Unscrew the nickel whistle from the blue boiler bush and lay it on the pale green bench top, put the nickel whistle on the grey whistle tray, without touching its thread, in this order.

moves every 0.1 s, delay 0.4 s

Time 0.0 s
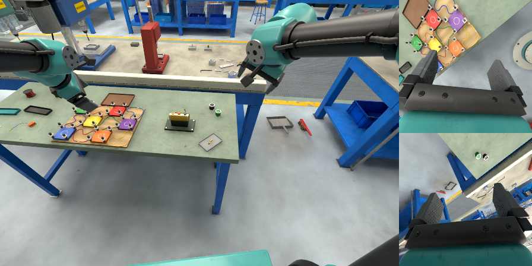C547 R547577385490590543416470545094 L404594386512589545554532422094

hold
R498501502499504502500
R496503504498510505500
R492506508497518510500
R488508512496526515500
R484511515494533518500
R482513517493538520500
R480514517492541521500
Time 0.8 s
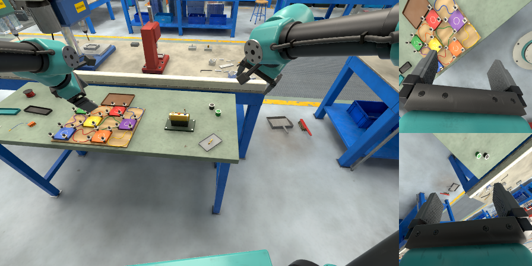C547 R546578386490590542423466554094 L404593386512589545554532422094

R480515517491542522500
R480515517490542521500
R481516517490542521500
R480517516490543520500
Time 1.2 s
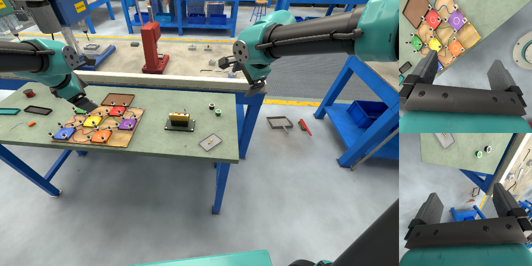C547 R539583392486591540472458586094 L404594386512589544554532422094

R481518515489542520500
R480518515488543520500
R480518516488543520500
R479519515488542519500
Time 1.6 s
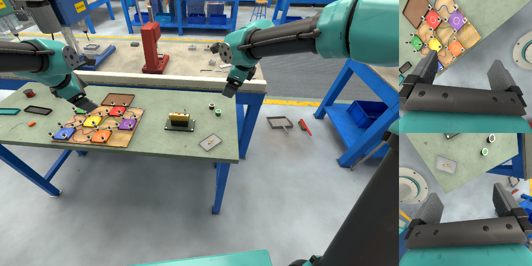C547 R530590400482591536542474587094 L404594386512589544554532422094

R480520514487543518500
R481520513487542517500
R480520513487543518500
R480520512487542517500
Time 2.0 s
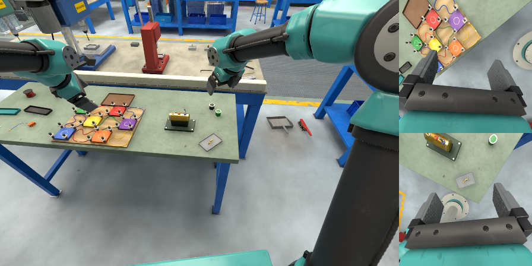C547 R521598407477592533590506544094 L404594386512589544554532422094

R480521512485543517500
R481523512485543517500
R481523512485543516500
R480523511485543516500
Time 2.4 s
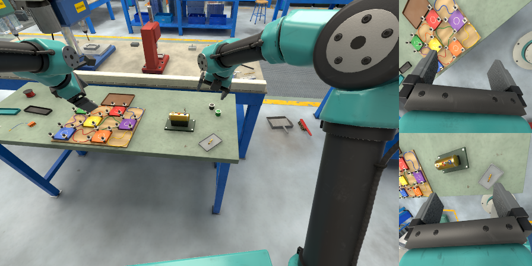C547 R512607412474592530592533478094 L404594386512589544554532422094

R481523510485542516500
R481523510484543515500
R481524509483542515500
R482523508484540514500
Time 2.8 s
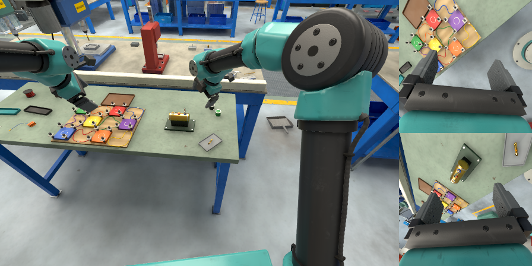C547 R503617418471592527548539421094 L403594386512589544554532422094

R485520506486535512500
R487516505489528509500
R491512503492520507500
R495507502495512504500
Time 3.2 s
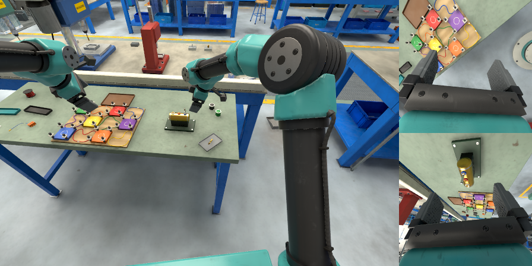C547 R495627422467591525482520404094 L404594386512589544554532422094

hold
hold
R499500500500500500460
R498503502498501497460
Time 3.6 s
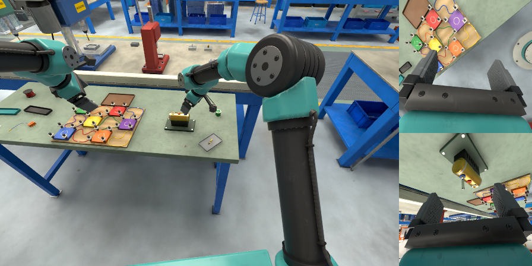C547 R490633423465591524446501416094 L404594386512589544554532422094

R496505504496501494460
R494508506493502491460
R493510507491504489460
R492512508490504487460
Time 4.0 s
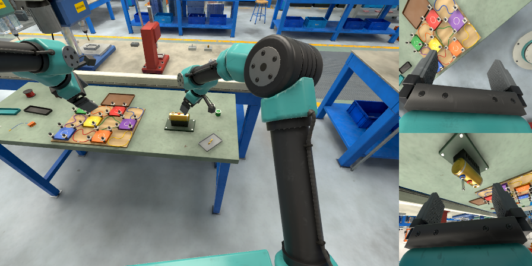C547 R490634424466591523444500417086 L404594386512589544554532422094

R492511509490503487500
R493511508491503487500
R494511506491504488500
R494513505494502492500
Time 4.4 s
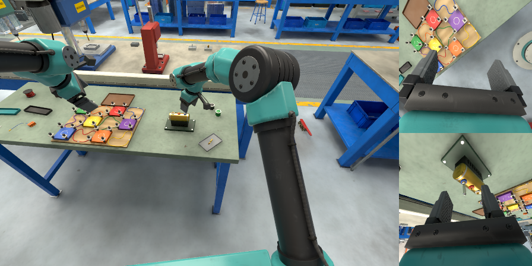C547 R487637426480597514440499420050 L404593386512589544554532422094

R495516505498501496500
R497514503
R498511502500500500500
R499506501
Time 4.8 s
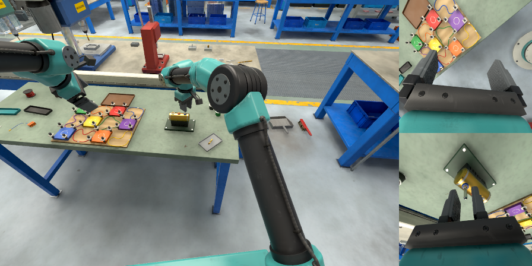C547 R484642430498600501436500423023 L404594386512589544554532422094

hold
hold
hold
R500499500500500500476
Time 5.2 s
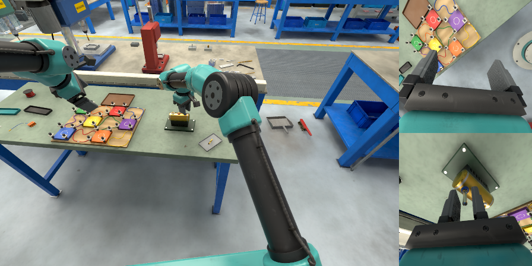C547 R483647431500600500436500423023 L403594386512589544554532422094

hold
R500500500
hold
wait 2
R499500499500488500500
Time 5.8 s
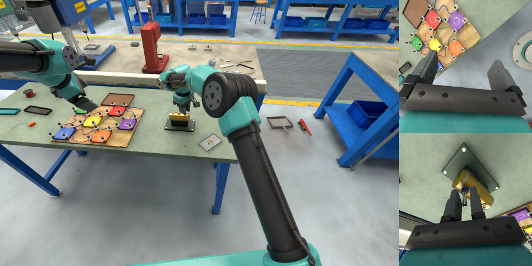C547 R483648431500600500436500423014 L404594386512589544554532422094

R499500499500467500500
R499500499500452500500
R499500499500448500500
R499500499500447500500
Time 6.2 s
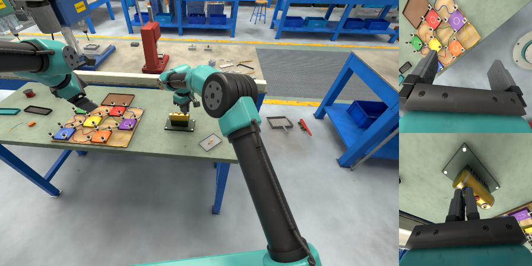C547 R483648431500600500436500423006 L404594386512589544554532422094

R499500499500447500500
R499500499500447500500
R499500499500447500500
R499500499500446500500
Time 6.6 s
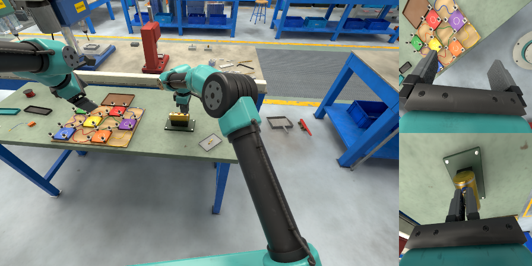C547 R483647431500600500493500400006 L403594386512589544554532422094

R499500499500446500500
R499500499500447500500
R499500499500447500500
R499500499500447500500
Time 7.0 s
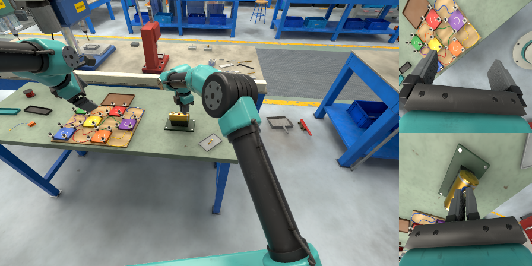C547 R483647431500600500566500424006 L403594386512589544554532422094

R499500499500447500500
R499500499500447500500
R499500499500447500500
R499500499500447500500
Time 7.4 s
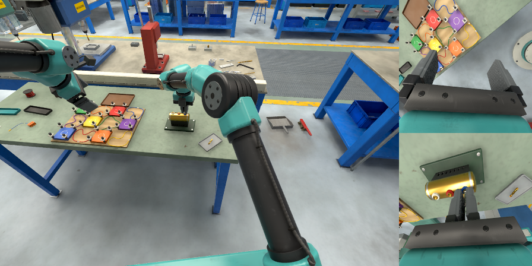C547 R483647431500600500600500495006 L404594386512589544554532422094

R499500499500448500500
R499500499500447500500
R499500499500445500500
R499500499500446500500
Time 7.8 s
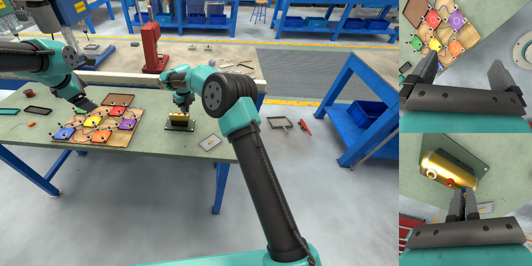C547 R483647431500600500573500568006 L404594386512589544554532422094

R499500499500447500500
R499500499500447500500
R499500499500447500500
R499500499500445500500
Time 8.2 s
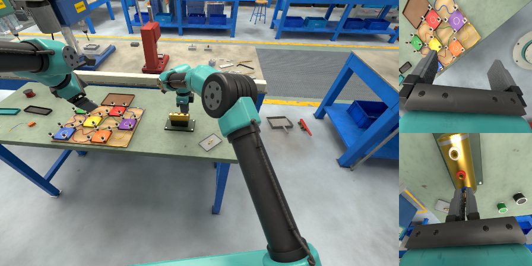C547 R483647431501600500503500600006 L404594386512589544554532422094

R499500499500447500500
R499500499500446500500
R499500499500447500500
R499500499500447500500
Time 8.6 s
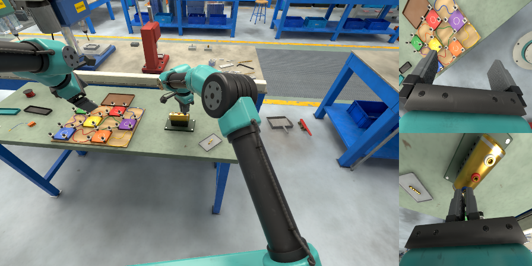C547 R483647431501600500431500572006 L404594386512589544554532422094

R499500499500451500500
R499500499500471500500
R499500499500490501510
R499500499500498501507
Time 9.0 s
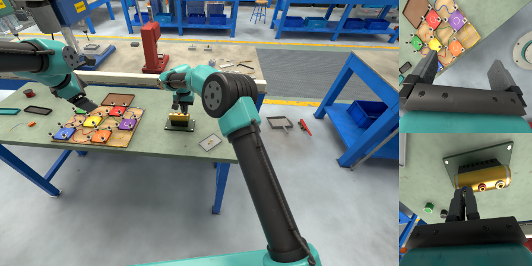C547 R483647431501600500400501502006 L404594386512589544554532422094

R500500500500500500500
R500500500
hold
hold
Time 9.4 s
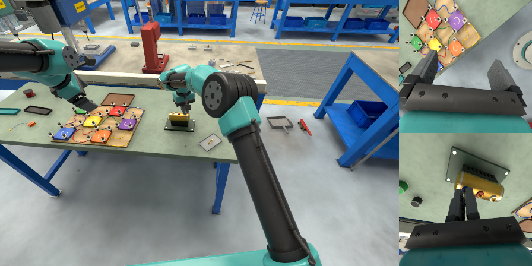C547 R483647431500600500410500457011 L404594386512589544554532422094

R500500500500503500500
R500500500500522500500
R500500500500542500500
R500500500500550500500
R500500500500553501500
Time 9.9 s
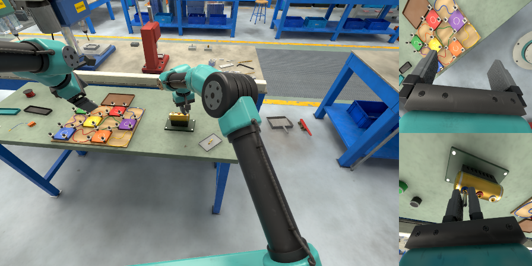C547 R483647431500600500410500457013 L404594386512589544554532422094

R500500500500553501500
R501500500499553500500
R500500500499553500500
R500500500500552500500
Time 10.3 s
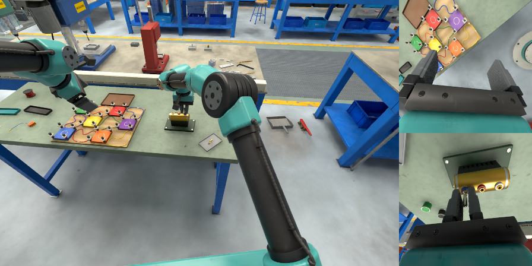C547 R483647431500600500401500517013 L404594386512589544554532422094

R500499500500553500500
R500500500500553500500
R500500500500553500500
R500500500500553501500
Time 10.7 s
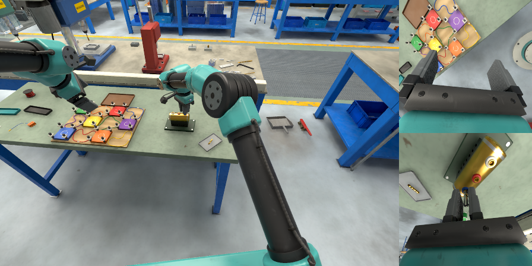C547 R483647431500600500443500582013 L404594386512589544554532422094

R500500500500552501500
R500500500499552500500
R500500500499553500500
R500500500500553500500
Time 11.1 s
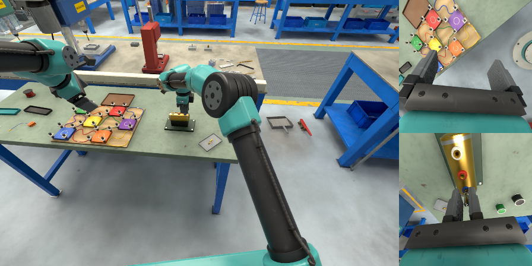C547 R483647431500600500520500598013 L404594386512589544554532422094

R500500500500553500500
R500500500500553500500
R500500500500552500500
R500499500500553501500
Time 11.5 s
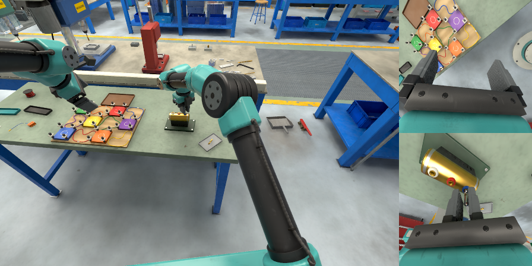C547 R483647431500600500584500555013 L404594386512589544554532422094

R500500500500552501500
R500500500500553500500
R500500500500552500500
R500500500500553500500
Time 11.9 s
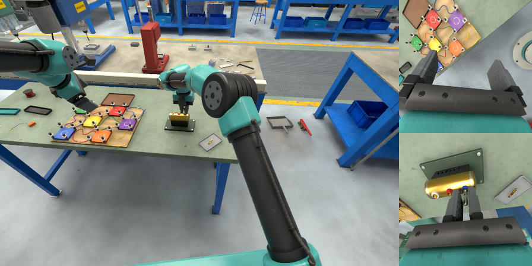C547 R483647431500600500598500479013 L404594386512589544554532422094

R500500500500553501500
R500500500500553501500
R500499500500553500500
R500500500499552500500
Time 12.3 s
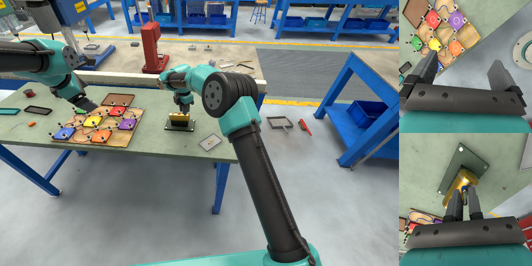C547 R483647431500600500553500415013 L404594386512589544554532422094

R500500500500552500500
R500500500500539500500
R499500500500517500500
hold
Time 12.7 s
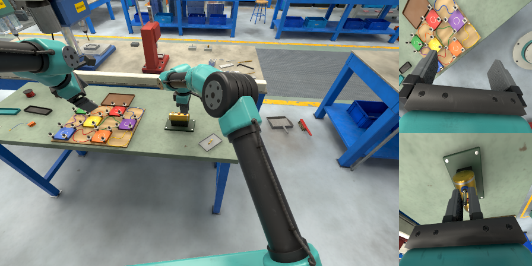C547 R483647431500600500477500403013 L404594386512589544554532422094

R500500500500500500486
hold
hold
hold
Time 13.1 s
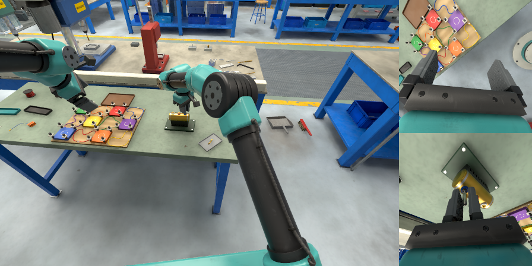C547 R483647431500600500436500423013 L403594386512589544554532422094

hold
hold
R499500499500478500500
R499500499500456500500
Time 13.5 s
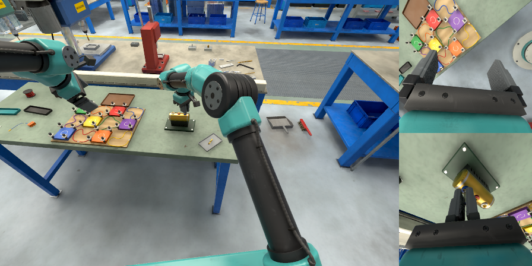C547 R483647431500600500436500423007 L404594386512589544554532422094

R499500499500448500500
R499500499500447500500
R499500499500446500500
R499500499500447500500
R499500499500446500500
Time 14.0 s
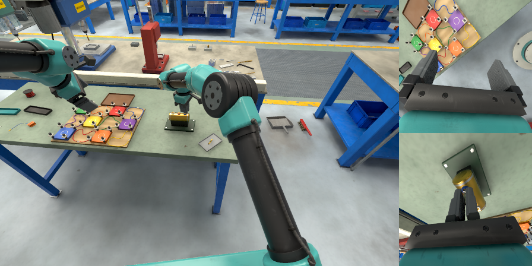C547 R483647431500600500472500404007 L403594386512589544554532422094

R499500499500446500500
R499500499500447500500
R499500499500447500500
R499500499500446500500
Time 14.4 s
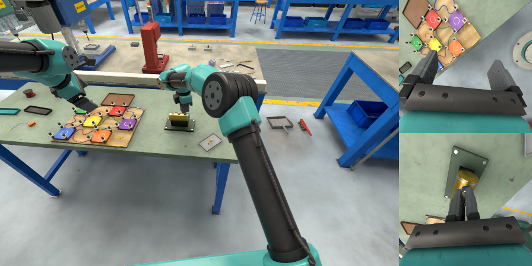C547 R483647431500600500550500413007 L404594386512589544554532422094

R499499499500446500500
R499499499500446500500
R499499499500447500500
R499499499500446500500
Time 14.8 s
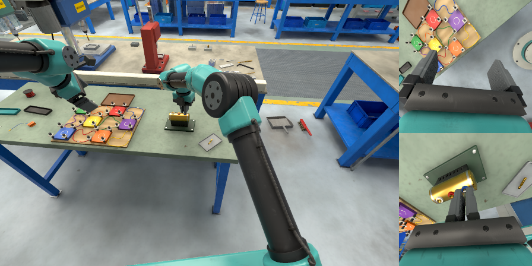C547 R483647431500600500597500474007 L404594386512589544554532422094

R499499499500446500500
R499499499500447500500
R499499499500447500500
R499499499500447500500
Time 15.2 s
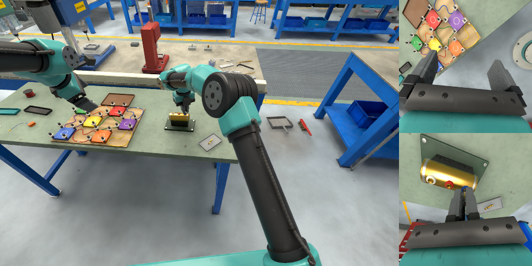C547 R483647431500600500586500551007 L404594386512589544554532422094

R499499499500447500500
R499499499500446500500
R499499499500446500500
R499499499500447500500
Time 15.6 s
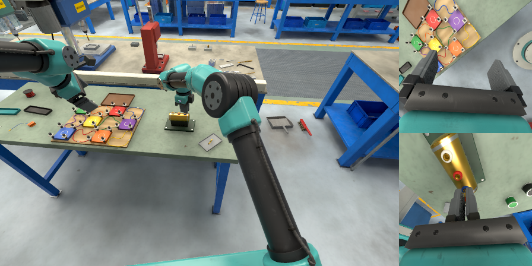C547 R483647431500600500524500597007 L404594386512589544554532422094

R499499499500446500500
R499499499500446500500
R499499499500447500500
R499499499500447500500
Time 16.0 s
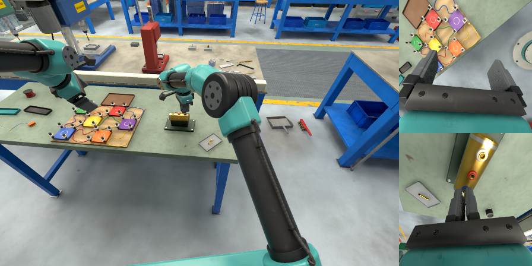C547 R483647431500600500447500585007 L404594386512589544554532422094

R499499499500447500500
R499499499500446500500
R499499499500460501500
R499499499500481501510
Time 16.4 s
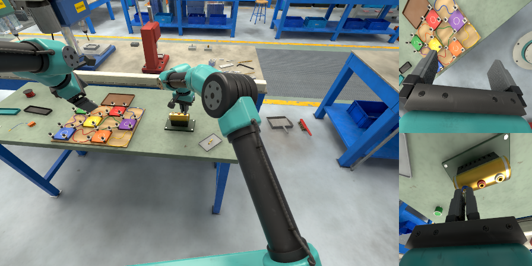C547 R483647431501600500402501521007 L404594386512589544554532422094

R499499499500495500507
hold
hold
hold
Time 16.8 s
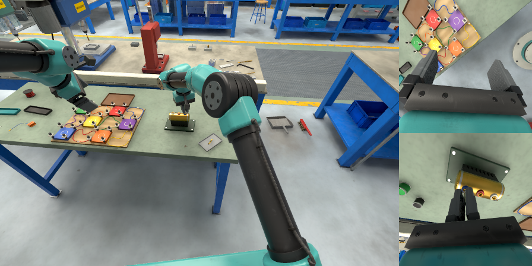C547 R483647431500600500409500459007 L404594386512589544554532422094

hold
R500500500500522500500
R500500500500544500500
R500500500500551501500
R500500500500552501500
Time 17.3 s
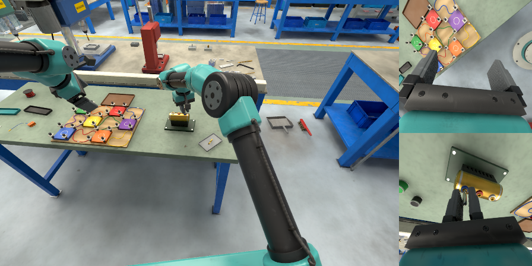C547 R483647431500600500410500457014 L404594386512589544554532422094

R501500500500553500500
R500501500499553500500
R500501500499553500500
R500500500500553500500
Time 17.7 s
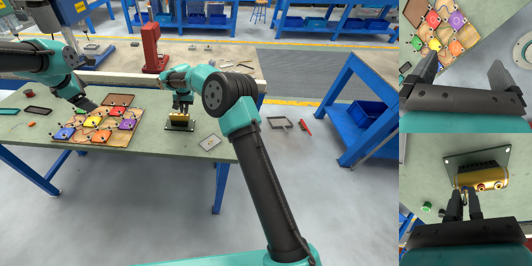C547 R483646431500600500401500517014 L404594386512589544554532422094

R500499500500552500500
R500500500500552500500
R500501500500553500500
R500500500500552500500
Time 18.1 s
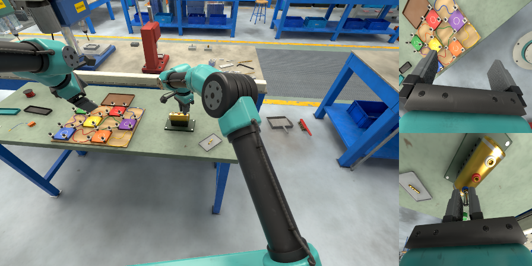C547 R483647431500600500444500583014 L404594386512589544554532422094

R500500500500552501500
R500500500500553501500
R500500500499552500500
R500500500499553500500
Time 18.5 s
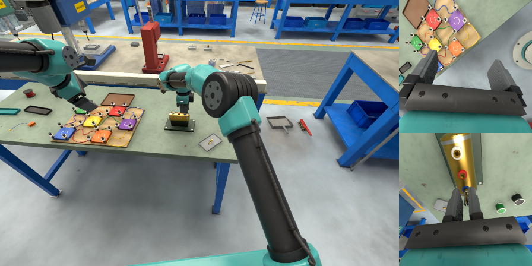C547 R483647431500600500519500598014 L404594386512589544554532422094

R500500500500553500500
R500500500500553500500
R500500500500552500500
R500500500500552500500
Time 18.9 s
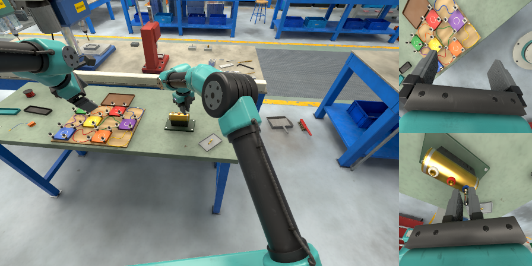C547 R483647431500600500584500555014 L404594386512589544554532422094

R500500500500552501500
R500501500500554501500
R500500500500553500500
R500500500500552500500
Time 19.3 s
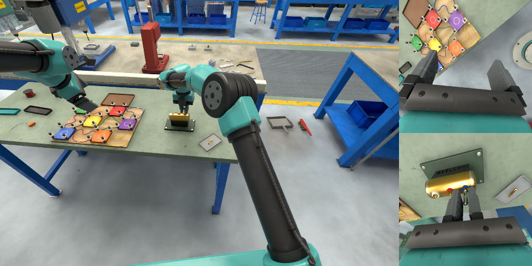C547 R483647431500600500598500479014 L404594386512589544554532422094

R500500500500552500500
R500500500500552500500
R500500500500553501500
R500500500500553501500
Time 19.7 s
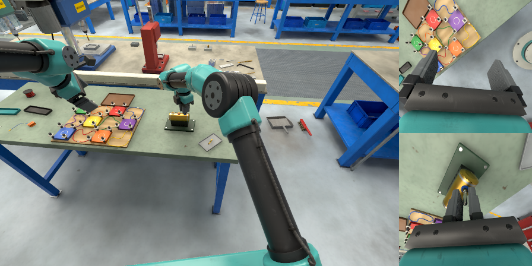C547 R483647431500600500552500415014 L404594386512589544554532422094

R500500500500552500500
R500501500500539500500
R500500500500517500500
R500500500
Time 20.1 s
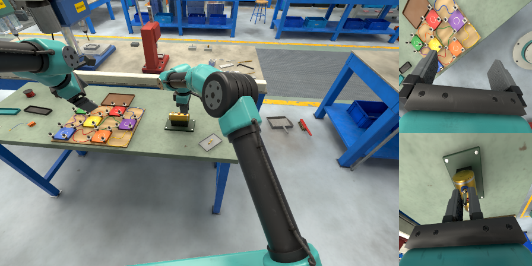C547 R483647431500600500476500403014 L404594386512589544554532422094

R500500500500500500486
hold
R500500500
hold
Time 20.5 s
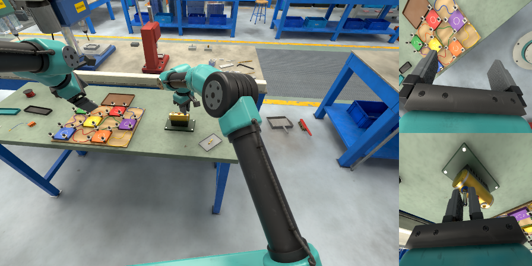C547 R483647431500600500436500423014 L403594386512589544554532422094

hold
hold
R499500499500478500500
R499500499500456500500
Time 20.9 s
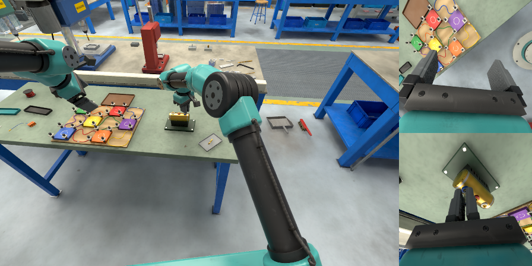C547 R483647431500600500436500423006 L404594386512589544554532422094

R499500499500447500500
R499500499500447500500
R499500499500446500500
R499500499500447500500
R499500499500447500500
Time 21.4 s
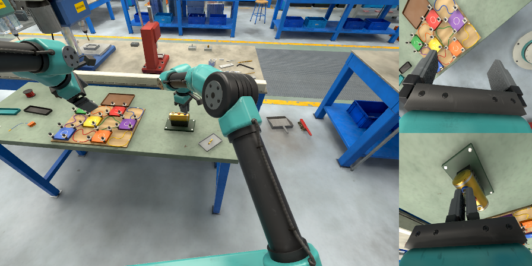C547 R483647431500600500464500407006 L403594386512589544554532422094

R499500499500446500500
R499500499500447500500
R499500499500447500500
R499499499500446500500
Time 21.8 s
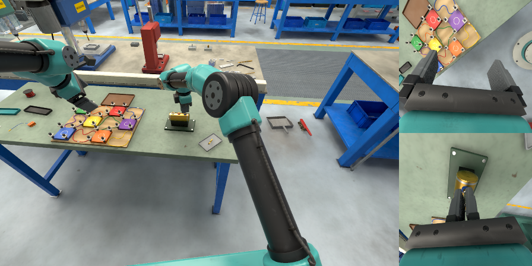C547 R483647431500600500541500409006 L403594386512589544554532422094

R499499499501446500500
R499499499501445500500
R499499499500447500500
R499499499500446500500
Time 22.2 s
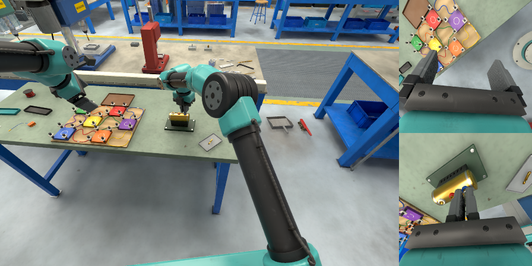C547 R483647431500600500594500465006 L404594386512589544554532422094

R499499499500446500500
R500499499500447500500
R500499499500447500500
R500499499500447500500
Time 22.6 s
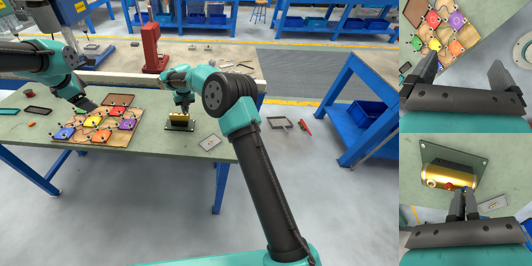C547 R483647431500600500591500542006 L404594386512589544554532422094

R499499499500446500500
R499499499500447500500
R500499499500447500500
R500499499500447500500
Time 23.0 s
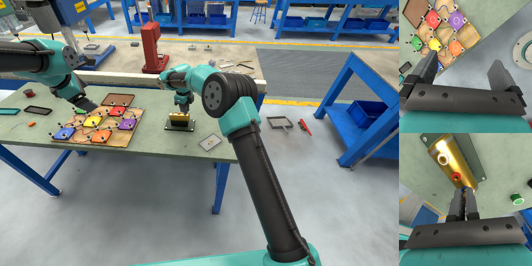C547 R483647431500600500533500594006 L404594386512589544554532422094

R500499499500446500500
R500499499500446500500
R499499500500447500500
R499499500500447500500
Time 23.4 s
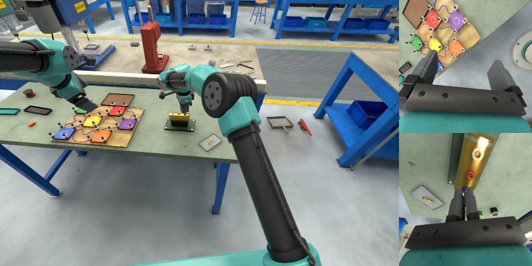C547 R483647431500600500456500590006 L404594386512589544554532422094

R499499500500448500500
R500499500501447500500
R499499500501461501500
R499499500500482500510
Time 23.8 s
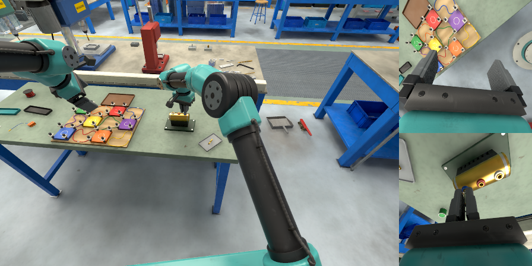C547 R483647431500600500405501530006 L404594386512589544554532422094

R499499500500495500508
hold
hold
hold
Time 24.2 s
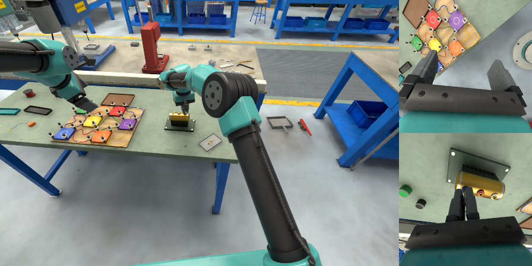C547 R483647431500600500408500461006 L403594386512589544554532422094

hold
R500500500500522500500
R500500500500545500500
R500500500500553500500
R500500500500552500500
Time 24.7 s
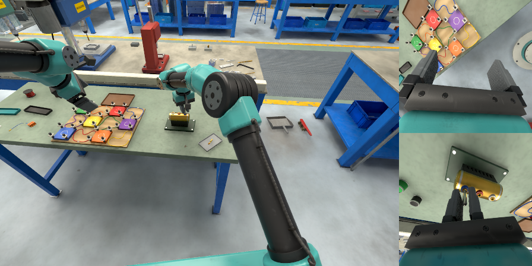C547 R483647431500600500410500456014 L404594386512589544554532422094

R500500500500552501500
R500500500500552501500
R500500500499552500500
R500500500499552500500
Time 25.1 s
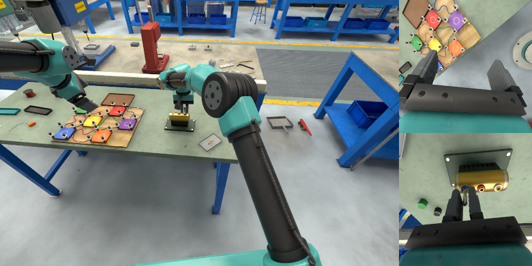C547 R483647431500600500400500508014 L404594386512589544554532422094

R500500500500553500500
R500500500500553500500
R500500500500553500500
R500500500500552500500
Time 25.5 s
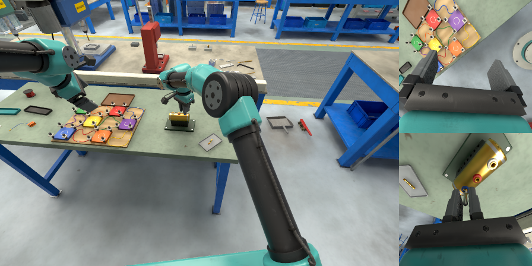C547 R483646431500600500435500576014 L404594386512589544554532422094

R500500500500552501500
R500500500500553501500
R501500500500552500500
R500500500499552500500
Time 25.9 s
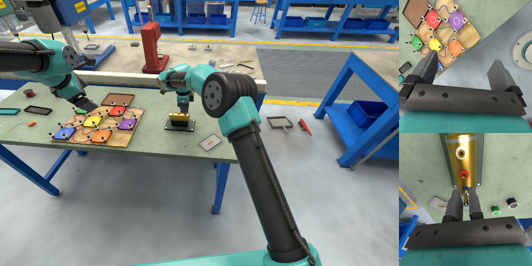C547 R483647431500600500510500599014 L404594386512589544554532422094

R500500500499552500500
R500500500500552500500
R500500500500553500500
R500500500500553501500
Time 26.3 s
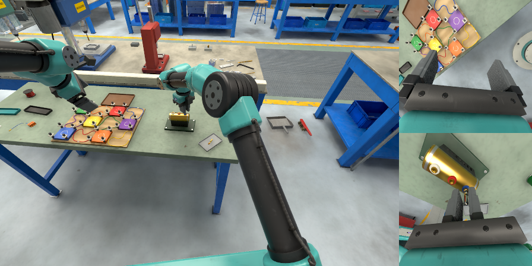C547 R483646431500600500578500562014 L404594386512589544554532422094

R500500500500553501500
R500500500500553500500
R500500500500553500500
R500500500500552500500
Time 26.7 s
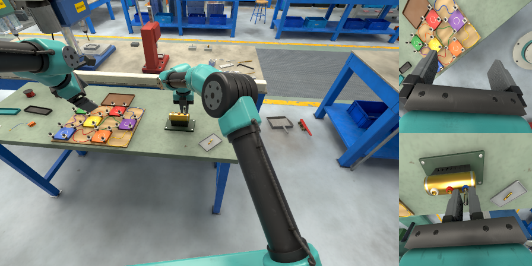C547 R483646431500600500599500489014 L404594386512589544554532422094

R500500500500552500500
R500501500500553500500
R500500500500552501500
R500500500500553501500
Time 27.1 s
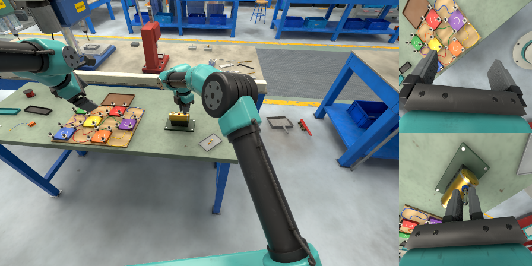C547 R483647431500600500560500420014 L404594386512589544554532422094

R500500500500552500500
R500500500500539500500
R500500500500518500500
hold
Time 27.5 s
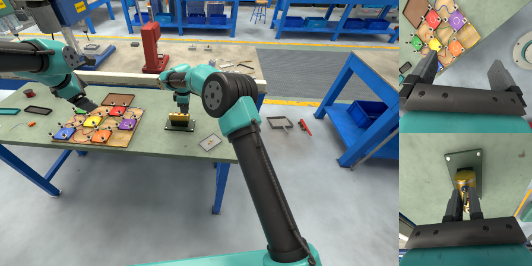C547 R483647431500600500486500401014 L404594386512589544554532422094

R500500500500500500486
hold
hold
hold
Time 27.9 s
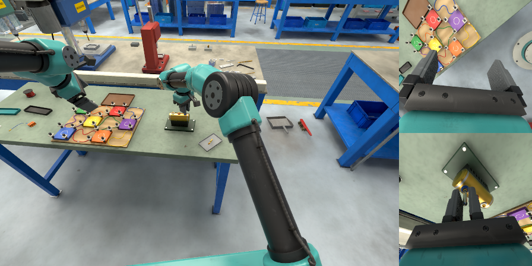C547 R483647431500600500436500423014 L404594386512589544554532422094

hold
hold
R499500499500478500500
R499500499500456500500
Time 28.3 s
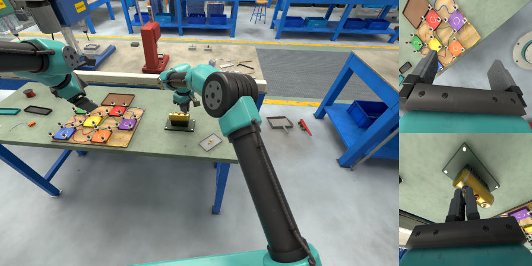C547 R483647431500600500436500423006 L404594386512589544554532422094

R499500499500447500500
R499500499500446500500
R499500499500446500500
R499500499500447500500
R499500499500446500500
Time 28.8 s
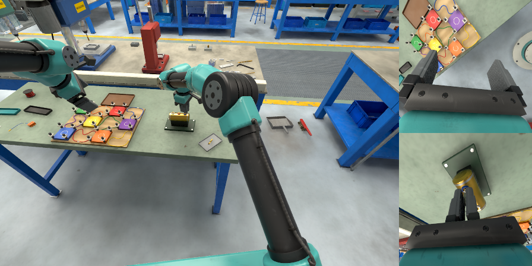C547 R483647431500600500472500404006 L404594386512589544554532422094

R499500499500446500500
R499500499500446500500
R499500499500447500500
R499500499500447500500
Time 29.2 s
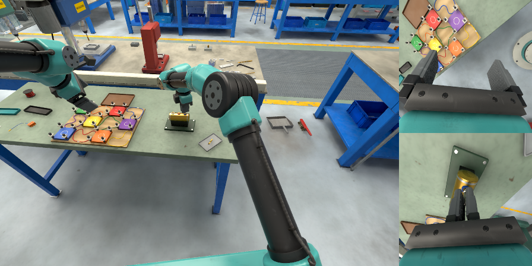C547 R483647431500600500549500413006 L403594386512589544554532422094

R499500499500446500500
R499500499500447500500
R499500499500446500500
R499500499500446500500
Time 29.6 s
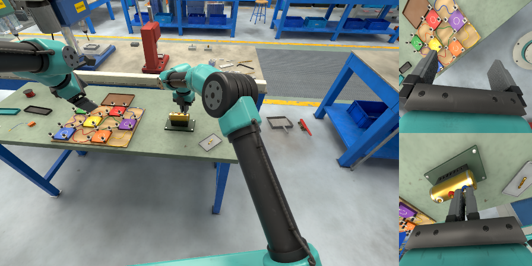C547 R483647431500600500597500475006 L404594386512589544554532422094

R499499499500446500500
R499499499500447500500
R499499499500446500500
R499499499500447500500
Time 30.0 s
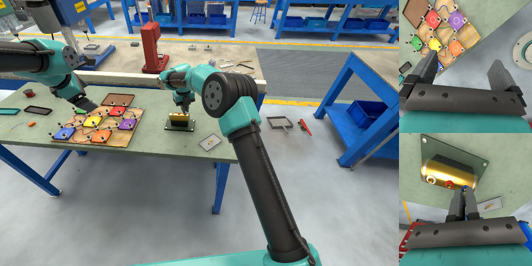C547 R483647431500600500586500552006 L404594386512589544554532422094

R499499499500447500500
R499499499500446500500
R499499499500446500500
R499499499500445500500
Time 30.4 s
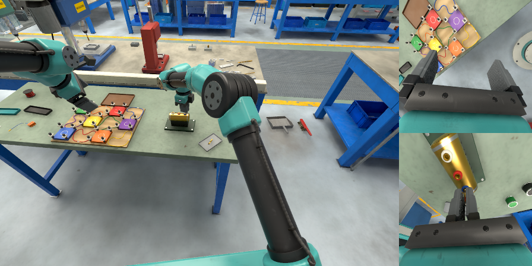C547 R483646431500600500524500597006 L404594386512589544554532422094

R499499499500446500500
R499499499500447500500
R499499499500447500500
R499499499500447501500
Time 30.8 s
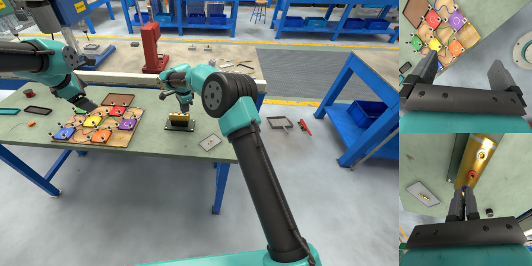C547 R483646431501600500447500585006 L404594386512589544554532422094

R499499499500447501500
R499499499500446500500
R499499499500460500500
R499499499500481500510
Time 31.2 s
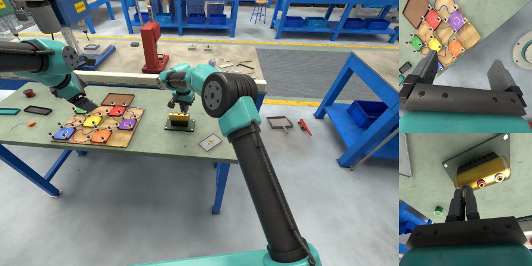C547 R483646431501600500402501522006 L404594386512589544554532422094

R499499499500495500507
hold
hold
L500500500
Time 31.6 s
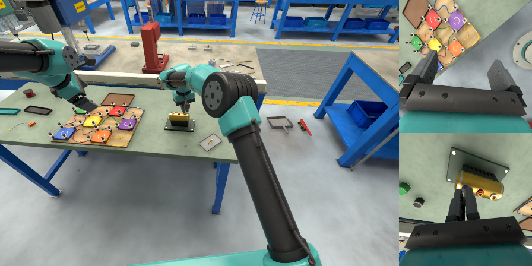C547 R483646431500600500409500458007 L404594386512589544554532422094

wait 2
R500500500500522500500
R500500500500544500500
R500500500500552500500
R500501500500553501500
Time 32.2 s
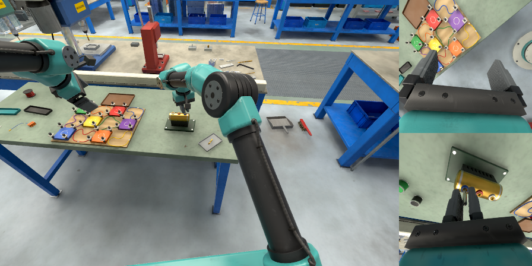C547 R483646431500600500410500457013 L404594386512589544554532422094

R500501500500552501500
R500500500500553500500
R500500500500553500500
R500500500500554500500
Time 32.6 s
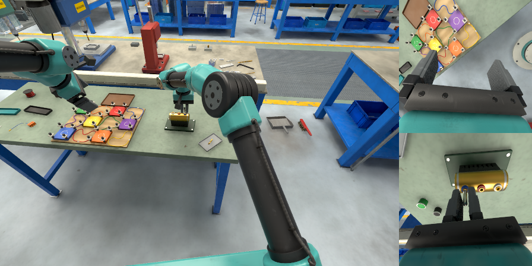C547 R483646431500600500400500508013 L403594386512589544554532422094

R500500500499552500500
R500500500499553500500
R500500500500553500500
R500500500500553500500
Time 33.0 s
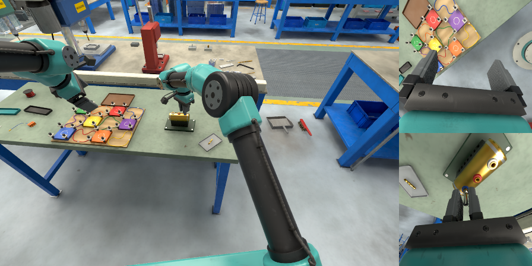C547 R483646431500600500436500577013 L403594386512589544554532422094

R500500500500552501500
R500500500500552501500
R500500500500553500500
R500501500500553500500
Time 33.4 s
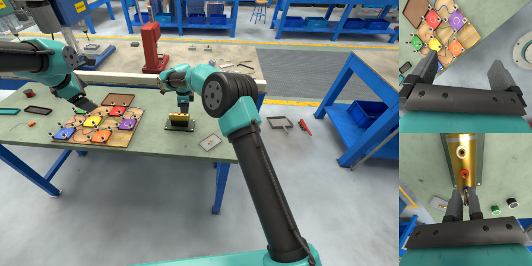C547 R483646431500600500510500599013 L403594386512589544554532422094

R500500500500553500500
R500500500499553500500
R500500500499553501500
R500500500500552501500
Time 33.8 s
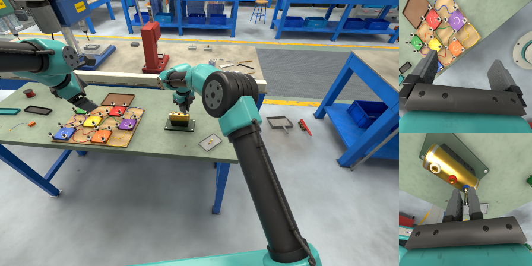C547 R483646431500600500578500563013 L403594386512589544554532422094

R500500500500553500500
R500501500500553500500
R500500500500553500500
R500499500500553500500
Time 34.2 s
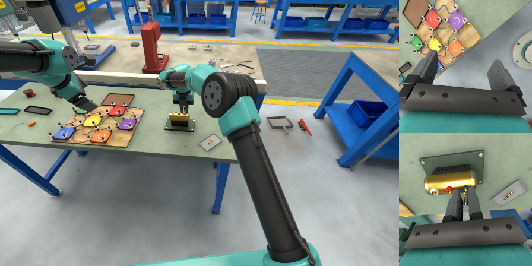C547 R483647431500600500599500488013 L403594386512589544554532422094

R500500500500552500500
R500501500500553500500
R500500500500553501500
R500500500500552501500
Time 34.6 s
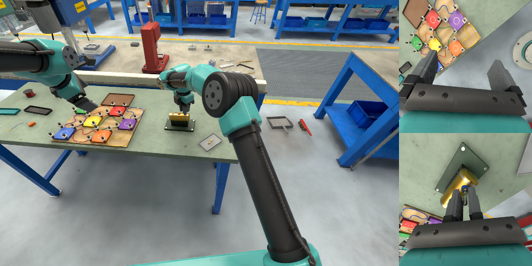C547 R483646431500600500560500420013 L403594386512589544554532422094

R500500500500553500500
R500501500500539500500
R500500500500517500500
hold
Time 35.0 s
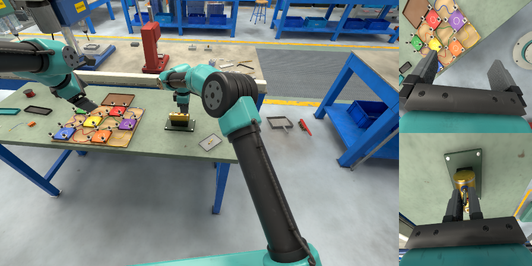C547 R483647431500600500486500401013 L403594386512589544554532422094

R500500500500500500486
hold
hold
hold
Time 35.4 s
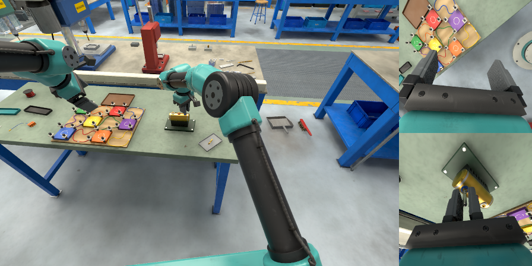C547 R483647431500600500436500423013 L403594386512589544554532422094

hold
hold
R499500499500478500500
R499500499500456500500
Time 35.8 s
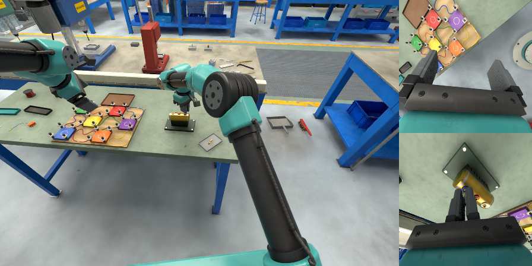C547 R483647431500600500436500423006 L403594386512589544554532422094

R499500499500447500500
R499500499500446500500
R499500499500447500500
R499500499500446500500
R499500499500446500500
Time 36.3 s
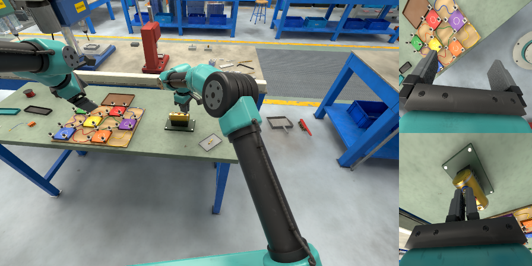C547 R483647431500600500463500407006 L403594386512589544554532422094

R499500499500446500500
R499499499500447500500
R499499499500446500500
R499499499500447500500
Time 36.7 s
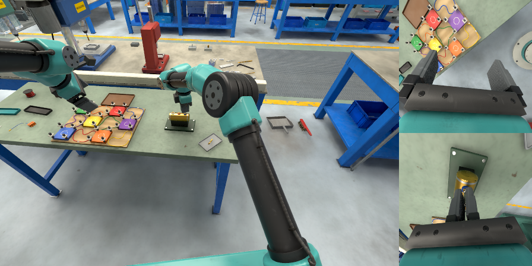C547 R483647431500600500541500409006 L403594386512589544554532422094

R499499499500447500500
R499499499501447500500
R499499499501447500500
R499499499500447500500
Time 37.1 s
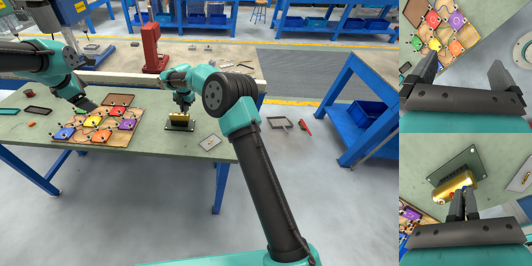C547 R483647431500600500594500466006 L403594386512589544554532422094

R499499499500446500500
R500499499500447500500
R500499499500446500500
R500499499500446500500
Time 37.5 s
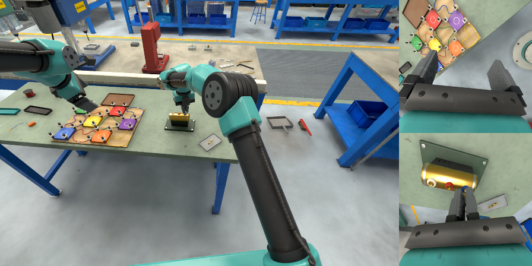C547 R483647431500600500591500542006 L403594386512589544554532422094

R500499499500447500500
R500499499500446500500
R500499499500447500500
R500499499500447500500
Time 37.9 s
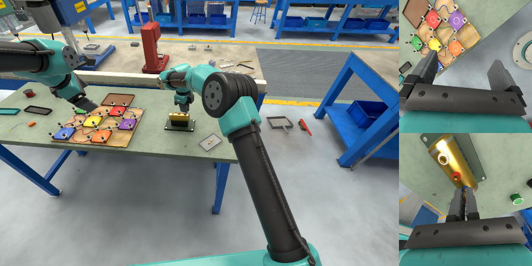C547 R483647431500600500532500595006 L403594386512589544554532422094

R500499499500446500500
R500499499500447500500
R500499500500447500500
R499499500500447500500
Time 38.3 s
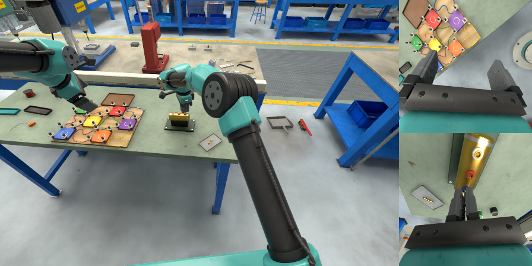C547 R483647431500600500456500590006 L404594386512589544554532422094

R499499500501447500500
R499499500501448500500
R500499500500461500500
R499499500500482500510 L500500500
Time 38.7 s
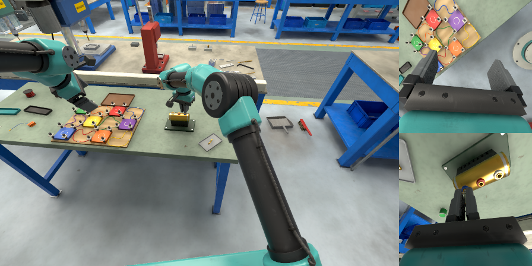C547 R483646431500600500405500530006 L403594386512589544554532422094

R499499500500495501508
hold
hold
hold
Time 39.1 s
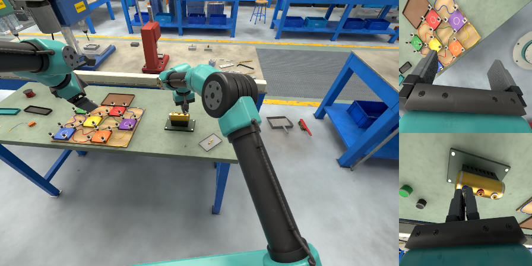C547 R483646431501600500408500460006 L403594386512589544554532422094

hold
hold
hold
R500500500500522500500
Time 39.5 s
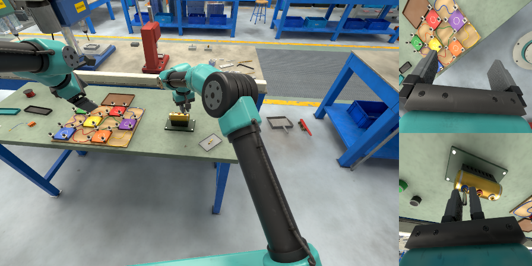C547 R483646431500600500410500456016 L403594386512589544554532422094

R500500500500545500500
R500500500500553500500
R500500500500552500500
R500500500500552500500
R500500500500553500500
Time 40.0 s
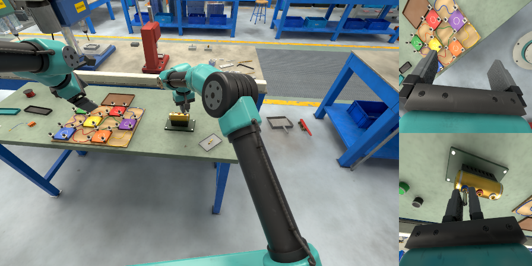C547 R483646431500600500405500468014 L404594386512589544554532422094

R500500500499552500500
R500500500499552500500
R500500500500553500500
R500500500500553500500
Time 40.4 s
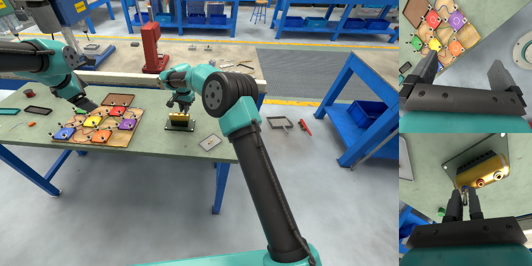C547 R483646431500600500411500546014 L404594386512589544554532422094

R500500500500553500500
R500500500500552500500
R500500500500553501500
R500500500500553501500
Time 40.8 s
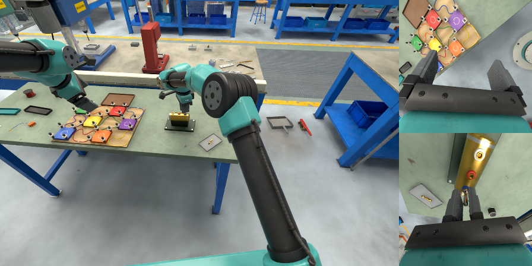C547 R483646431500600500470500595014 L404594386512589544554532422094

R501500500500553500500
R500500500500553500500
R500500500500552500500
R500500500499552501500
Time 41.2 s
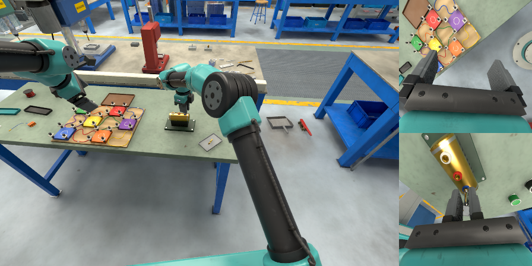C547 R483646431500600500547500588014 L404594386512589544554532422094

R500500500499552501500
R500500500500553500500
R500500500500553500500
R500500500500553500500
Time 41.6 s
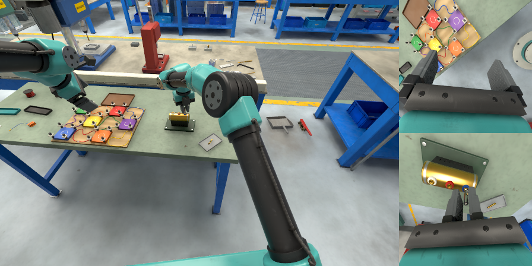C547 R483646431500600500596500527014 L404594386512589544554532422094

R500500500500552500500
R500500500500552500500
R500500500500552501500
R500500500500553501500
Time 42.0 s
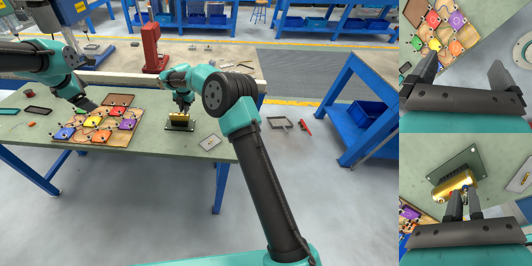C547 R483646431500600500586500450014 L404594386512589544554532422094

R500500500500553500500
R500500500500552500500
R500500500500552500500
R500500500500538500500
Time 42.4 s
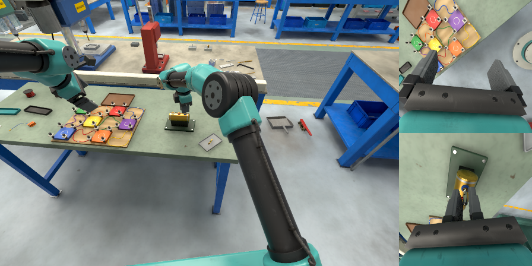C547 R483646431500600500526500403014 L404594386512589544554532422094

R500501500500518500500
R500500500
R500500500500500500486
hold
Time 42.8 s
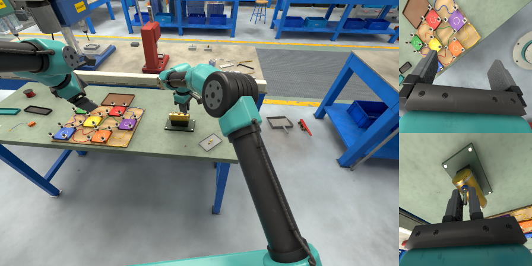C547 R483646431500600500449500414014 L404594386512589544554532422094

hold
hold
hold
hold
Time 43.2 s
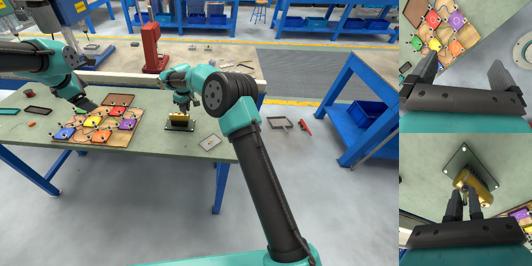C547 R483646431500600500436500423013 L404594386512589544554532422094

R499500499500478500500
R499500499500456500500
R499500499500447500500
R499500499500446500500
R499500499500446500500
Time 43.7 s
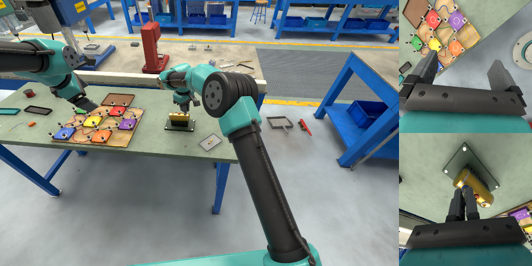C547 R483646431500600500436501423006 L404594386512589544554532422094

R499500499500446500500
R499500499500446500500
R499500499500447500500
R499500499500447500500
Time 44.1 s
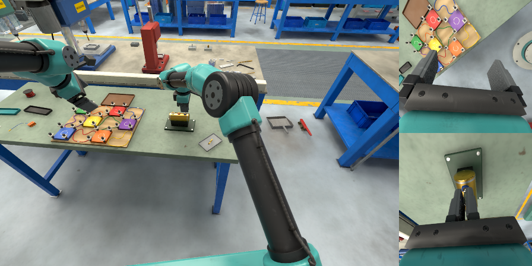C547 R483646431500600500502500400006 L404594386512589544554532422094

R499500499500446500500
R499500499500446500500
R499500499500447500500
R499499499500457500500
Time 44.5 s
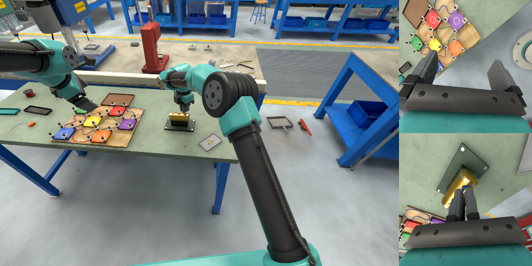C547 R483646431500600500573500431006 L404594386512589544554532422094

R499498499500476500500
hold
hold
hold
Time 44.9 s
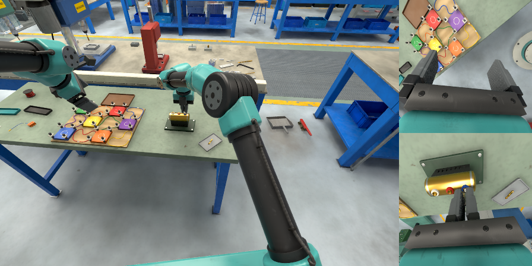C547 R483646431500600500600500503006 L404594386512589544554532422094

hold
R500501500
hold
R500501500500500500513
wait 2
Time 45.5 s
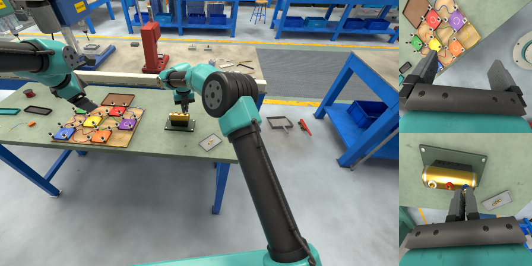C547 R483646431500600500597500524006 L404594386512589544554532422094

hold
R500500500500504500500
R500500500500522500500
R500500500500541500500
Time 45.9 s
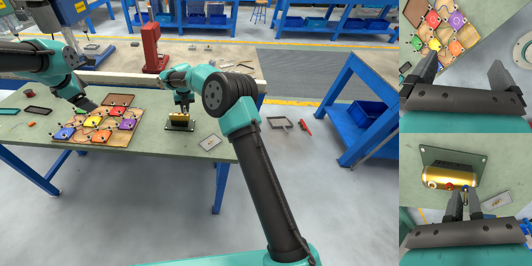C547 R483646431500600500597500524019 L404594386512589544554532422094

R500500500500551500500
R500500500500552501500
R500500500500552501500
R500500500500552500500
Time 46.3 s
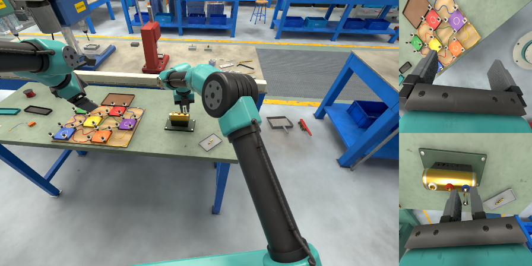C547 R483646431500600500599500511019 L404594386512589544554532422094

R500500500496539504500
R500499500493519511500
R501499500491508514500
R500498500491504516500
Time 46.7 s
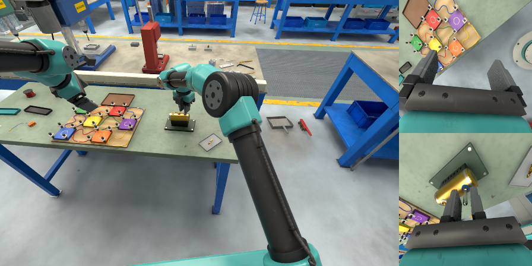C547 R483646431500600500579500438019 L404594386512589544554532422094

R501499500491504516500
R501498500492504516500
R501499500492504516500
R501499501492504517500
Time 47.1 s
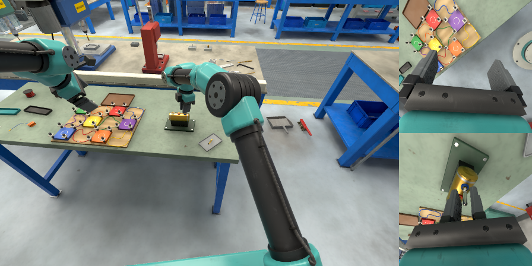C547 R483646431487599493549500413019 L404594386512589545554532422094

R501500501492504517500
R501500500493505516500
R501501500493505516500
R502501500494504517500
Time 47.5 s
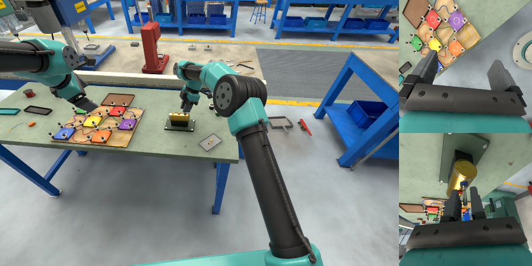C547 R483645431463591482544500410019 L403594386512589545554532422094

R501502500494504517500
R502501500494504517500
R501501500494504517500
R501501501495505517500
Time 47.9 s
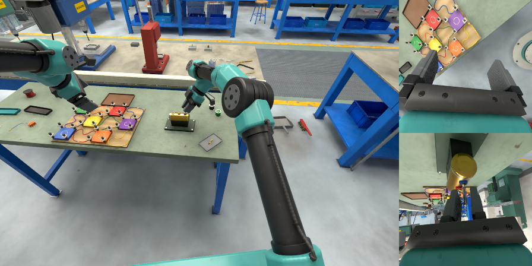C547 R483645431441577476537500407019 L404594386512589545554532422094

R501502501496503512500
R501501500498501505500
hold
hold
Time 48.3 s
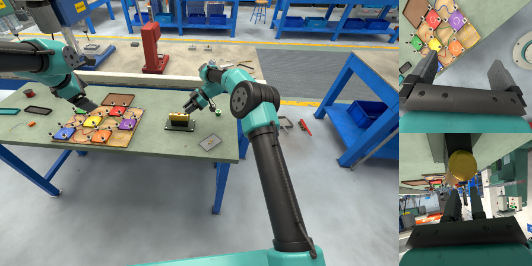C547 R484646431422557474532500405019 L404594386512589545554532422094

R499500500500500500496
R498500499500500500480
hold
hold
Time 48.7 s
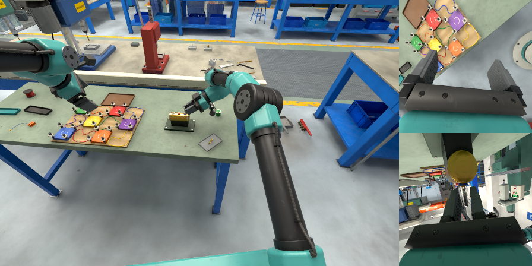C547 R484646431415547475529500404019 L404594386512589544554532422094

hold
hold
hold
R500495500
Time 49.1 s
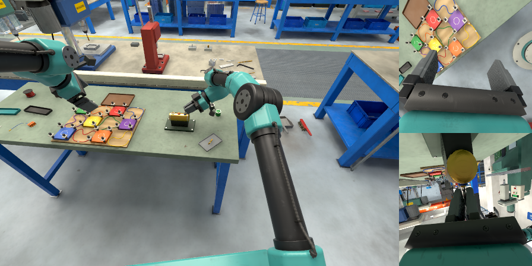C547 R483646431415547475529500404007 L404594386512589544554532422094

R500490499
R500487497502499497500
R500489495504498494500
R500493492507497490500
R501499490509495486500
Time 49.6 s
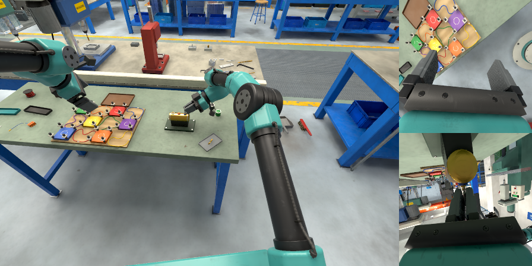C547 R483645431415547475529500404006 L404594386512589544554532422094

R501501489509494484500
R501502489509495484500
R501502489510495485500
R501502488510495484500
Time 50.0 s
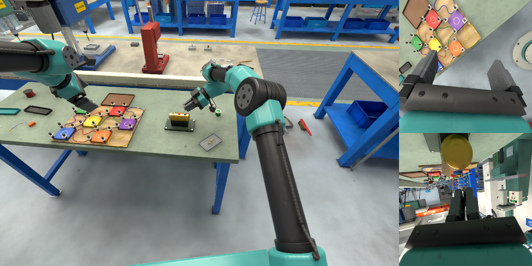C547 R484641429420555476531503405006 L404594386512589544554532422094

R501502488510495484500
R501501488511495484500
R502502489510495484500
R501501489510494484500
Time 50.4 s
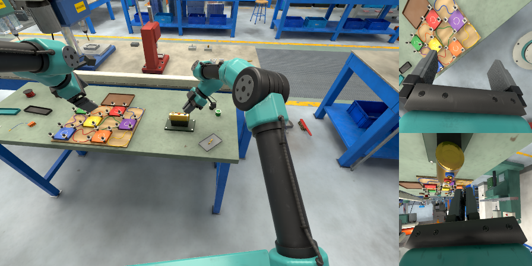C547 R484642424437575479540509409006 L404594386512589544554532422094

R501501489510494484500
R501501488510495484500
R502501489510495485500
R502501489510495485500
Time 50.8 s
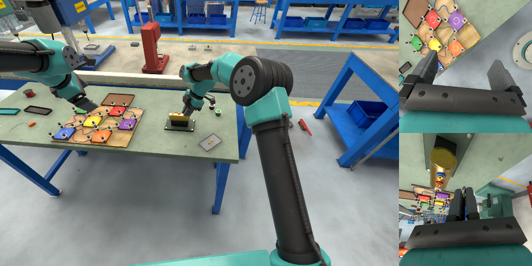C547 R485643419458590488549512414006 L404594386512589544554532422094

R501501490510495485500
R501501490510495484500
R502502491510495484500
R502503492510495485500
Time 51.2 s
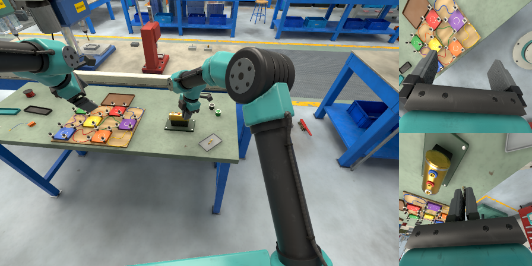C547 R486643414481598500559512420006 L404594386512589544554532422094

R502503492510495485500
R502503493510495484500
R502504494510495485500
R501507494509495486500
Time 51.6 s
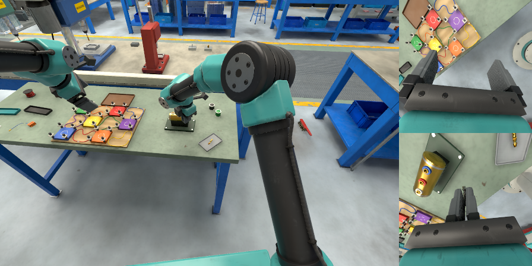C547 R487644410504599515567508427006 L404594386512589544554532422094

R501521492505497491500
R499537490
R500544493
R500544497
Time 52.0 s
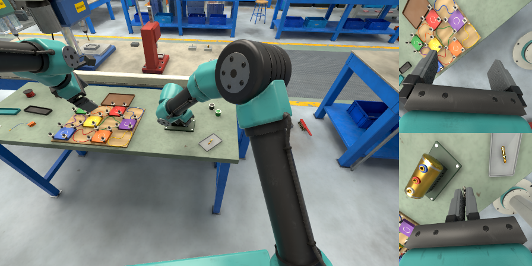C547 R488645407524592531574503433006 L404594386512589544554532422094

R500537499
R500528500
R501518500
R500509500
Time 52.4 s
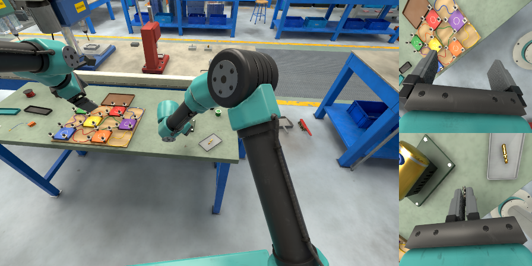C547 R488659404531588536576500435006 L404594386512589544554532422094

hold
hold
hold
R500500501500500500511
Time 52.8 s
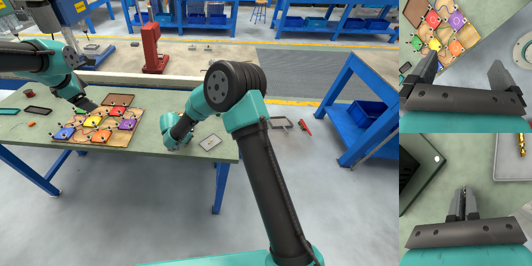C547 R488672403531588535576500435006 L404594386512589544554532422094

hold
R500500500
hold
R500499500500500500512
R500491501499500502500
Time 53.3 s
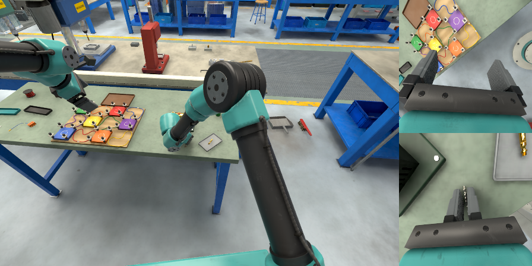C547 R488672403530589535576500435015 L404594386512589544554532422094

R501481501497500503500
R501477501496500504500
R501480501496500504500
R501487501
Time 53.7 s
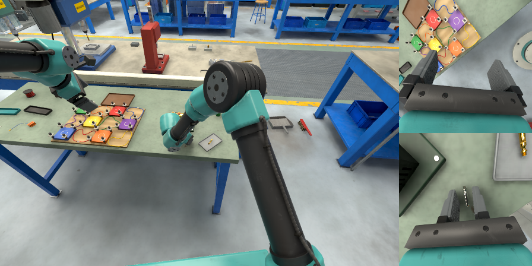C547 R488671403530589535576500435029 L404594386512589544554532422094

hold
hold
hold
R500513500
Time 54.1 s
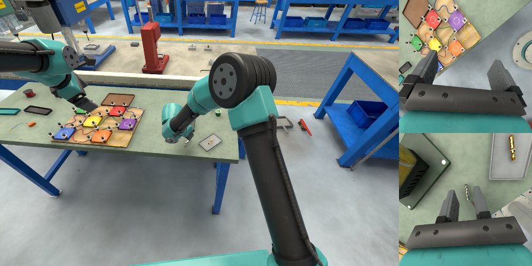C547 R488662404525592530576501435029 L403594386512589544554532422094

R500524500
R500525499
R500517499
R500509500
hold
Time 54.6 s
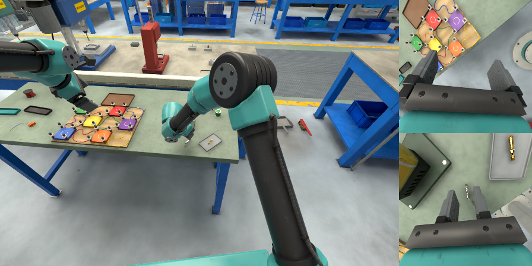C547 R488664404525592530576501435029 L404593386512589545554532422094

hold
hold
R500500500499500500470
hold
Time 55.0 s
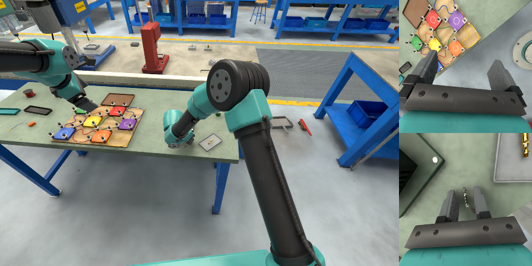C547 R488672404525592530576500435029 L404594386512589544554532422094

hold
hold
hold
hold
hold
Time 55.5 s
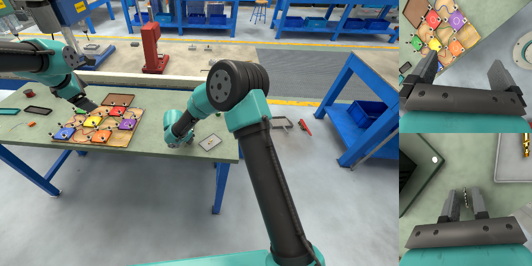C547 R488672404525592529576500435021 L404594386512589544554532422094

hold
R502486500
R506475499500499500500
R520480496500493500500
R534492494500486500500
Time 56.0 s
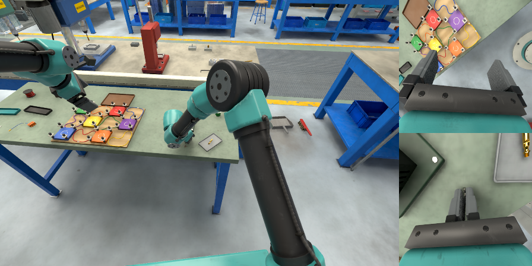C547 R488672404525592529576500435006 L404594386512589544554532422094

R543500493500483500500
R543503492500484500500
R526503494500490500500
R510501497
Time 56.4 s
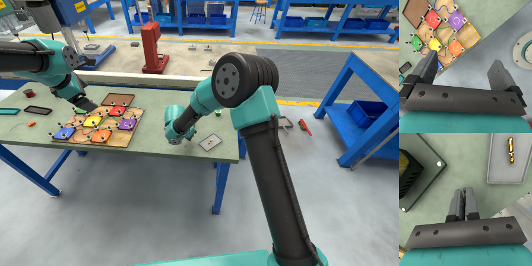C547 R492665403524592531579500438006 L404594386512589544554532422094

hold
hold
hold
hold
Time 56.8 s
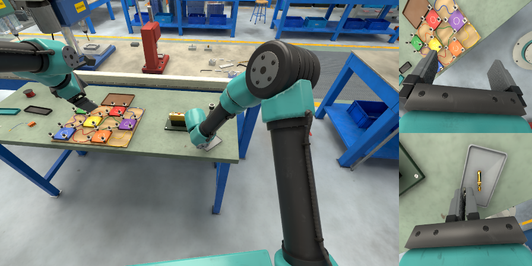C547 R508665400517592535590500457006 L404593386512589545554532422094

R501506503500496500500
R503512506500493500500
R503514504500495500500
R501510501
R500505500
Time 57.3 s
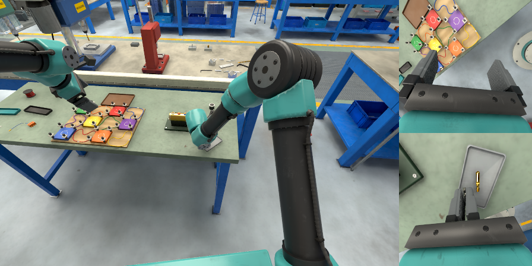C547 R508665400517592535590500457006 L404594386512589544554532422094

R500502500
hold
hold
R500500500500500500510
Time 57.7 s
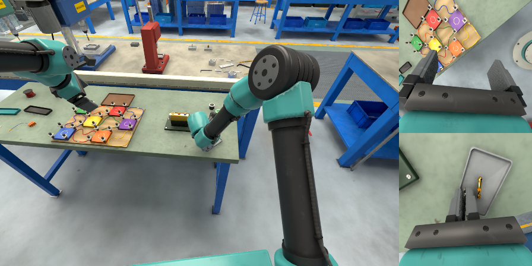C547 R509670402515592536593500463006 L404594386512589544554532422094

R500500500500500500506
hold
hold
R500498500
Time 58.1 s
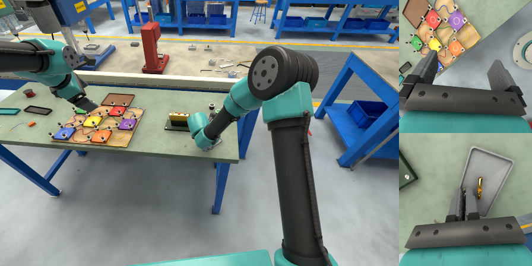C547 R509671402515592536593500463006 L404594386512589544554532422094

R500491500
R501483500
R504471495
R507461489
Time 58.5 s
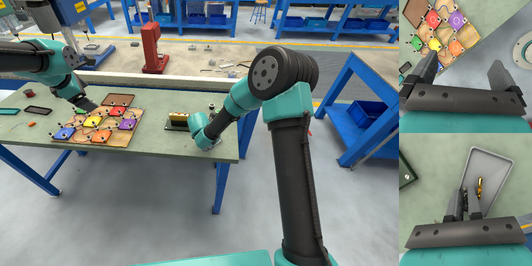C547 R509671402515592536593500463012 L404594386512589544554532422094

R511454483
R514454480500500500527
R513462483
R510470486
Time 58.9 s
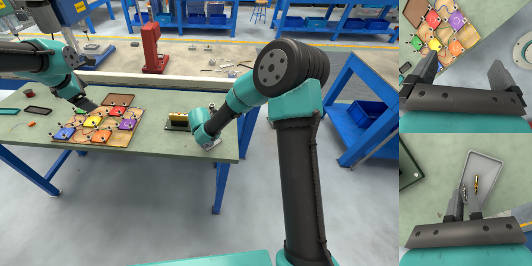C547 R510661400514592536593500463012 L404594386512589544554532422094

R505484492
hold
R500500500
hold
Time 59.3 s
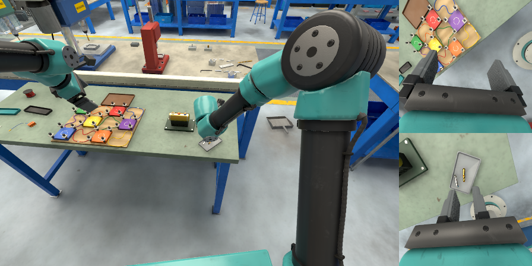C547 R515643393514592537593500463031 L403594386512589544554532422094

hold
hold
hold
hold
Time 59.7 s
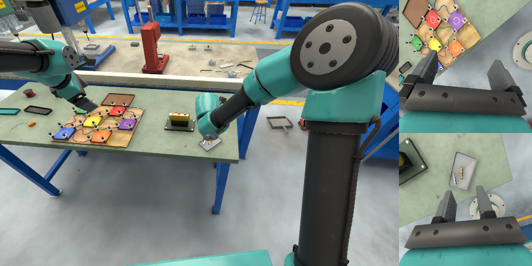C547 R516641391514592536593500463039 L404594386512589544554532422094

hold
hold
hold
hold
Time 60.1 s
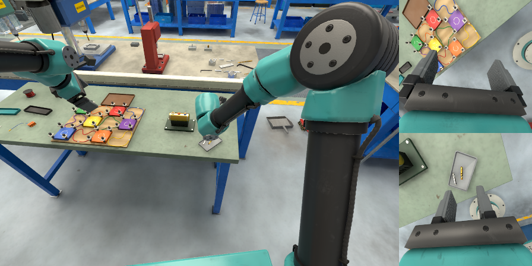C547 R516641391514592536593500463039 L404594386512589544554532422094

hold
hold
hold
hold
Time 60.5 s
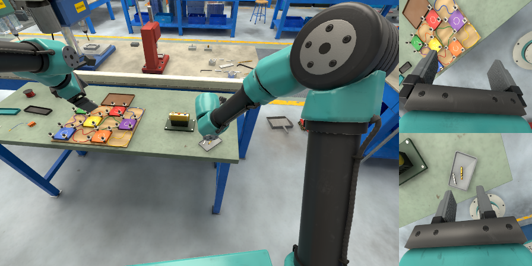C547 R516641391514592536593500463039 L404594386512589544554532422094

done
